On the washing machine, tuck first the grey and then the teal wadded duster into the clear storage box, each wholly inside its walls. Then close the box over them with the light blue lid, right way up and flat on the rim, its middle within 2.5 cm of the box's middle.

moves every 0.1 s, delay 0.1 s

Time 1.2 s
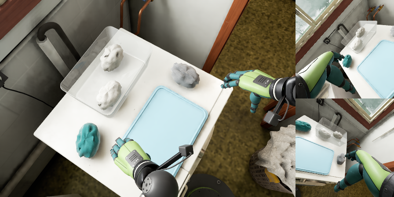C569 R573666316501600500434501575096t515488623i521606624m504606625r487607622l472604602e669645313 L492673272500600499566500425096t515512623i521394624m504394625r487393622l472396602e476646176

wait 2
L497500500500500499500
L493499500501500497500
L489499500502500496500
L484500500503500494500e495516494
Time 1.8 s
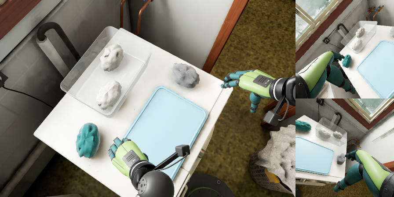C569 R573666316501600500434501575096t515488623i521606624m504606625r487607622l472604602e669645313 L490672272503600500566498425096t515512623i521394624m504394625r487393622l472396602e476648176

L480501500503501493500e494520493
L476502500504502491500e492525494
L473504501505502490500e491531496
L471507503506503489500e490536499
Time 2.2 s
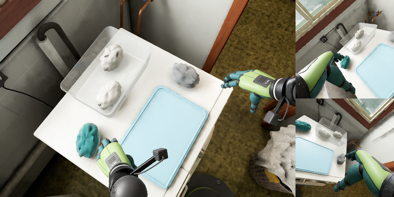C569 R573666316501600500434501575096t515488623i521606624m504606625r487607622l472604602e669645313 L482673272515599505564495423096t515512623i521394624m504394625r487393622l472396602e473656174

L469512505507504488500e490539502
L469517508507505487500e490542506
L470521512507507487500e490544512
L473526518508508488500e492545518
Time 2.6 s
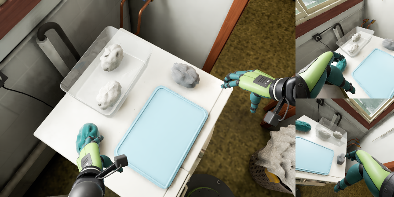C569 R573666316501600500434501575096t515488623i521606624m504606625r487607622l472604602e669645314 L470678275534593513557491418096t515512623i521394624m504394625r487393622l472396602e468673175

L477531524509509488500e493546524
L483533532509511488500e495545532
L490537540509513489500e497543540
L500536548509514491500e500538546
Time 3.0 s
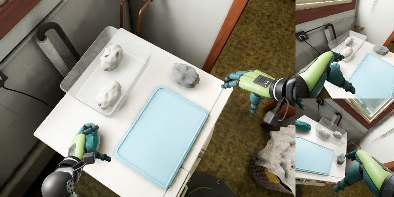C569 R573666316501600500434501575096t515488623i521606624m504606625r487607622l472604602e669645313 L461691287553583518542493410096t515512623i521394624m504394625r487393622l472396602e465693185

L510536555509515492500e503533552
L519533560509516494500e507527556
L529530564509517496500e510520560
L539524566508517499500e514512561
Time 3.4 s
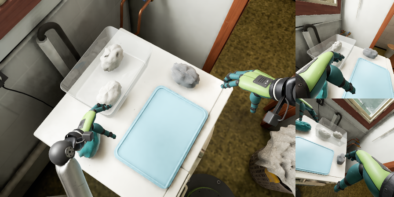C569 R573666316501600500434501575096t515488623i521606624m504606625r487607622l472604602e669645313 L468706312566574513518501402096t515512623i521394624m504394625r487393622l472396602e467708208

L547518567508517501500e518505563
L554513566509518503500e521499563
L557508561509517505500e524492559
L560503557508517507500e527486556
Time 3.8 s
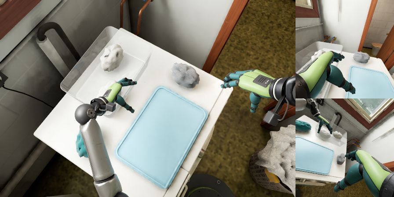C569 R573666316501600500434501575096t515488623i521606624m504606625r487607622l472604602e669645313 L489713339567574504491514401096t515512623i521394624m504394625r487393622l472396602e475710235

L561498552508516509500e529481553
L559495546509515511500e530478547
L556493539509514512500e530477541
L552491534508512512500e530475536
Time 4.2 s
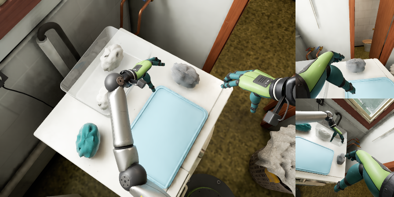C569 R573666316501600500434501575096t515488623i521606624m504606625r487607622l472604602e669645313 L515712361556583498464522409096t515512623i521394624m504394625r487393622l472396602e487703258

L547489529508511512500e530475530
L542489524507510512500e528476526
L537489520507509511500e527477521
L530489516506507510500e523480516
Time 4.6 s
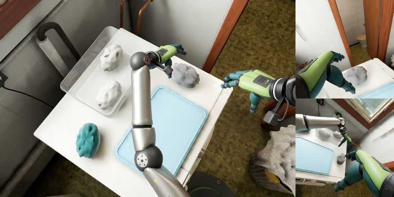C569 R573666316501600500434501575096t515488623i521606624m504606625r487607622l472604602e669645313 L534708372541591499446523419096t515512623i521394624m504394625r487393622l472396602e501692272

L525490513506506509500e520483513
L519492510505505508500e516486509
L514493507503504506500
L509495504502502504500
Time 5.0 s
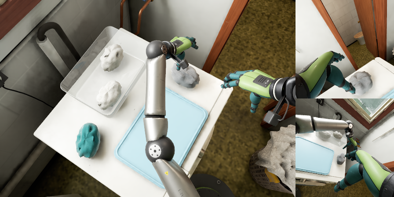C569 R573666316501600500434501575096t515488623i521606624m504606625r487607622l472604602e669645313 L544704378529596504436522426096t515512623i521394624m504394625r487393622l472396602e510684278

L505498502
hold
hold
L500509500
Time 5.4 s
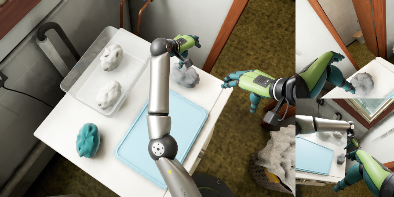C569 R573666316501600500434501575096t515488623i521606624m504606625r487607622l472604602e669645313 L545704378526596504435521428096t515512623i521394624m504394625r487393622l472396602e512682279

L499520500
L499533501
L499541501
L500546501
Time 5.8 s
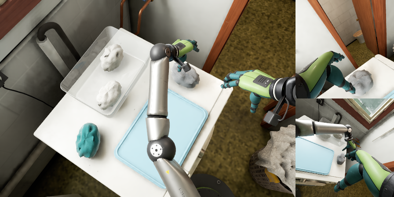C569 R573666316501600500434501575096t515488623i521606624m504606625r487607622l472604602e669645313 L545714379527596504435521428096t515512623i521394624m504394625r487393622l472396602e511687279

L500545501e499522497
L501540500e500517498
L502535500
L503531501
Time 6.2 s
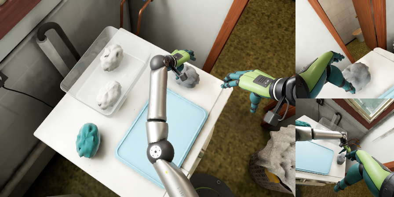C569 R573666316501600500434501575096t515488623i521606624m504606625r487607622l472604602e669645313 L546732379527596504434521428096t515512623i521394624m504394625r487393622l472396602e511697278

L504530501
L503526500
L503521500
L502511501
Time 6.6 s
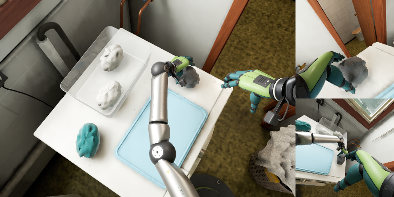C569 R573666316501600500434501575096t515488623i521606624m504606625r487607622l472604602e669645313 L547744379527596504435522428096t515512623i521394624m504394625r487393622l472396602e513703278

hold
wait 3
Lt500498501i500502501m500503500r500503500l500502501
Lt500492501i500508501m500508500r500509500l500506503
Lt500489501i500511501m500512500r500512500l500508504
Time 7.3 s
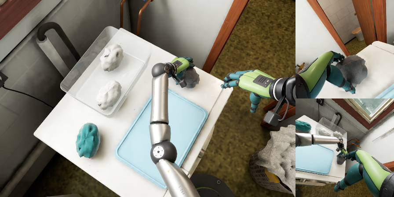C569 R573666316501600500434501575096t515488623i521606624m504606625r487607622l472604602e669645313 L547746379527596505435522428096t515512623i521395624m504394625r487394622l472396602e514704278

Lt500488500i500513500m500512500r500512500
Lt500498500i500499500m500499500r500505500l501504502
Lt500480503i500506502m500502501
Lt500461500i499517502m500508500r500504501
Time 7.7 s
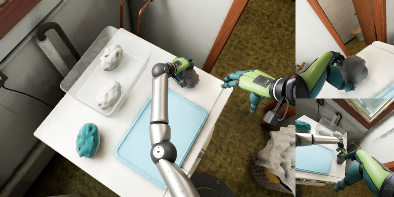C569 R573666316501600500434501575096t515488623i521606624m504606625r487607622l472604602e669645313 L547746379527596505435522428087t516505624i521403625m504403625r487405621l472404606e514704278

Lt501448495i499527501m500514500r500507501
Lm500515499
Li500527500m501516499r501508500l500501501
Lt501456493i500527500r501508500
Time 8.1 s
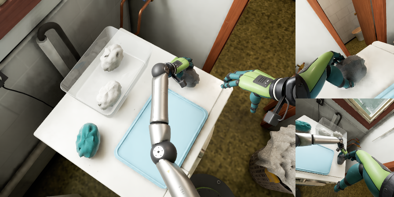C569 R573666316501600500434501575096t515488623i521606624m504606625r487607622l472604602e669645313 L547746379527596504435522428079t516498626i521404626m504403625r487405622l473405607e514704278

Lt501458492i500527499m501515499r501508500l500502501
Li500527499m500514499r500509500
Lt503460491i500526498m500514499r500509500l499501501
L500498500t503460489i500527497m499514498r500508500l500503501
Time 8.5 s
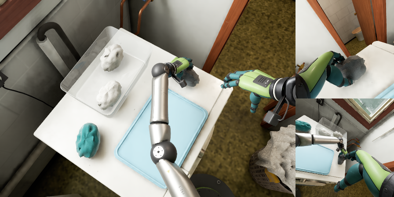C569 R573666316501600500434501575096t515488623i521606624m504606625r487607622l472604602e669645313 L547746379527596505435522428065t515490626i521410626m505409625r488410622l473407608e514704278

L500490500500499500500t503459488i500528496m499516498r500508500l500506501
L500478500500498500500i500528495m499519497r499507499l500510501
L500465500500497500500t502470492i500522497m500513499r499504500l500510500
L500454500500496500500t501480495i501515498m500508499r499503500l500506500e488478498
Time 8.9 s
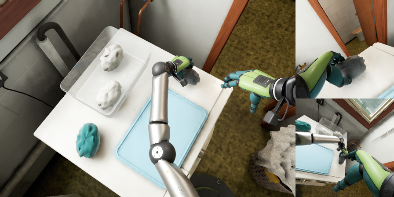C569 R573666316501600500434501575096t515488623i521606624m504606625r487607622l472604602e669645313 L547743379527596505435522427056t515485625i520414626m504414625r488416622l473412609e513703278

L498449500499496499500t501489498i501509500m500504500e489473499
L496448500499495499500t501494499i501507500m499503500r500502500
L489450500499493499500t501497500i501505500m499502500
L481455500499491499500t500498500i500503500m499501500
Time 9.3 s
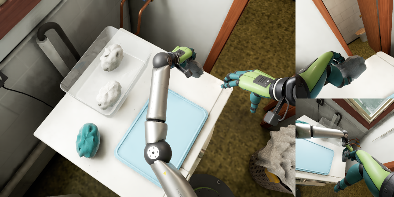C569 R573666316501600500434501575096t515488623i521606624m504606625r487607622l472604602e669645314 L547721379527596506441521422051t515484624i521418625m505418625r487419622l473420609e508692277

L474467499498485499500t500499500i500502500
L468477500497478499500t500499500m500499500
L462487499496476498500i500501500
L458492500497475498500t500498500e479489484
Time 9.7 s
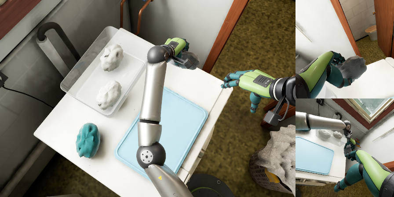C569 R573666316501600500434501575096t515488623i521606624m504606625r487607622l472604602e669645313 L536706379526596509460519410055t515488625i521418626m504417626r487419622l473420609e502685273

L454498500497475498500r500499500e480490484
L452500499497475498500t500494500i500504500m500502500r500500499
L451502499497475498500t501489499i500506500r500501500
L452501500497476499500t501484498i500509499m500504499
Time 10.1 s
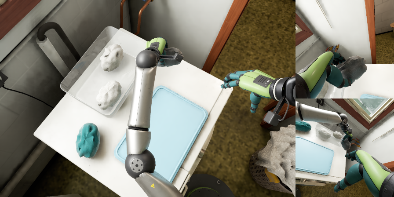C569 R573666316501600500434501575096t515488623i521606624m504606625r487607622l472604602e669645313 L519704380526596513492516402058t515489625i521417626m504416626r487419622l473420609e493681267

L452502500496475499500t501482498i500509499m500504499
L452502500496475499500t501484498
L454502500497476499500t501488499i500507500e501490500
L457501500497478499500t501491499i500505500m500502500
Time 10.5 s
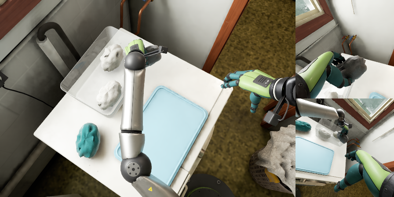C569 R573666316501600500434501575096t515488623i521606624m504606625r487607622l472604602e669645313 L495705380521596518533510406056t515488625i521417625m504417625r487418622l473420609e491679265

L468501500498483499500t500494499i500504500r500501500
L479501500499489499500t500495500i500503500m500501500
L489501500499494500500t500496500
Lt500496500i500502500
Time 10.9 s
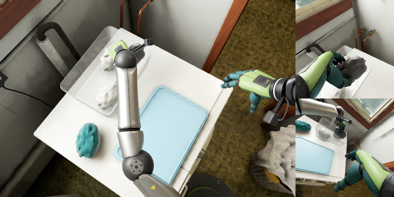C569 R573666316501600500434501575096t515488623i521606624m504606625r487607622l472604602e669645313 L481705380519596520556506418056t515489624i521417625m504417625r487419622l473420609e493676266

Lt500493500i500504500
Lt501489499i500506500m500502500
L500501500t501485498i500508499m500503499
L499509501t501483498i500509499m500504499
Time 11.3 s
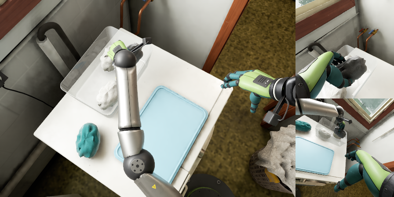C569 R573666316501600500434501575096t515488623i521606624m504606625r487607622l472604602e669645313 L480705380518596520558506419057t515489625i521417626m504417625r487419622l473420609e494676266

L498519502t500485498
L497527504t500488499i500506500m500503500
L497530505t500491499i500505500m500502500
L497532504t500494500i500504500
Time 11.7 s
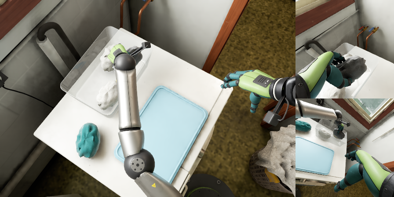C569 R573666316501600500434501575096t515488623i521606624m504606625r487607622l472604602e669645313 L479714381518596520558506419056t515488624i522417625m504417625r487418622l473420609e494679267

L497533504t500495500i499503500m500501500
L497533505t500496500
L497532505
L496532504t500491500i500505500m500502500
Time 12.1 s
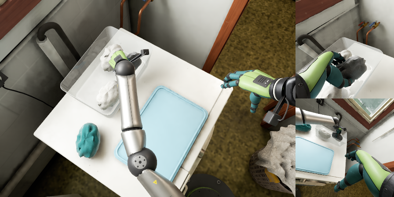C569 R573666316501600500434501575096t515488623i521606624m504606625r487607622l472604602e669645313 L477728383518596520558506418058t515489624i521417625m504417625r487418622l473420609e496686269

L497532504t501488499i500507500m500503500
L497528504t501485498i500508499m500504499
L498521503t501484498i500509499
L499511502t500486498
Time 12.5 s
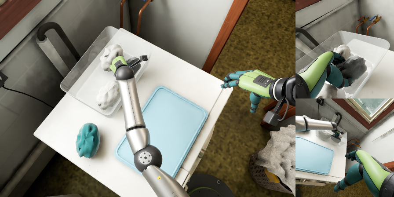C569 R573666316501600500434501575096t515488623i521606624m504606625r487607622l472604602e669645313 L476741385518596520558506418057t516489624i521417625m504417625r487418622l473420609e500693272

Lt500489499i500506500m500503500
Lt500492499i500505500m500502500
Lt500494500i500504500
Lt500496500i500503500m500501500
Lt500498500i500501500r500501500
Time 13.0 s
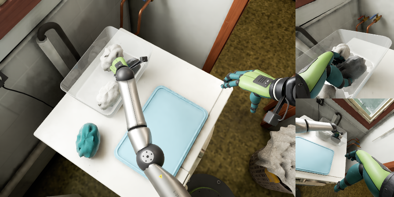C569 R573666316501600500434501575096t515488623i521606624m504606625r487607622l472604602e669645313 L476743385518596520558506419056t515488624i521417625m504417625r487418622l473420609e502694273

L499499500t500499500i500499500m500499500r500499500l500499500
L499498500t500501500i500499500r500498500l500498500
L500498500t500501500i500498500m500498500r500497500l500497500
L501498500t500502500i500498500m500497500r500497500l500497500
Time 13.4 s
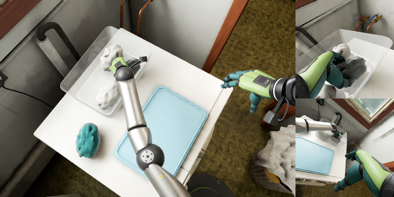C569 R573666316501600500434501575096t515488623i521606624m504606625r487607622l472604602e669645313 L476742385518596520558506419060t515490624i521415625m504416625r487417622l473419609e502694273

Lt500506500i500494500m500494500r500494500l500493500
L500499500t500511500i500490500m500490500r500489500l500487497
L500498500t500517499i500486500m500486500r500486500l500485495
Lt500517498i500488500m500484500r500484500l500486494
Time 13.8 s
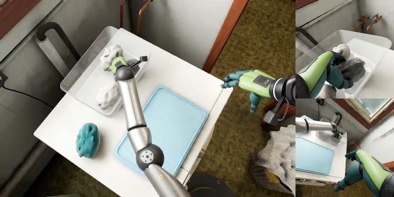C569 R573666316501600500434501575096t515488623i521606624m504606625r487607622l472604602e669645313 L476742385518596520558506419072t515497624i521409625m504409626r487411622l472411609e502694273

L500498499t500511499r500490500l500490495
L500491498t500504499i500495498r500493499e493492496
L501482496i500497499l500498499
L503473495
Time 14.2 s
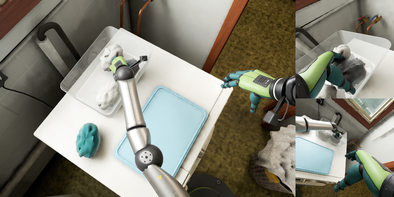C569 R573666316501600500434501575096t515488623i521606624m504606625r487607622l472604602e669645313 L476740385518596520558506419096t515513623i521397625m504394626r487395622l473398603e501692272

L503468493
L504463493
L504462492
L502462490
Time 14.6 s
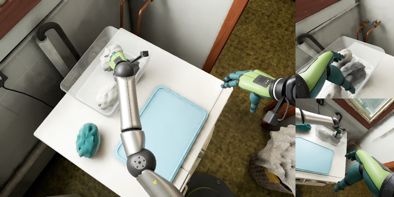C569 R573666316501600500434501575096t515488623i521606624m504606625r487607622l472604602e669645314 L477727382518596520558506419096t515511623i521394624m504394626r487393621l472396602e495686268

L498465485500499500500
L491472474499493501500e478483476
L485480464498486501500e474483469
L481489458498484501500
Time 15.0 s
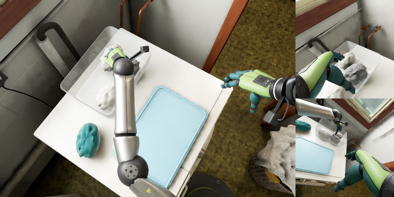C569 R573666316501600500434501575096t515488623i521606624m504606625r487607622l472604602e669645313 L476712375516597520561506421096t515512623i521394624m504394626r487393621l472396602e487679261

L478495455498484502500
L477499453497485502500
L478500453497486501500
L477500453497485501500
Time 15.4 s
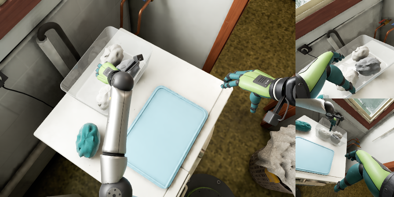C569 R573666316501600500434501575096t515488623i521606624m504606625r487607622l472604602e669645314 L467709356508597521578507438096t515512623i521394624m504394626r487393621l472396602e476676245

L477500454498484501500e486497468
L477500454498484502500e488497469
L477501453497484502500e490499470
L477502454497484501500
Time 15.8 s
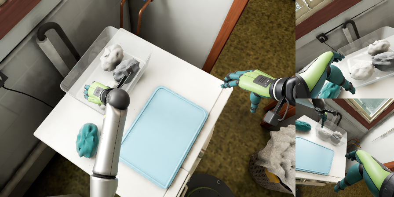C569 R573666316501600500434501575096t515488623i521606624m504606625r487607622l472604602e669645314 L456709336501598520590508458096t515512623i521394624m504394626r487393621l472396602e469675230

L477504454497484501500
L477510455497484502500
L477516458497485502500
L479523463498489501500
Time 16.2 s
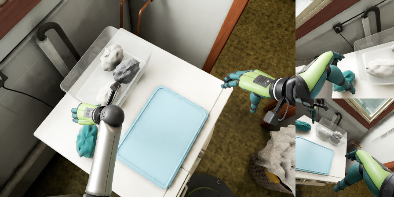C569 R573666316501600500434501575096t515488623i521606624m504606625r487607622l472604602e669645314 L446711316494599516598509480096t515512623i521394624m504394626r487393621l472396602e466677218

L481526469499492501500
L486524477499495501500
L491518485499497500500
L495509493499498500500
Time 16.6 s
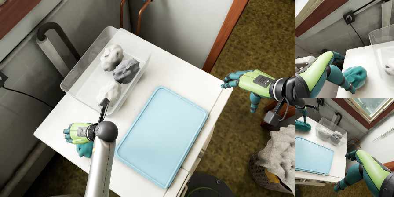C569 R573666316501600500434501575096t515488623i521606624m504606625r487607622l472604602e669645314 L438721302491599513599510493096t515512623i521394624m504394626r487393621l472396602e464681208

hold
L500500500
hold
L500502500
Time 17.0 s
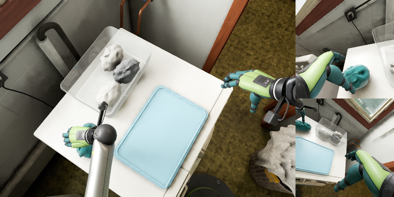C569 R573666316501600500434501575096t515488623i521606624m504606625r487607622l472604602e669645313 L437723300490599512599510495096t515512623i521394624m504394626r487393621l472396602e464681207

L500509500
L499518500e500501500
L498526500e500502500
L498529501
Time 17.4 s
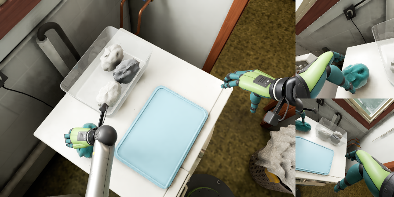C569 R573666316501600500434501575096t515488623i521606624m504606625r487607622l472604602e669645313 L436729300490599512599510495096t515512623i521394624m504394626r487393621l472396602e464682207

L499531501
L499530501
L499526500
L499520500
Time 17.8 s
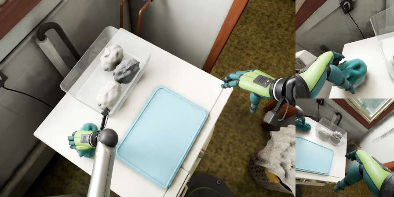C569 R573666316501600500434501575096t515488623i521606624m504606625r487607622l472604602e669645313 L436742301491599512599510495096t515512623i521394624m504394626r487393621l472396602e464685208

L500511500
L500504500
hold
hold
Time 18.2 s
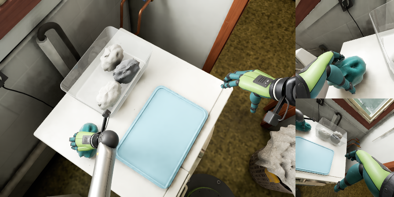C569 R573666316501600500434501575096t515488623i521606624m504606625r487607622l472604602e669645313 L436746301491599512599510495096t515512623i521394624m504394626r487393621l472396602e464686208

Lt500494502i500505501m500503500r500504500l500502501
Lt500488501i500511501m500509499r500509500l500506503
Lt500485501i500515501m500512500r500513500l500508504
Lt500495501i500507501m500512500r500513500
Lt500490503i499504502m500500501r500502500
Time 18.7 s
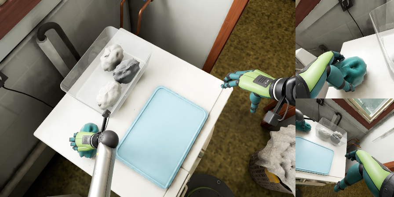C569 R573666316501600500434501575096t515488623i521606624m504606625r487607622l472604602e669645313 L436746300491599512599510495090t515507623i521403625m504401625r487403621l472402606e464686208

Lt500468503i499511502m501503500r501503501
Lt501448498i499520501m501506500r501499500
Lt501448496i499526501m501512500r501507501
Li499528501m500514500l500501501
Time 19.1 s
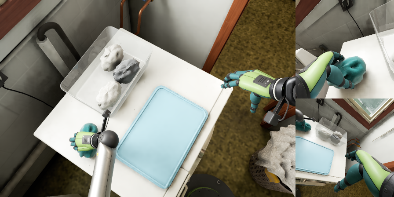C569 R573666316501600500434501575096t515488623i521606624m504606625r487607622l472604602e669645313 L436746300491599512599510495084t515500626i521402626m504400625r487402621l472404606e464686208

Lt502455494i499529500m500515500r500510501
Li500529500m500514500
Li500528499m500513499r500508500
Lt502460492m500513499r500508500l500501500
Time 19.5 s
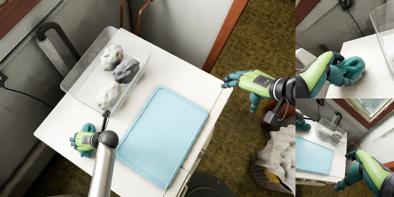C569 R573666316501600500434501575096t515488623i521606624m504606625r487607622l472604602e669645313 L436746300491599512599510495071t515492627i521407626m504406626r488407622l472406607e464686208

Li500527498m500512499r500508500
L500498500t503462491i500527498m500512500r500508500l500502501
L500490500t503463490i500528497m500512499r500508500l500501500
L500479500500501500500t503463489i500528496m500513498r500508500l499501500
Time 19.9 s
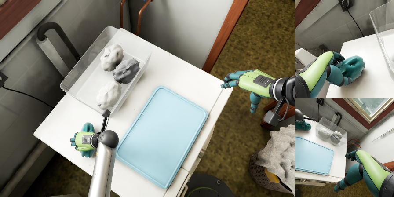C569 R573666316501600500434501575096t515488623i521606624m504606625r487607622l472604602e669645313 L436745300491599512599510495060t515486626i521411626m504411625r488413622l473410609e464686208

L500465500t503460486i500531495m500519497l500506500
L500455500501501501500t502469491i500525496m500513498r499504500l500510500e500487496
L501450501501502501500t501479495i500519498m500509500r499503500l500509500
L501448504t500488498i500513499m500505500
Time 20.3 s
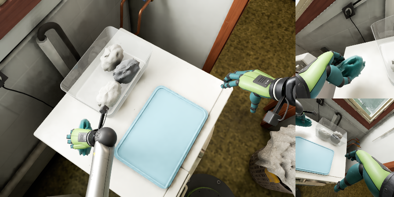C569 R573666316501600500434501575096t515488623i521606624m504606625r487607622l472604602e669645313 L436729301490599513599511493051t515482625i521417625m504417625r488418622l473418609e464683206

L501451512500502500500t500495499i500509499m499502500
L501455522500503501500t501497500i500506500m499501500r500501500
L502465533500506502500t501498500i500505500m499500500
L503475543501509504500t501499500i500503500e506487533
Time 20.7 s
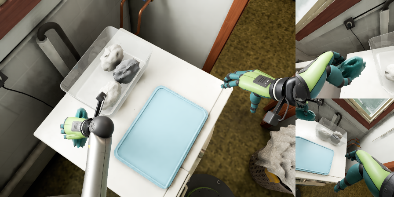C569 R573666316501600500434501575096t515488623i521606624m504606625r487607622l472604602e669645313 L436709307489598514599512489052t514486625i521418625m504418625r487419622l472421609e464678211

L504488549501511504500t501499500m500499500
L504495551501510504500i500502500
L504501552501509504500t500499500
L504503552502509504500
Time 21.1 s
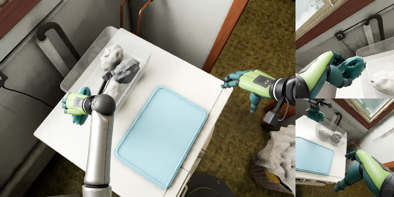C569 R573666316501600500434501575096t515488623i521606624m504606625r487607622l472604602e669645313 L438704328487598516595517475056t515489625i521418626m504417625r487419622l472421609e468674226

L504503552502509504500t500496500i500504500e517498540
L504503552501509504500t501490499i500506500m500502500r500501500
L504502551502509504500t501484498i500508499m500503499
L504503547502508503500t502480497i499511499m500504499r500502499
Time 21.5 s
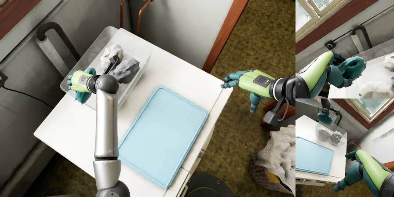C569 R573666316501600500434501575096t515488623i521606624m504606625r487607622l472604602e669645313 L440705351484597520590522463057t515490625i522417626m504417625r487419622l472421609e476673244

L502503536501506503500t501482498
L502502525501504502500t501486499i499509500
L500501512t500490499i500507499m501502500
L500501504501501501500t500493499i500506499m501501500r501501500
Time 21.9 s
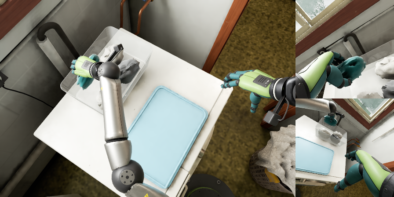C569 R573666316501600500434501575096t515488623i521606624m504606625r487607622l472604602e669645313 L441705365484596522586525456055t516488624i521418626m504417625r487419621l472421609e485675258

Lt500495499i500505499
Lt500496500i500504500m500500501
L499502500t500497500i500503500r500500501
L499509501i500502500
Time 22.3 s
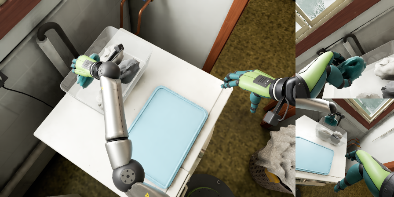C569 R573666316501600500434501575096t515488623i521606624m504606625r487607622l472604602e669645313 L441705365483596523586526455057t515490624i521418625m504417625r488419621l472421609e486675259

L498518503t500494500i500503500m500501499
L498526504t500491500i500505500
L498532504t501489500r500501499e503511505
L497533505t501487499i499508500m500502500
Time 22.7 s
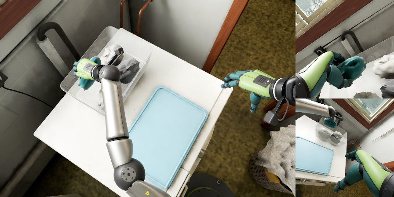C569 R573666316501600500434501575096t515488623i521606624m504606625r487607622l472604602e669645313 L440714366483596523586526455058t515490624i522417625m504417625r488418622l472421609e486679260

L497533505t501484499i499509500m500504500
L498533504t501483498i499510499r500502500
L497533504i500510499
L497533505t500486498
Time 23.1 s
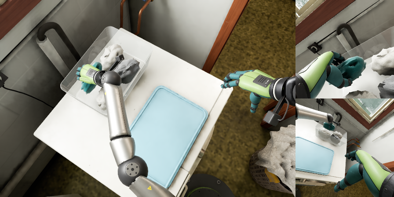C569 R573666316501600500434501575096t515488623i521606624m504606625r487607622l472604602e669645313 L439729368483596523586526455057t515489625i521417626m504417625r487418621l472421609e489685262

L498532505t500488499i500508500m500503500
L498527504t500492500i500506500m500501500r500501500
L498520502t500494500i500505500
L499511501t500495500i500504500
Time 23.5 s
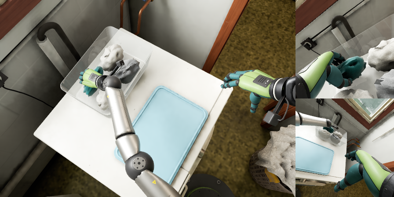C569 R573666316501600500434501575096t515488623i521606624m504606625r487607622l472604602e669645313 L438741370483596523586526455056t515489625i522418626m504417626r487419622l472421609e494692267

Lt500495500
Lt500493500
Lt500489499i499507499m500502499
Lt501489499i500506499
Lt500496500i500502500m500501500
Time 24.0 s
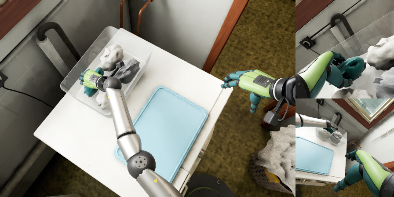C569 R573666316501600500434501575096t515488623i521606624m504606625r487607622l472604602e669645313 L437743371483596523586526455058t515490625i522417626m504417625r487419622l472421609e495694268

L500499500t500501500i500499500m500499500r500499500l500499500
L500498500t500502500i500498500m500498500r500498500l500498500
Lt500502500i500498500m500498500r500497500l500497500
L500498500t500502500i500498500m500497500r500497500l500497500
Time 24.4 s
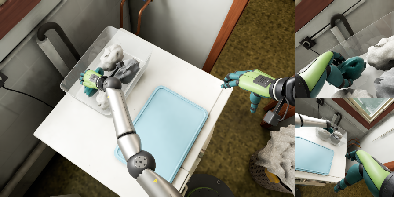C569 R573666316501600500434501575096t515488623i521606624m504606625r487607622l472604602e669645313 L437743371483596523586526455061t515492625i522416625m504416625r487418622l472420609e495694267

Lt500505500i500495500m500494500r500493500l500493500
L500498500t500512499i500490500m500490500r500488500l500485497
Lt500516499i500485500m500486500r500486500l500483495
L500498500t500516498i500485499m500484500r500487500l500484494
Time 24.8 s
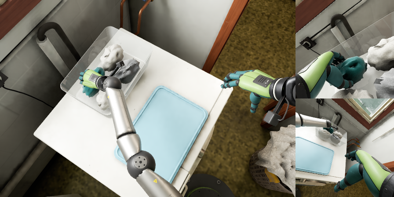C569 R573666316501600500434501575096t515488623i521606624m504606625r487607622l472604602e669645313 L437742371483596523586526455073t515497625i522410626m504409625r487410622l472411609e495693267

L500498500t500510499m500489500r500491500
L501492499i499496499r500492500
L502484497t500501500
L503476495
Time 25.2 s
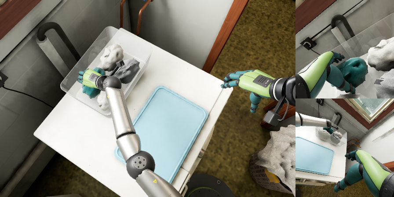C569 R573666316501600500434501575096t515488623i521606624m504606625r487607622l472604602e669645313 L438741370483596523586526455096t515512623i522395624m504394625r487396622l472397603e494692267

L503471494e488482489
L503467494e489479490
L504465494
L504465494
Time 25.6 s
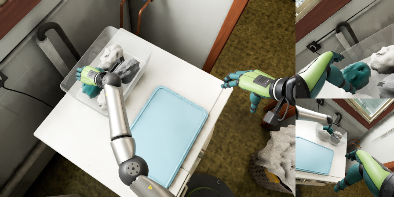C569 R573666316501600500434501575096t515488623i521606624m504606625r487607622l472604602e669645314 L439729368483596523586526455096t515513623i521395624m504394625r487393622l472397603e488685262

L503466494
L503472496
L502479497
L501490498
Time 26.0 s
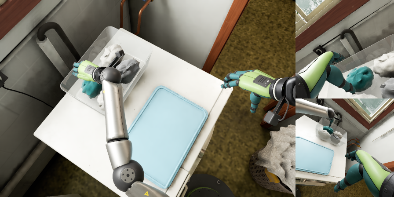C569 R573666316501600500434501575096t515488623i521606624m504606625r487607622l472604602e669645314 L440714366483596523586526455096t515513623i521395624m504394625r487393622l472397603e485679259

hold
hold
hold
Rt505503501i500503499
Rt534524502i501513494m500508499r500503499
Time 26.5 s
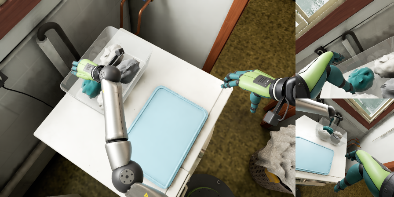C569 R573666316501600500434501575096t515488623i521606624m504606625r487607622l472604602e669645313 L441712365483596523586526455096t515513623i521395624m504394625r487393622l472397603e485678258

Rt557554489i503522488m500522494r499512496l498504497
Rt554580469i505532477m500535486r497525488l494507495
Rt517589453i505526479m500532484r496528483l491513489
Rt486568460i503515486m501522486l490516486
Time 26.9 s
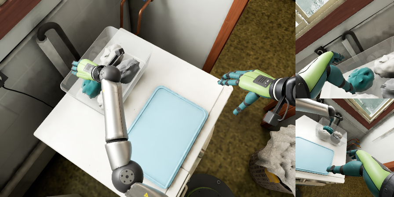C569 R573666316501600500434501575077t572535614i524626614m504628620r486619617l470606601e669645313 L441712365483596523586526455096t515513623i521395624m504394625r487393622l472397603e485678258

Rm501513489r498510492l493512489
Rt489511493i499499501m500506495l497506494
Rt495495505i493479516m499482512r500492506l499501498
Rt494480512i490447525m499432520r502455518l502478513
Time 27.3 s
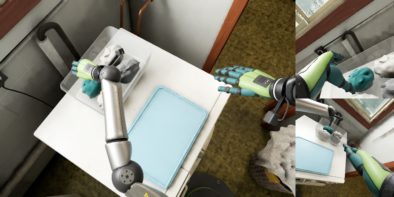C569 R573666316501600500434501575029t561601576i526638603m505651605r483639603l461620589e669645313 L441712365483596523586526455096t515513623i521395624m504394625r487393622l472397603e485678258

Rt483466512i493423520m501400490r505413499l510438511
Rt472457503i497432506m502418459r506414462l515423482
Rt470461494m503458452r505447446l513443460
Rl508477463
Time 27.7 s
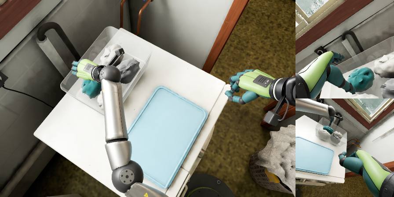C569 R573666316501600500434501575000t543571588i517563628m505554602r488555605l469560600e669645313 L441712365483596523586526455096t515513623i521395624m504394625r487393622l472397603e485678258

Ri500498499l504497484
Rt494497496i500502501m500499497l501500494
Rt498499498i500501500r500500499l501501496 L503499495500502500500t500495502i500505501m500505500r500506500l500505503
Rt499500498i500501500m500500499 L508498486501505502500t500489502i500511501m500511500r500512500l500509505
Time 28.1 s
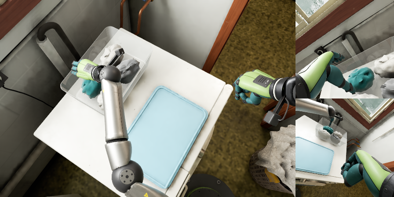C569 R573666316501600500434501575000t523544583i517548624m506544575r490540567l477538563e669645314 L441712365483596523586526455096t515513623i521395624m504394625r487393622l472397603e485678258

L513497474503509503500t500489501i500512501m500512500l500510505e469498456
L518498463504514503500t500488500i500511500m500512500r500511500l500510504e465499442
Rt499501498i500502501 L522497455504517504500t500492500i500511500m500512500r500511500l500510502e467502434
Ri500502501 L525497452505519505500i500511500m500512500r500511500l500512501e473505432
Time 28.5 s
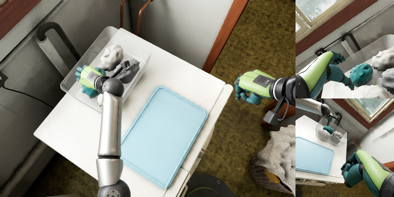C569 R573666316501600500434501575000t522543582i518546624m506543574r490540566l478539560e669645314 L446711355482594529578531446079t515501626i521408626m504406625r487405622l472408608e474677241

L526497451505519505500t500497498i500511500m500512500r500511500l500510500
L526497450504519504500t500492500i500511500m500512500r500512500l500510499
R499504501 L526497450504519504500t500489500i500511500m500512500r500512500l500504500
R497512505502501501500 L526497450505520505500t500489500i500506500m500505500r500505500l500504500
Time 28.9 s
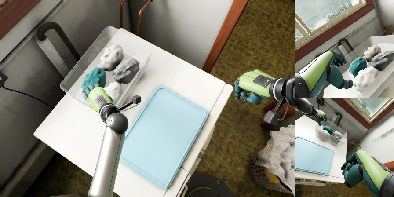C569 R573666316501600500434501575000t521544580i518548625m506543574r490540566l478539560e669645314 L457709334484590540558541429057t515494624i521422626m504422626r487420622l472422609e464680213

R494523509503502502500 L525498450505520505500t500490500i500504500m500504500r500505500l500503500
R491534513504503503500 L525501450504520505500t500498500m500501500
R490541516505504504500 L525506452504520505500t500491499i500507499m500505499
R489545517506505504500e499519508 L525511452505520505500t500498500i500501500m500501500
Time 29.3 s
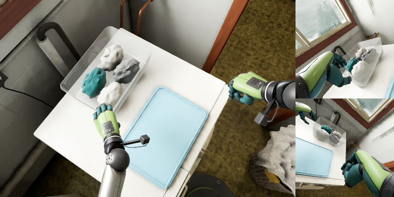C569 R570675320498600504436496577000t521544580i518548625m506543574r490540566l478539560e669650316 L468709313490586550532550420038t515482625i521429626m504429626r487428622l472427609e465684185

R489545517506505505500e497519507 L524516453505519504500t500495499i500502499m500501499e520506444
R488546517506504505500e496522508 L523522454504518504500t500498500i500497500m500499500e523502449
R490540515506504504500 L519522462503515503500m500499500e520494461
R493529510504503502500 L513518474502510502500
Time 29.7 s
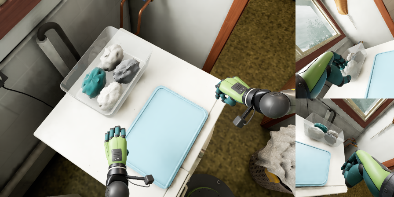C569 R565695328492599512442485580000t521544580i518548625m506543574r490540566l478539560e668659319 L479715293499582557506557418031t515477624i521431625m504430625r487429622l472427609e473686161

R495518507503502502500 L508513484502506501500
R496517507502501502500 L506512487501505502500e507494490
R496516506502501502500 L505512487501505502500e508510488
R496516506502502501500 L506512487501505501500e510523486
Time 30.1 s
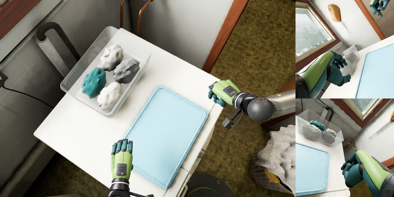C569 R563705332489598518445479581000t521544580i518548625m506543574r490540566l478539560e666665321 L483721284503581559495559419032t515476624i521430625m504430625r487429622l472427609e478682153

R495520508503502502500 L508516483501507501500e515534482
R493527510504503503500 L512521477502509502500e521542478
R492533512504503503500 L514525474503510503500
R491538513505503503500 L515530470503512503500
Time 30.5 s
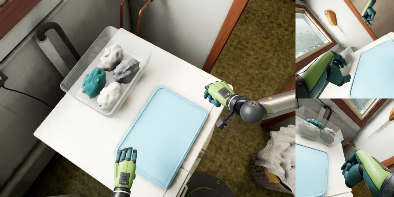C569 R560714335487597522448474582000t521544580i518548625m506543574r490540566l478539560e664670322 L487728276507579560486561422032t515476624i521430625m504430625r487429622l472427609e484695145

R492544513505504504500e489528503 L518534466503514504500
R493545510504503503500e490527502 L519535464503515504500
R495543507e492526501 L518535464503514504500
R498535504501501501500e495521500 L513530473502510503500
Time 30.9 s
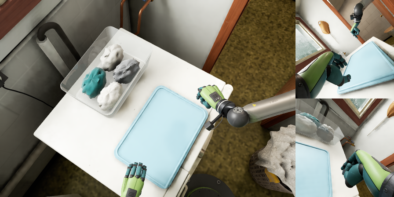C569 R556732341484594529453467582000t521544580i518548625m506543574r490540566l478539560e660681324 L495741262515576563468564430032t515476624i521430625m504430625r487429622l472427609e501715136

R499525502 L507524484500506502500
R500514501 L502515492499503501500
R500505500
hold
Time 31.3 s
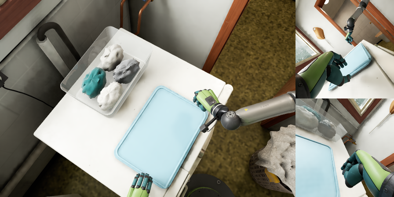C569 R556743342483594530454466582000t521544580i518548625m506543574r490540566l478539560e659688324 L499751255519575563459565435032t515476624i521430625m504430625r487429622l472427609e509722134

L499501500
L500500500
L500494500
L500487500
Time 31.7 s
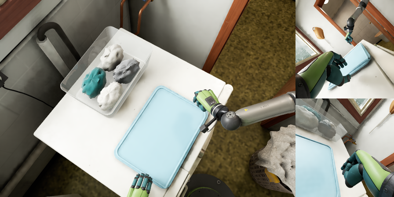C569 R556743342483594530454466582000t521544580i518548625m506543574r490540566l478539560e659689324 L499752255519576563459564435032t515476624i521430625m504430625r487429622l472427609e509722134

L499479500
L500473500
L500475500
L500481500
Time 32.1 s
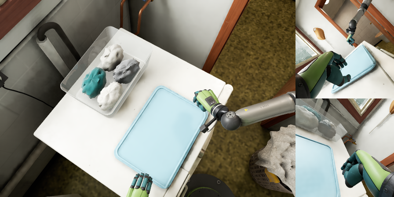C569 R556743342483594530454466582000t521544580i518548625m506543574r490540566l478539560e659689324 L499743254519576563459564435032t515476624i521430625m504430625r487429622l472427609e508718133

L500489500
hold
hold
hold
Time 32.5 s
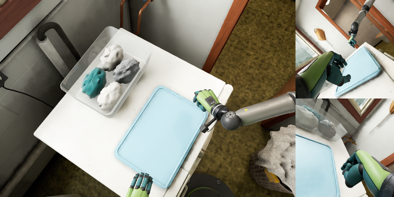C569 R556743342483594530454466582000t521544580i518548625m506543574r490540566l478539560e659689324 L499738254519576562459564435032t515476624i521430625m504430625r487429622l472427609e507716132

hold
L498501500
L495504499497498501500
L490508497494495501500
L486511496493493502500
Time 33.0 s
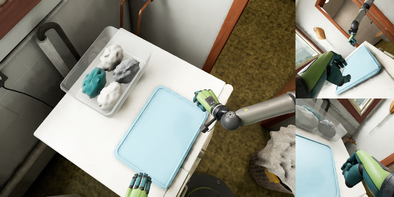C569 R556743342483594530454466582000t521544580i518548625m506543574r490540566l478539560e659689324 L497739254517578561460562432032t515476624i521430625m504430625r487429622l472427609e507715132

L482513495491491503500
L478515493490489504500
L474515491490487506500
L471514490490486507500
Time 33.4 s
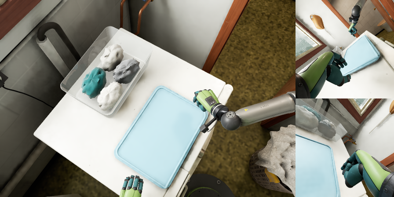C569 R556743342483594530454466582000t521544580i518548625m506543574r490540566l478539560e659689324 L488746251505586551468550420032t515476624i521430625m504430625r487429622l472427609e505708130

L469512491490486508500
L467509491492486509500
L468505492494487510500e490469503
L470502495496488510500e489467505
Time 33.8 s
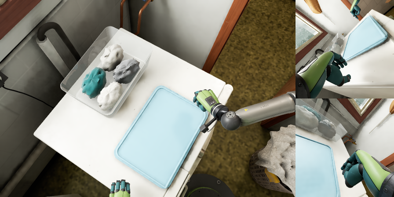C569 R556743342483594530454466582000t521544580i518548625m506543574r490540566l478539560e659689324 L474751247485591539481536409032t515476624i521430625m504430625r487429622l472427609e501695130

L474499499499491510500e486465509
L479496503502494510500e486465512
L486494507504497509500e485467514
L494493511505501507500e485470517
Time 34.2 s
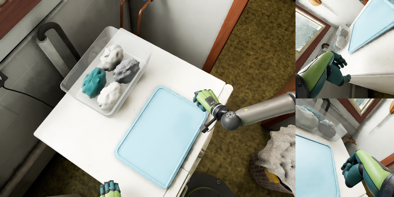C569 R556743342483594530454466582000t521544580i518548625m506543574r490540566l478539560e659689324 L463750247468588536487534407032t515476624i521430625m504430625r487429622l472427609e496681133

L502493513507504505500e485473519
L510494515508508503500e485476520
L519496516508511499500
L525498515508513496500
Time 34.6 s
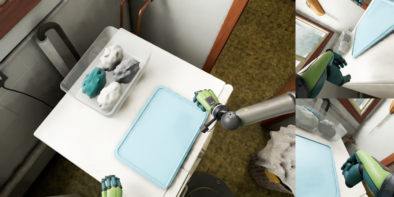C569 R556743342483594530454466582000t521544580i518548625m506543574r490540566l478539560e659689324 L465747253466581547478542412032t515476624i521430625m504430625r487429622l472427609e489669141

L530500512507514494500
L534502509506515492500
L535503506505515491500
L534503502504514490500
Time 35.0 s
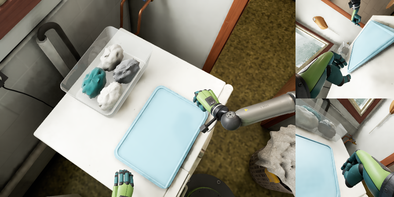C569 R556743342483594530454466582000t521544580i518548625m506543574r490540566l478539560e659689324 L480746258486578560465553423032t515476624i521430625m504430625r487429622l472427609e483663150

L532503499503513490500e490496517
L530503497502512490500e491496516
L526503496501511491500
L520502496500509493500
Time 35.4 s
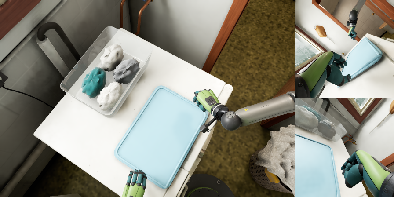C569 R556743342483594530454466582000t521544580i518548625m506543574r490540566l478539560e659689324 L494748258509576564460562432032t515476624i521430625m504430625r487429622l472427609e479662157

L514501496500506495500
L509501498500504497500
L505501499500502498500
L501500500
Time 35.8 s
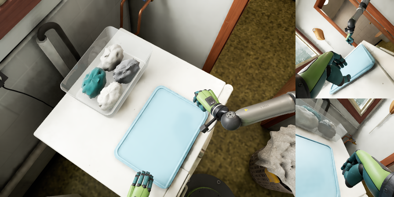C569 R556743342483594530454466582000t521544580i518548625m506543574r490540566l478539560e659689324 L500748256519575563459564436032t515476624i521430625m504430625r487429622l472427609e477662160

hold
hold
R503506507500501500500
R507514515500503500500
R510522521500504500500
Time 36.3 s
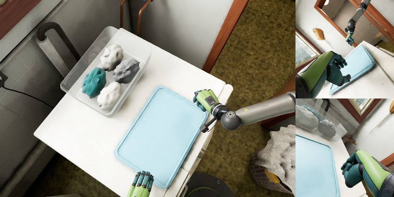C569 R556744343483594530455466582000t521544580i518548625m506543574r490540566l478539560e659689324 L500748256519575563459565436032t515476624i521430625m504430625r487429622l472427609e477662160

R511526522500505500500e504512499 L500501500
R508528516e501512499 L499508499
R503525507e499513498 L499515498
R500521499e498512498 L499517499
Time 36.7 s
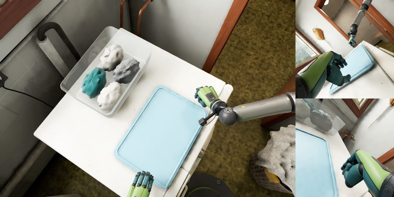C569 R560755351485594531460466585000t521544580i518548625m506543574r490540566l478539560e661694323 L500749256519575563459565436032t515476624i521430625m504430625r487429622l472427609e477663160

R497515495500499500500 L501515501
R495510493501498500500 L503509505
R495506492 L505504507
R497504493500499500500 L505500508
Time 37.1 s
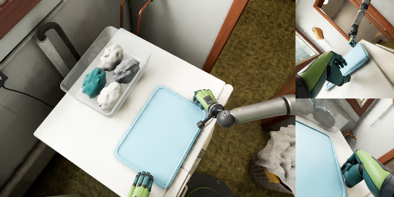C569 R559761350485594531459465584000t521544580i518548625m506543574r490540566l478539560e659698323 L500755257520575563459565436032t515476624i521430625m504430625r487429622l472427609e474668163

R498504496i500498499 L504500508
L503500505
Ri500497499
Ri500499500
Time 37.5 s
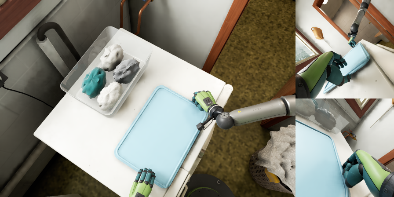C569 R559761349484594532458465584000t521544580i517550625m506543574r490540566l478539560e659699322 L502755259519575563459565436032t515476624i521430625m504430625r487429622l472427609e473670163

Ri500499500
Ri500496499
Ri501495498 L500497501501500499500
Ri501494498 L501494502503500498500
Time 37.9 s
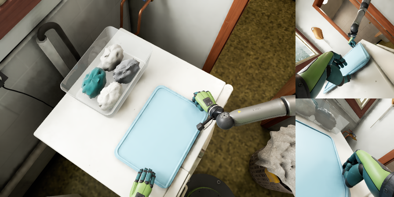C569 R559761348484594532458465584000t521544580i517550625m506543574r490540566l478539560e659699322 L502755260519575563459565436032t515477624i521430625m504430625r487429622l472427609e473670163

L501492502505500497500
L500491500506500496500
Ri501494498 L499489500507500496500
Ri501494498 L500487500508500495500
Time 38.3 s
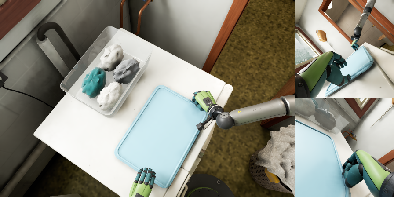C569 R558761349484593532458465584000t521544580i517550625m506543574r490540566l478539560e659699322 L503751260523569568462571441032t515477624i521430625m504430625r487429622l472427609e473670163

Ri501493498 L500486501508500495500
R500504498 L500486501509500494500
L501487501509500494500
Ri501493498 L502487502509500494500
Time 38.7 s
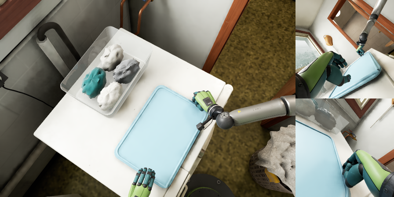C569 R558761349484593532458464584000t521544580i517549625m506543574r490540566l478539560e659699322 L503745261528558577469581450032t515477624i521430625m504430625r487429622l472427609e473670163

L502486504509500495500
L503487505509500495500
L504489507509501494500
L505490508508500494500
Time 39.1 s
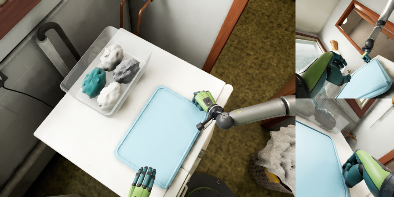C569 R558761349484593532458465584000t521544580i517546624m506543574r490540566l478539560e659699322 L504738263532545583476589462032t515477624i521430625m504430625r487429622l472427609e473673164

L505491508507500495500
L505492507507500496500
Ri500497499 L503496505
L501499502
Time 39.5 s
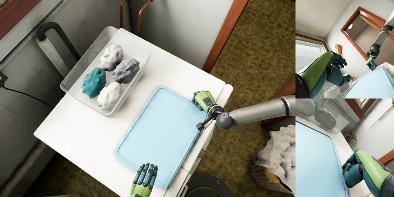C569 R558761349484594532458465584000t521544580i517546624m506543574r490540566l478539560e659699322 L506734266535533587482594471032t515477624i521430625m504430625r487429622l472427609e471677167

hold
Ri500497499
Ri500498499 L499501499
L498504497497500502500
L496509493492500505500
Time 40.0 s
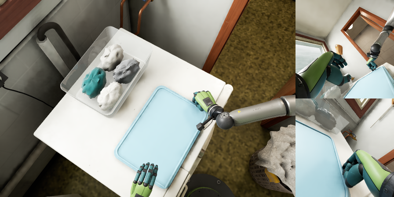C569 R558761349484594532458465584000t521544580i517546624m506543574r490540566l478539560e659699322 L506734266535534587482594471032t515477624i521430625m504430625r487429622l472427609e471677167

L493513490489500507500
L492516488487500508500
Ri500499500 L491517488485500509500
L492517488485500509500
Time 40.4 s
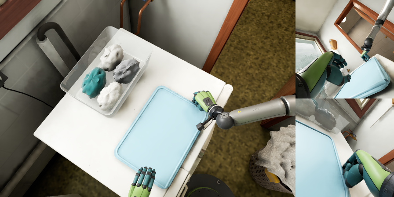C569 R558761349484594532458465584000t521544580i517546624m506543574r490540566l478539560e659699322 L503741261530552580472585456032t515477624i521430625m504430625r487429622l472427609e473672164

L492517488486500509500
Ri500499500 L492518488486500509500
L494518492488500508500
L497518497491500506500
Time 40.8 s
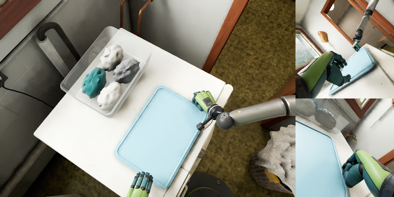C569 R558761348484594532458465584000t521544580i517547624m506543574r490540566l478539560e659699322 L499750256522571567461570439032t515477624i521430625m504430625r487429622l472427609e475665162

Ri500499499 L501518502
L502516504
Ri500498499 L502509504499500500500
Ri499502501
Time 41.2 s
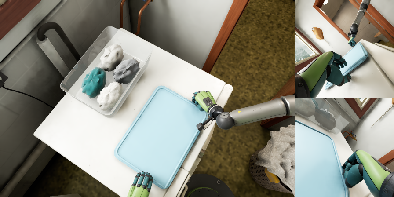C569 R558761348484594532458465584000t521544580i517548624m506543574r490540566l478539560e659699322 L500757256520575563459565436030t515475624i521430625m504430625r487429622l472427609e474668163

Lt500503500
Ri499500500 L500501500t500504501
Ri500498499 L500501501
L502501504
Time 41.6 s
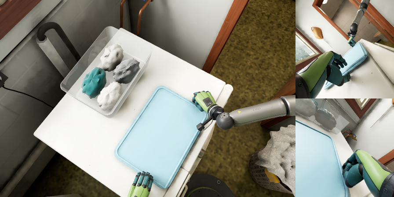C569 R558761348484594532458465584000t521544580i517548625m506543574r490540566l478539560e659699322 L500757256519576562459564435030t515474624i521430625m504430625r487429622l472427609e474668164

L504501507t500505501
Ri500499500 L505501509t501506501
Ri499500500 L505501509
Ri500499500 L505500509t501506501
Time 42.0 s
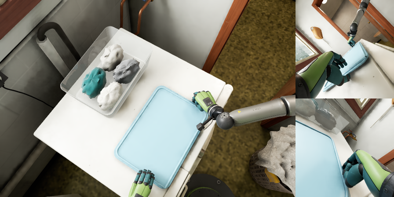C569 R558761348484594532458465584000t521544580i517548625m506543574r490540566l478539560e659699322 L501757259519576562458564435030t514475624i521430625m504430625r487429622l472427609e473669164

Ri500498499 L505501509t501506501
hold
L502502504t502504501
Ri500498500
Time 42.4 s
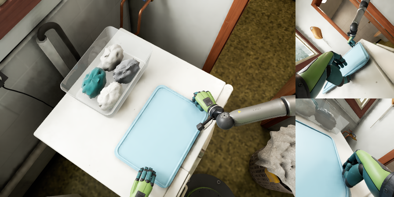C569 R558761348484594532458465584000t521544580i517548625m506543574r490540566l478539560e659699322 L503756261519576562458563435034t514478624i521430625m504430625r487429622l472427609e473670164

Ri500499500
Ri500498499 L501503503501500499500t503502501
Ri500497499 L501499503503500498500
Ri500496499 L501495502505500497500t503501501
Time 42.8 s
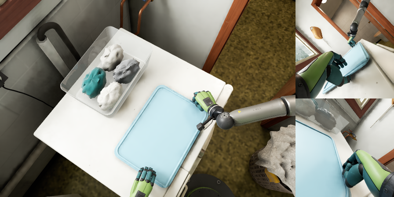C569 R559761348484594532458465584000t521544580i517549625m506543574r490540566l478539560e659699322 L503756261519576562459564435034t514479625i521430625m504430625r487429622l472427609e473670164

L501492502507501496500t503499500
L500490501508501495500
L500488501508500494500t502494499
L501486502508500494500t501492499
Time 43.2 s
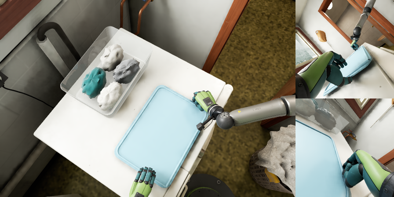C569 R559761349484594532458465584000t521544580i517548625m506543574r490540566l478539560e659699322 L503752261524569569462572442039t516484625i521430625m504430625r487429622l472427609e473671165

Ri501496499 L502485503509500494500t501490499
L502485503510500494500t501488499
Ri501495498 L502486504510500494500t501487498
L503485506510500494500t501486498
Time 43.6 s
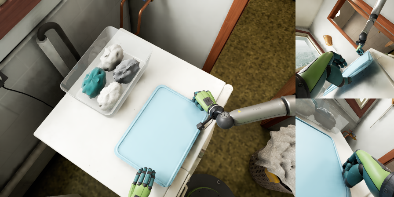C569 R559761349484594532459465584000t521544580i517549625m506543574r490540566l478539560e659699322 L503747261528560575468580449039t515484625i521430625m504430625r487429622l472427609e473671165

L505486508510500494500t502485498
Ri501494498 L506486509510501493500t503486498
L508488511510501493500t505486498
Ri501492497 L509489513510501494500t506486498
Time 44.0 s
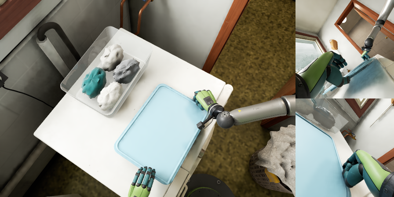C569 R559761349484594532459465584000t521544580i517549625m506543574r490540566l478539560e659699322 L504740263533546583475589461031t513476624i521430625m504430625r487429622l472427609e472673165

Ri501496499 L506491510509500495500t502496500
Ri500497499 L505492508507500496500t501501501
L504495507505500497500t501503501
Lt501505502
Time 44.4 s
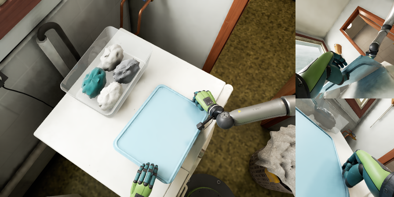C569 R559761349485593532459464584000t521544580i517549625m506543574r490540566l478539560e659699322 L506736266535535587481594471024t515469623i521430625m504430625r487429622l472427609e470677168

Ri501493498 Lt502505502
Lt502505502
Ri501492497 Lt502504501
Lt503503501
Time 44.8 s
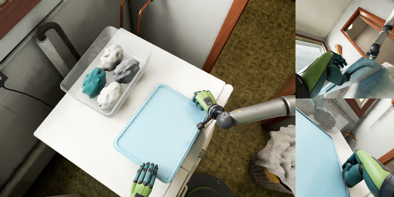C569 R559761349485593532459464584000t521544580i517550625m506543574r490540566l478539560e659699322 L506735266535534587481594471031t514475625i521430625m504430625r487429622l472427609e470678168

Ri502491497 Lt503502500
Ri501491497
hold
Ri502490496 Lt502499500i500501500m500502500r500503500l500502500
Ri502490496 Lt501499500i500504500m500505500r500506500l500505500
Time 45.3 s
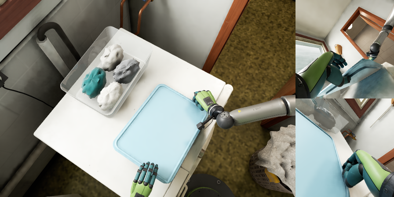C569 R559761349485593532459464584000t521544580i517550625m506543574r490540566l478539560e659699322 L506735267535534587481594471035t514479624i521430625m504430625r487429622l472427609e470678169

Ri502489496 L502499503l500505500
Ri502489496 Lt501499500i500504500m500505500r500506500l500505500
L501498503i500504500m500505500r500506500l500505500
Ri502488496 Lt502499500i500504500m500505500r500506500l500505500
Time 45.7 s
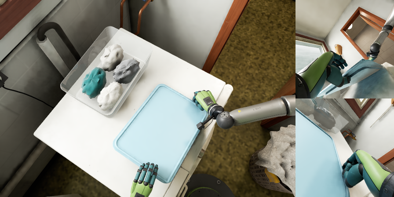C569 R559761349485593532459464584000t521544580i517550625m506543574r490540566l478539560e659699322 L507735267535534587481594471030t513480624i521434625m504435625r487436622l472433609e470678168

R498503495 L502499502i500504500m500505500r500506500l500505500
R499495497i502488495 L502499502i500504500m500505500r500506500l500505500
R501484499 L501498502i500504500m500505500r500506500l500505500
R504469496499498500500e509479503 Li500505500m500505500r500506499l500505500
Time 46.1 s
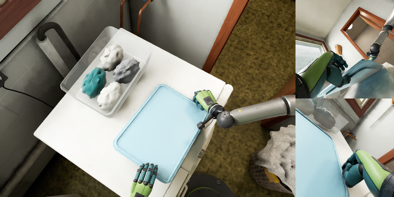C569 R560760350485594532459465584000t521544580i517547624m506543574r490540566l478539560e659699322 L506735267535534587481594471025t513481624i521439625m504442625r487443622l472440609e470678168

R507461488499497500500i502489495e514474502 Li500505500m500505500r500505499l500505500
R510464472499495500500e516478501 Li500505500m500505500l500505500
R512471456499493500500e516483500 Li500505500m500504500
R510476446499492501500i502487495e512487499 Li500505500
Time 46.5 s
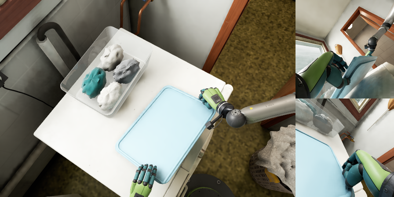C569 R565746344485594531456466583000t521544580i516552626m506543574r490540566l478539560e666690323 L506734266535534587481594471026t509487624i521445625m504448625r487449621l472446609e470677168

R507479440499492501500i502486495e506490500 Lt509487500i500501499r500503500l501503500
R505482437499491501500i503482494e499492500 L506494509505501496500t513471498i500507497m500503498
R512484448500494500500i500502501e499492500 L498489505508500494500t505463489i499514492m501508495l500503500
R513486450499495499500i499503501e495494501 L495483503511500493500t505458481i499519489m501511493
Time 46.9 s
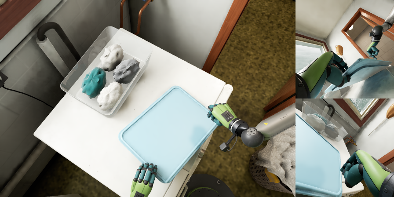C569 R569738321480594529448465578000t521544580i518542622m506543574r490540566l478539560e669686323 L507733268536530588484595474006t515472623i521451624m504451624r487452621l473449609e470678169

R511487453499496499500i499505502e490495501 L493480504512500493500t505466484i499516491r502507497
R508490462500497500500i500502501e489496501 L494478505512500493500t505464483i499522490m501514494l500501500
R507493472500497500500 L495476505512500492500i499524489
R504496485i500502501 L494476505512500492500t502467483i497530485m501515493
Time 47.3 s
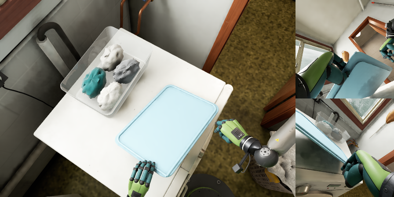C569 R573733303479594528444465575000t521544580i518546624m506543574r490540566l478539560e666684323 L504723270538511592494599491000t518464621i521448625m504453624r488456620l472450609e469681171

L495477505512500493500t501467483i497531483r500501499
L495479505511500493500
L496482504510500494500
L498489503507500496500
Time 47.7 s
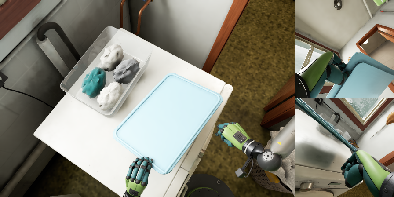C569 R574732301479594527443466574000t521544580i518547624m506543574r490540566l478539560e665683323 L502713272539493592504600506000t518465622i521450625m504454625r488455620l472451609e468684173

hold
hold
hold
L498498502504500502500
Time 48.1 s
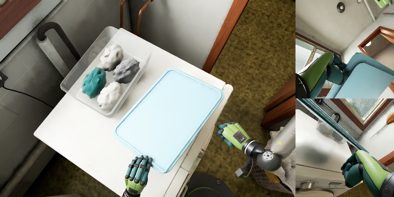C569 R574732301479594527443466574000t521544580i518547624m506543574r490540566l478539560e665683323 L502711273539489592506599510000t518466622i521450625m504454625r488455620l472451609e468685174

L495495505508500505500t500465482r500501500
L493494507511500507500
L491493509511500508500
L490493510512500509500
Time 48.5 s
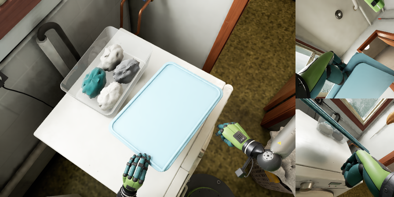C569 R574732301479594527443466574000t521544580i518547624m506543574r490540566l478539560e665683323 L499709275540482590498598520000t518466622i521450625m504454625r488455620l472451609e467687176

L488495512511500508500
L482496518508499505500t499466483m501514491r501502499
L476497524504497502500
L471498529502496501500
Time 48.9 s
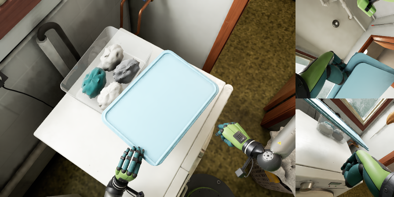C569 R574732301479594527443466574000t521544580i518547624m506543574r490540566l478539560e665683323 L493707281542475588488594532000t517466622i521450625m504454625r488455621l472451609e466692182

L468499532500495500500
L466500533500495500500e498511523
L466500532500495500500
L466500533500495499500
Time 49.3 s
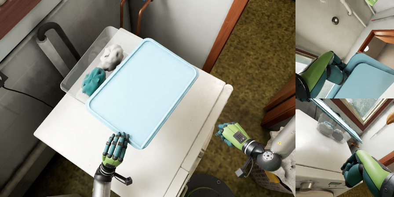C569 R574732301479594527443466574000t521544580i518547624m506543574r490540566l478539560e665683323 L479707295537476590485594531000t517466622i521451625m504454625r488455621l472451609e465697190

L466500533500495499500
L466500533501495500500
L467502533501495500500t498466483i496530482m501514490r500501500
L469504531500496500500
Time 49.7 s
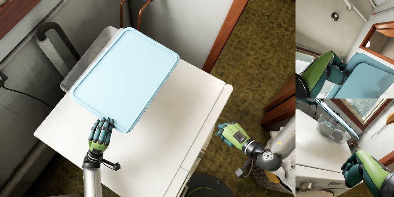C569 R574732301479594527443466574000t521544580i518547624m506543574r490540566l478539560e665683323 L464707310531477592482594530000t517466622i521451625m504454625r488455621l472451609e466703202

L472504528500497500500
L474505525500497500500r500503499
L476507523499498500500
L480507519
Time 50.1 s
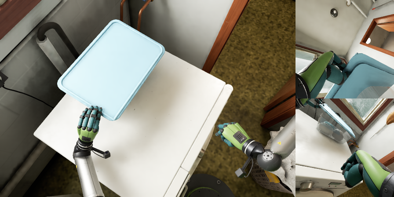C569 R574732301479594527443466574000t521544580i518547624m506543574r490540566l478539560e665683323 L452709322528478594480594528000t517466622i521451625m505453625r488454621l472451609e469709218

L485505515
L492503509
hold
Lt498466484m501515490r501504498
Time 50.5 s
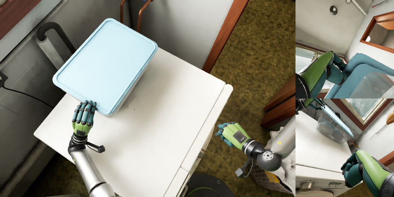C569 R574732301479594527443466574000t521544580i518547624m506543574r490540566l478539560e665683323 L447711328527479594480594527000t517466622i521451625m505453625r487454622l472451609e474713231

hold
L500500500500499499500
L499504502499499498500
L498507503498499497500
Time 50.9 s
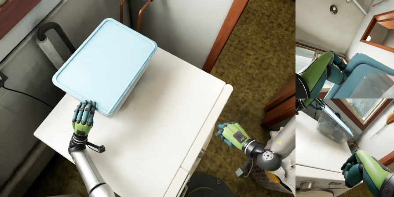C569 R574732301479594527443466574000t521544580i518547624m506543574r490540566l478539560e665683323 L446711328526480594481595525000t517466622i521451625m504453625r487454621l472451609e474713231

L498510504497499497500
L499509503497499497500
L499509503497499499500
L500508502498499501500t497466484i496530482e500498502
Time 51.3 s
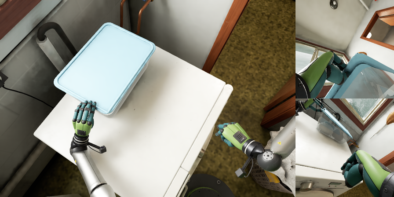C569 R574732301479594527443466574000t521544580i518547624m506543574r490540566l478539560e665683323 L446716329524484596484597520000t517466622i521451625m504454625r487455621l472451609e474714230

L500508501498500502500
L500507500498500502500
L500505501498500501500
L500502500
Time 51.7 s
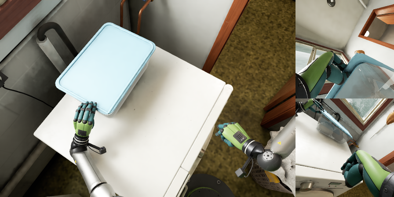C569 R574732301479594527443466574000t521544580i518547624m506543574r490540566l478539560e665683323 L445719330525488596482597517000t516467623i521452625m504454625r488456621l472451609e474714232

hold
hold
L500495500497500502500t498473489i497523487m501511493r501501500
L501491500493500504500t498490497i499508497m500504498r500501500
L502489500492500505500t500501500i500499500m500499500r500499500l500499500
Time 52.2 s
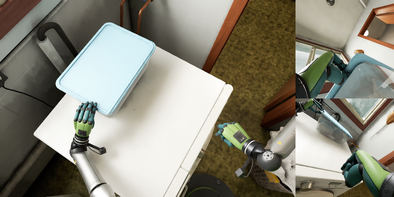C569 R574732301479594527443466574000t521544580i518547624m506543574r490540566l478539560e665683323 L446719330525490596482597515000t516467623i521452625m504455625r488456621l472451609e473713230

L502491500491500505500t500501500m500498500r499498500l500498500
L501492500489500507500t499501500i500498500m501498500r500497500l500497500
L500493499486500508500t499501500i500498500m500497500r500497500l500497500
L500493499484500509500t499504500i500491501m500493500r500492500l500493500
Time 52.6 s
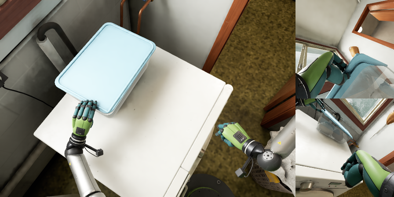C569 R574732301479594527443466574000t521544580i518547624m506543574r490540566l478539560e665683323 L446716330525507597473596500004t517470624i521450625m504453625r488455621l472449609e469705222

L501494499483500509500t499510500i500484500m500482500r499485501l499484500
L501496499484500509500t498516500i500484500m500478500r499481501l500481500
L500497499484500510500t498517499i500484499r500480501l500485500
L499499499483501510500t499513499i500490500m500490500l500489500
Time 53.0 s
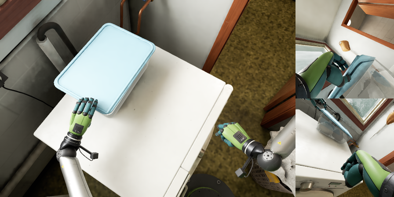C569 R574732301479594527443466574000t521544580i518547624m506543574r490540566l478539560e665683323 L446714330522533592460589478029t516481624i521436625m504437625r487440621l471435609e465695214

L499500498482500510500t499508499r501492500l501494500
L500501499481500510500t499503500m500498500
L500501499482500510500t500499501
L500504501484500509500t500496501r500499500
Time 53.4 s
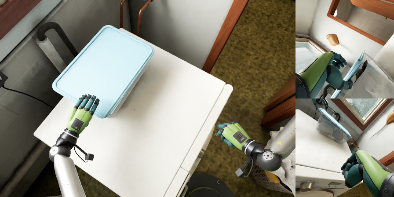C569 R574732301479594527443466574000t521544580i518547624m506543574r490540566l478539560e665683323 L446716329515558580447573457053t514494623i521427625m504427625r488427622l472424609e464687211

L501507502488500507500t500495501
L501509502493500504500t500494501
L501511500t500494500
L500512500t500494500
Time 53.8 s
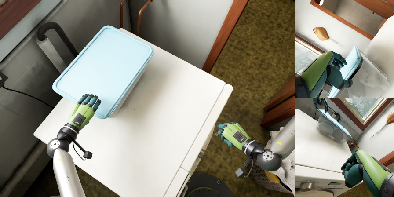C569 R574732301479594527443466574000t521544580i518547624m506543574r490540566l478539560e665683323 L446719329508573568440558445050t515491624i521427625m504427625r488426622l473424609e464683213

L500512501500500500500t500494500
L500512501
L500511500
L500507500
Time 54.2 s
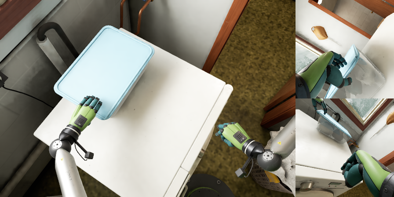C569 R574732301479594527443466574000t521544580i518547624m506543574r490540566l478539560e665683323 L446723329508573568440558445044t515486624i521427625m504427625r488426622l473424609e464685213

Lt500499500
Lt500498500
Lt500496500i501502500
L500503500500500500500i501503500
L498502497505500498500
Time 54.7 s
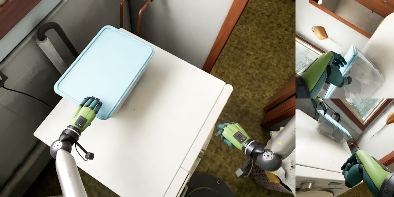C569 R574732301479594527443466574000t521544580i518547624m506543574r490540566l478539560e665683323 L446725329508573568441559445042t515483625i521425625m504427625r488426622l473424609e464685214

L496501494510500495500i501504500
L494500490513500493500
L492499487513500492500e500510495
L491497486510500494500i499499500
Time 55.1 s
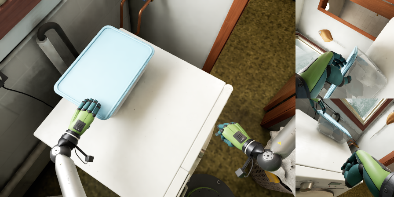C569 R574732301479594527443466574000t521544580i518547624m506543574r490540566l478539560e665683323 L445725327513563577445569453038t515480625i522428626m504427625r488426622l473424609e464689212

L492494487506500497500
L495490491503500499500
L498488496
L500490501
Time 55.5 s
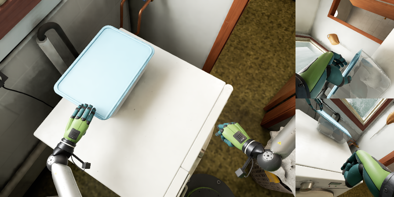C569 R574732301479594527443466574000t521544580i518547624m506543574r490540566l478539560e665683323 L441722322516554583449577460038t515480625i521427626m504427625r488426622l473424609e464690209

L502495504
L503499505
L503500505
L503500505
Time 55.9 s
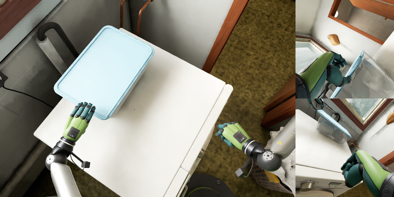C569 R574732301479594527443466574000t521544580i518547624m506543574r490540566l478539560e665683323 L442719323516554583449577460039t515480625i521427626m504427625r488426622l473424609e464690209

L503500506
L504500506
L504500506t500499500
Lt500498500
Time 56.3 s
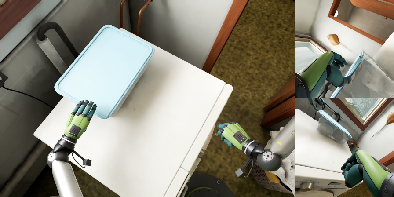C569 R574732301479594527443466574000t521544580i518547624m506543574r490540566l478539560e665683323 L443719325516554583449576460039t515481625i521427626m504427625r488426622l473424609e464690210

L501500502
hold
Lt499498500
hold
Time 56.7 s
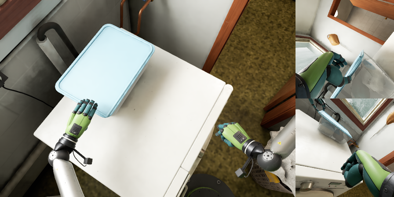C569 R574732301479594527443466574000t521544580i518547624m506543574r490540566l478539560e665683323 L444719326516554583449576460039t515481625i521427626m504427625r488426622l473424609e464690211

hold
hold
Lt500497499
hold
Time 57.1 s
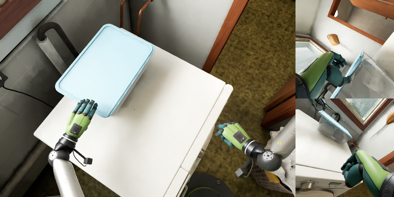C569 R574732301479594527443466574000t521544580i518547624m506543574r490540566l478539560e665683323 L444719326516554583449576460039t515481625i521427626m504427625r488426622l473424609e464690210

hold
hold
hold
hold
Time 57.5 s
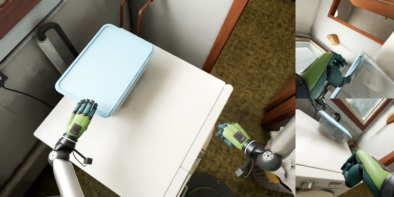C569 R574732301479594527443466574000t521544580i518547624m506543574r490540566l478539560e665683323 L444719326516554583449576460038t515480624i521427626m504427625r488426622l473424609e464690211

hold
L500500500
L498502497502500499500
L497505494504500498500
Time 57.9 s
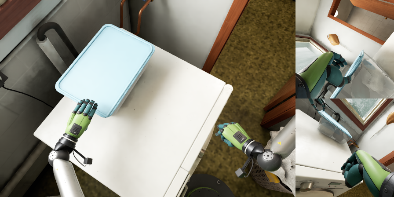C569 R574732301479594527443466574000t521544580i518547624m506543574r490540566l478539560e665683323 L444719326516554583449576460038t515480624i521427626m504427625r488426622l473424609e464690211

L497509495504500497500t500499500
L499510498504500497500t500501501
L502508504504500498500
L504506507504500498500
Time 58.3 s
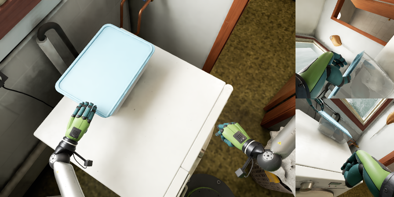C569 R574732301479594527443466574000t521544580i518547624m506543574r490540566l478539560e665683323 L443722324518548586452581465037t515478624i521427626m504427625r488426622l473424609e465693211

L505502508t500501500
L504498507
L502495504
L501493501
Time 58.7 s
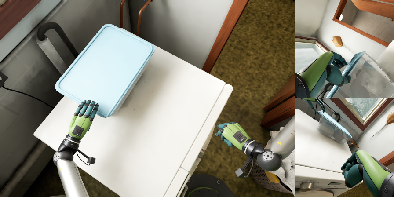C569 R574732301479594527443466574000t521544580i518547624m506543574r490540566l478539560e665683323 L445723327519545587454583468038t515480625i521427626m504427625r488426622l473424609e465695214

L500492500
L500492501
L501495503
L502497504
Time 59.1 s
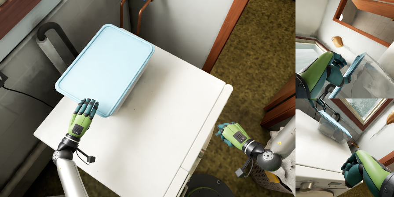C569 R574732301479594527443466574000t521544580i518547624m506543574r490540566l478539560e665683323 L445720328519545587454583468039t515481625i521427626m504427625r488426622l473424609e465693213

L503499505t500499500
L503501505
L502505503t500498500
L501507501
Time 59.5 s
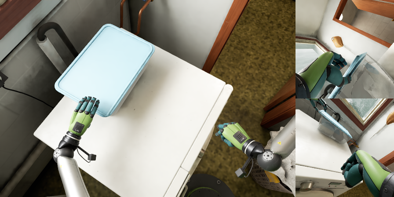C569 R574732301479594527443466574000t521544580i518547624m506543574r490540566l478539560e665683323 L446720330519545587454583468039t515481625i521427626m504427625r488426622l473424609e465693214

L500509500
L500509500t500498499
L500506500t500500499
Lt500501500
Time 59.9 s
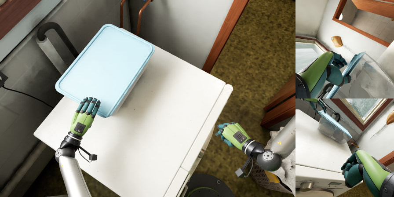C569 R574732301479594527443466574000t521544580i518547624m506543574r490540566l478539560e665683323 L446723330519545587454583468037t515479624i521427626m504427625r488426622l473424609e465695215

L500501500
hold
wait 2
L500499498505500497500t500495500i500505500m500504500r500505500l500504500
L499497497510500494500
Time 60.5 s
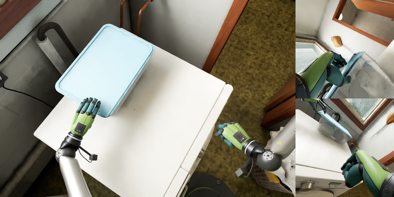C569 R574732301479594527443466574000t521544580i518547624m506543574r490540566l478539560e665683323 L446724330519545587454583468038t515480624i521427626m504427625r488426622l473424609e465695215

L498496497513500493500t500495500i500506500m500504500r500505500l500504500
L497494497514500492500t500496500i500505500m500504500r500505500l500505500
L497494497515500492500t500496500m500504500l500505500
L498494497515500492500t500496499i500502499m499500500r500505500l500506500
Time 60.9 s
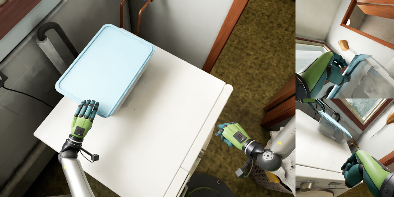C569 R574732301479594527443466574000t521544580i518547624m506543574r490540566l478539560e665683323 L446721329523527593463591483028t515475625i521433626m504431625r488432622l473429609e467701217

L499494499513500492500t501484496i500507498m500502499
L499495500512500493500t502474491i500512496m500504498l500503500
L500498501512500494500t502475491i500512496m500506498
L501500501510500494500i500509497m500506498r500503500l500503500
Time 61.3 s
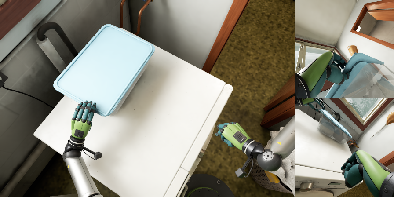C569 R574732301479594527443466574000t521544580i518547624m506543574r490540566l478539560e665683323 L445718328525505597474597502009t516462622i521441624m504435624r488437622l472434609e469707222

L501500502508500495500t498515505i500494502m500498502r500498500l500498500
L501500502507500497500t498519505i500493502
L502501502504500498500t498521505i500493502
Lt499514502i500497500
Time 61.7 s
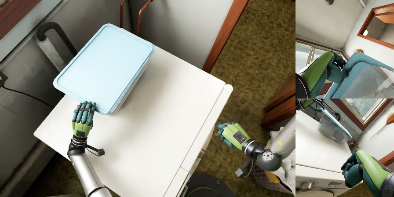C569 R574732301479594527443466574000t521544580i518547624m506543574r490540566l478539560e665683323 L445717328525491597481597514016t515467624i521437625m504436625r488436622l472434609e473713228

Li500501500
Lt500502500
Lt500498500
L500499500t500497500i500502500m500501500r500501500l500502500
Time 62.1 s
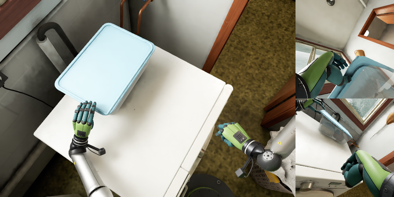C569 R574732301479594527443466574000t521544580i518547624m506543574r490540566l478539560e665683323 L445718329524490596482597515031t514481626i521434626m504435625r488435622l472433609e473713228

Lt500494499i500506500m500505500r500505500l500505500
Lt500494499i500506500l500506500
Li500507500m500505500r500505500l500506500
L500500500i500507499m500505500r500505500l500506500
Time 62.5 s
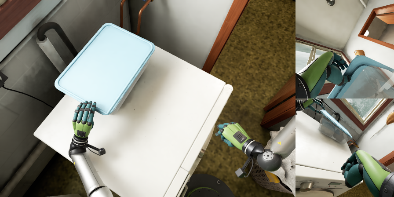C569 R574732301479594527443466574000t521544580i518547624m506543574r490540566l478539560e665683323 L445717329524490596482597515023t515477625i521439626m504439625r488438622l472437609e473713228

Li500507500m500505500r500505500l500506500
Li500506500m500505500r500505500l500506500
Li500504500m500505500r500505500
Li500503499m500505500r500505500
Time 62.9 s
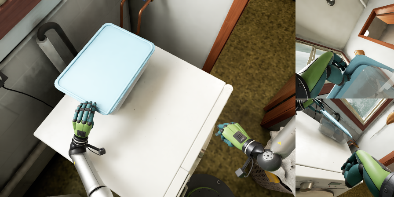C569 R574732301479594527443466574000t521544580i518547624m506543574r490540566l478539560e665683323 L445717329524490596482597515015t515475625i521447626m504444625r488444622l472445610e473713228

Lt501488498i499505498m500501499r500507500l501504500
Lt502474492i499512495m500503497
Lt505461483i498518491m500507495
Lt505459479i497524487m501509495
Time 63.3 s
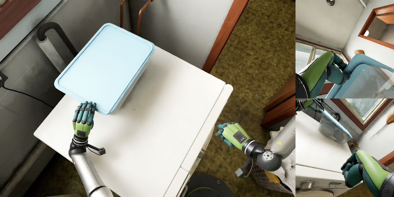C569 R574732301479594527443466574000t521544580i518547624m506543574r490540566l478539560e665683323 L445717329524490596482597515007t515471624i521451625m504448625r488450622l472448610e473713228

Lt504464480i496527484
Lt504463480i496530483m501509496l500501500
Li496531483m500510495r500501499
Li496530483
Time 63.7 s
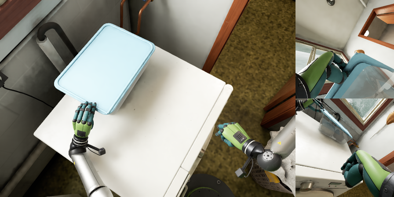C569 R574732301479594527443466574000t521544580i518547624m506543574r490540566l478539560e665683323 L445717329524490596482597515000t516464623i521449626m505451623r488452622l473450610e473713228

hold
hold
L499499501501500500500
L498497501502500499500
L498495501503500499500
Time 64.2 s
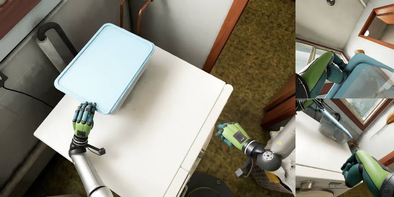C569 R574732301479594527443466574000t521544580i518547624m506543574r490540566l478539560e665683323 L445717329524489596482597515000t516465623i521450626m505451623r488453621l473451610e473713229

L499493500504500498500
L499493500505500498500
L500494500505500498500i496530483r501506497
L500495500504500498500
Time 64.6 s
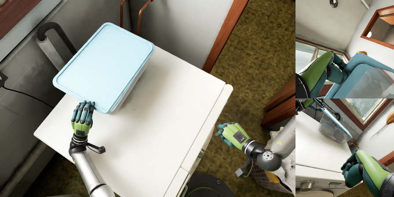C569 R574732301479594527443466574000t521544580i518547624m506543574r490540566l478539560e665683323 L444715329524484596485597520000t516465623i521450626m505451623r487452622l473451610e474714231

L500496499503500499500
L500497499
hold
hold
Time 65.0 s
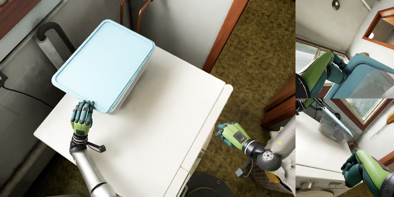C569 R574732301479594527443466574000t521544580i518547624m506543574r490540566l478539560e665683323 L444713329524481595486596523000t516465623i521450626m505451624r487453621l473451610e475714231

hold
L504500504e500497502
L508501507
L509502509
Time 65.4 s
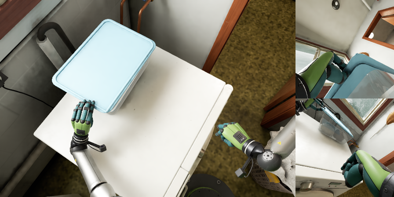C569 R574732301479594527443466574000t521544580i518547624m506543574r490540566l478539560e665683323 L445713330524481595486596523000t516465623i521450626m505451624r487453621l473451610e474714231

L507503508500499500500
L505505507499499501500t504463480m500510494r502507497
L503507504498500502500
L502509502497500502500
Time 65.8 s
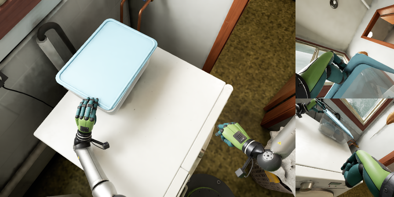C569 R574732301479594527443466574000t521544580i518547624m506543574r490540566l478539560e665683323 L448715333523483596485597521000t516465623i521450626m504451623r487453621l473451610e475714233

L501509501497500502500
L500508500498500502500
L501506500498500501500
L500503500
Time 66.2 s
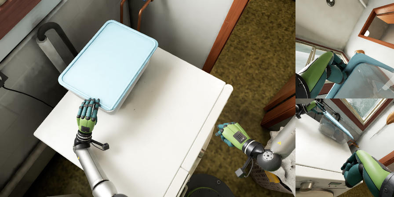C569 R574732301479594527443466574000t521544580i518547624m506543574r490540566l478539560e665683323 L448719333524488596482597517000t516465623i521450626m503452623r488455621l473451610e475715233

L500501500t503462481i496530482m502508495r501504497
hold
hold
L501498499498500501500t501470488i497523488m498507496r501503499
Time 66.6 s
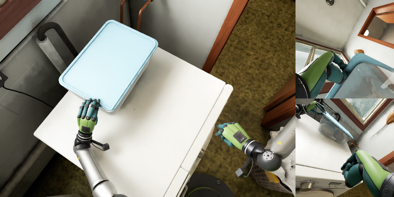C569 R574732301479594527443466574000t521544580i518547624m506543574r490540566l478539560e665683323 L448720334524489596482597516000t516466623i521451625m507452623r488455620l473451610e475715233

L501496499496500503500t500489497i499508497m498503499r500501500
L501494499494500504500t500500499i500499500m500499500r500499500
L501493500491500505500t500501499i500499500m501498500r500498500l500498500
L501493500488500507500t500501499i500497500m501497500r500497500l500497500
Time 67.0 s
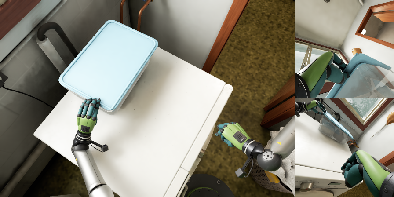C569 R574732301479594527443466574000t521544580i518547624m506543574r490540566l478539560e665683323 L449718334524497597478597509003t516469624i521450626m506452623r488455620l473451610e473712229

L501493500487500508500t500500499i500495501m500497500r500497500l500496500
L502495501485500508500t500502499i500490500m501492500r500492500l500494500
L502496502484500509500t499507500i501479499m500486501r499481501l499486500
L502496502484500510500t498514501i500478499m499482502r499476502l500480500
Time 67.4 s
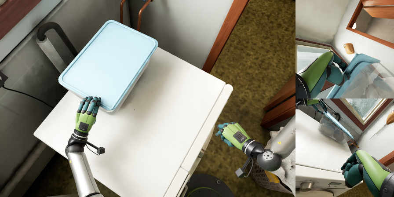C569 R574732301479594527443466574000t521544580i518547624m506543574r490540566l478539560e665683323 L450717334523516596468594492008t517472623i521448626m506448623r488451620l473447609e468703221

L502496502484500509500t498520500i500478499m498480502r500476501l500479500
L503497503483500509500t499523499i500483500m498480501l501481500
L503498503483500509500t499525497i500484500m499481500r501485500l500481499
L503499503484500509500t500524497i500485501m500483500r500484500l500483498
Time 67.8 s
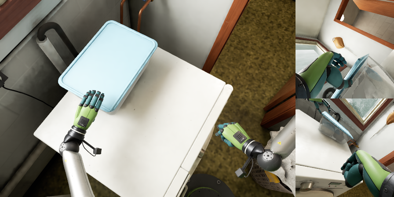C569 R574732301479594527443466574000t521544580i518547624m506543574r490540566l478539560e665683323 L451716335519545587454583468058t514494624i521420625m504421625r487422622l473420610e465694216

L502501503484500509500t503522497m500489500r500486500e499477500
L501504502484500509500t504520497
L501504502485500509500t502510498
L503500503486500508500t499494502
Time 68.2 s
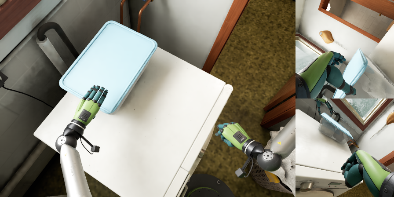C569 R574732301479594527443466574000t521544580i518547624m506543574r490540566l478539560e665683323 L451718336511566575443566450094t517517621i521407626m504408625r487407622l473407608e465684216

L503500502488500507500t499485503
L501500501490500505500t499485503
L500501499493500504500t500489501
L501502499496500502500t499493501
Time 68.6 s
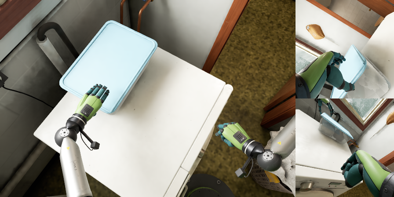C569 R574732301479594527443466574000t521544580i518547624m506543574r490540566l478539560e665683323 L452718336504578563438551441081t515503624i521407626m504408625r487407622l473407608e465678218

L501504500
L501506501
L502509502
L502511502
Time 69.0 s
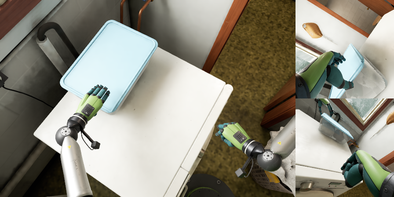C569 R574732301479594527443466574000t521544580i518547624m506543574r490540566l478539560e665683323 L452720335503579561437549439076t514499625i521407626m504408625r487407622l473407608e466677218

L501512501t501499500
L500512501t501500500
L500510500
L501507500t500501500
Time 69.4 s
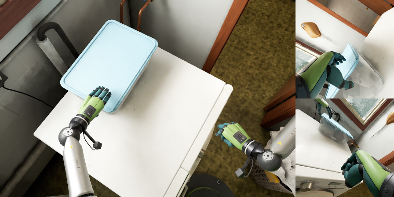C569 R574732301479594527443466574000t521544580i518547624m506543574r490540566l478539560e665683323 L452725336503579561437549439076t515498625i521407626m504408625r487407622l473407608e466679219

L500505500
hold
hold
hold
L498499496
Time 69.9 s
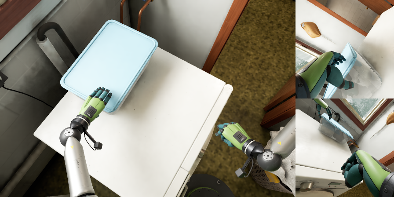C569 R574732301479594527443466574000t521544580i518547624m506543574r490540566l478539560e665683323 L453727336503579561437549440076t515499625i521407626m504408625r487407622l473407608e466680220

L495498490501500500500
L490496482504500498500
L486494476507500496500
L481494469511500494500
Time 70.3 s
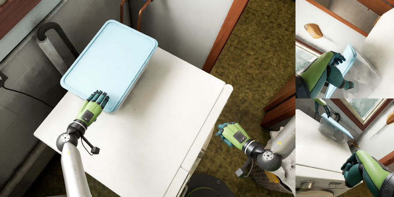C569 R574732301479594527443466574000t521544580i518547624m506543574r490540566l478539560e665683323 L450726332504578563438551441076t515499625i521407626m504408625r487407622l473407608e465681216

L479493464513500492500
L478493462514500492500
L480494465514500492500
L484496472513500493500
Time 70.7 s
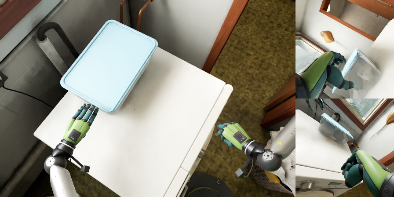C569 R574732301479594527443466574000t521544580i518547624m506543574r490540566l478539560e665683323 L441722316512562578445569453077t515499625i521407626m504408625r487407622l473407608e464686204

L488497480510500494500
L493498489506500497500
hold
hold
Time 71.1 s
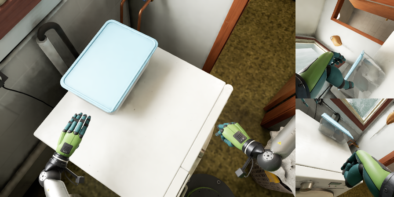C569 R574732301479594527443466574000t521544580i518547624m506543574r490540566l478539560e665683323 L436720309516551585450578462077t515499625i521407626m504408625r487407622l473407608e464689199

L501500501
hold
hold
hold
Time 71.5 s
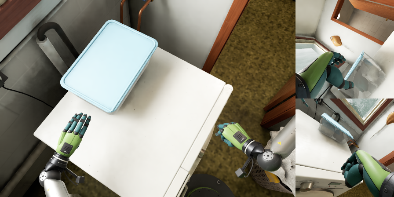C569 R574732301479594527443466574000t521544580i518547624m506543574r490540566l478539560e665683323 L437720309516551585450578462077t515499625i521407626m504408625r487407622l473407608e464689199

hold
hold
hold
hold
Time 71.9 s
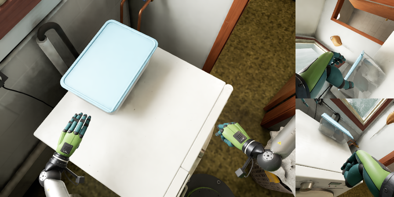C569 R574732301479594527443466574000t521544580i518547624m506543574r490540566l478539560e665683323 L437720309516551585450578462077t515499625i521407626m504408625r487407622l473407608e464689199

hold
hold
hold
hold
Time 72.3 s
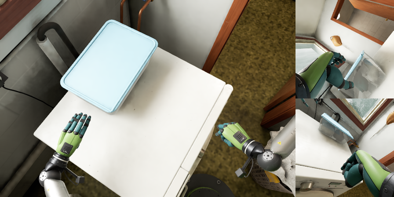C569 R574732301479594527443466574000t521544580i518547624m506543574r490540566l478539560e665683323 L437720309516551585450578462077t515499625i521407626m504408625r487407622l473407608e464689199

done
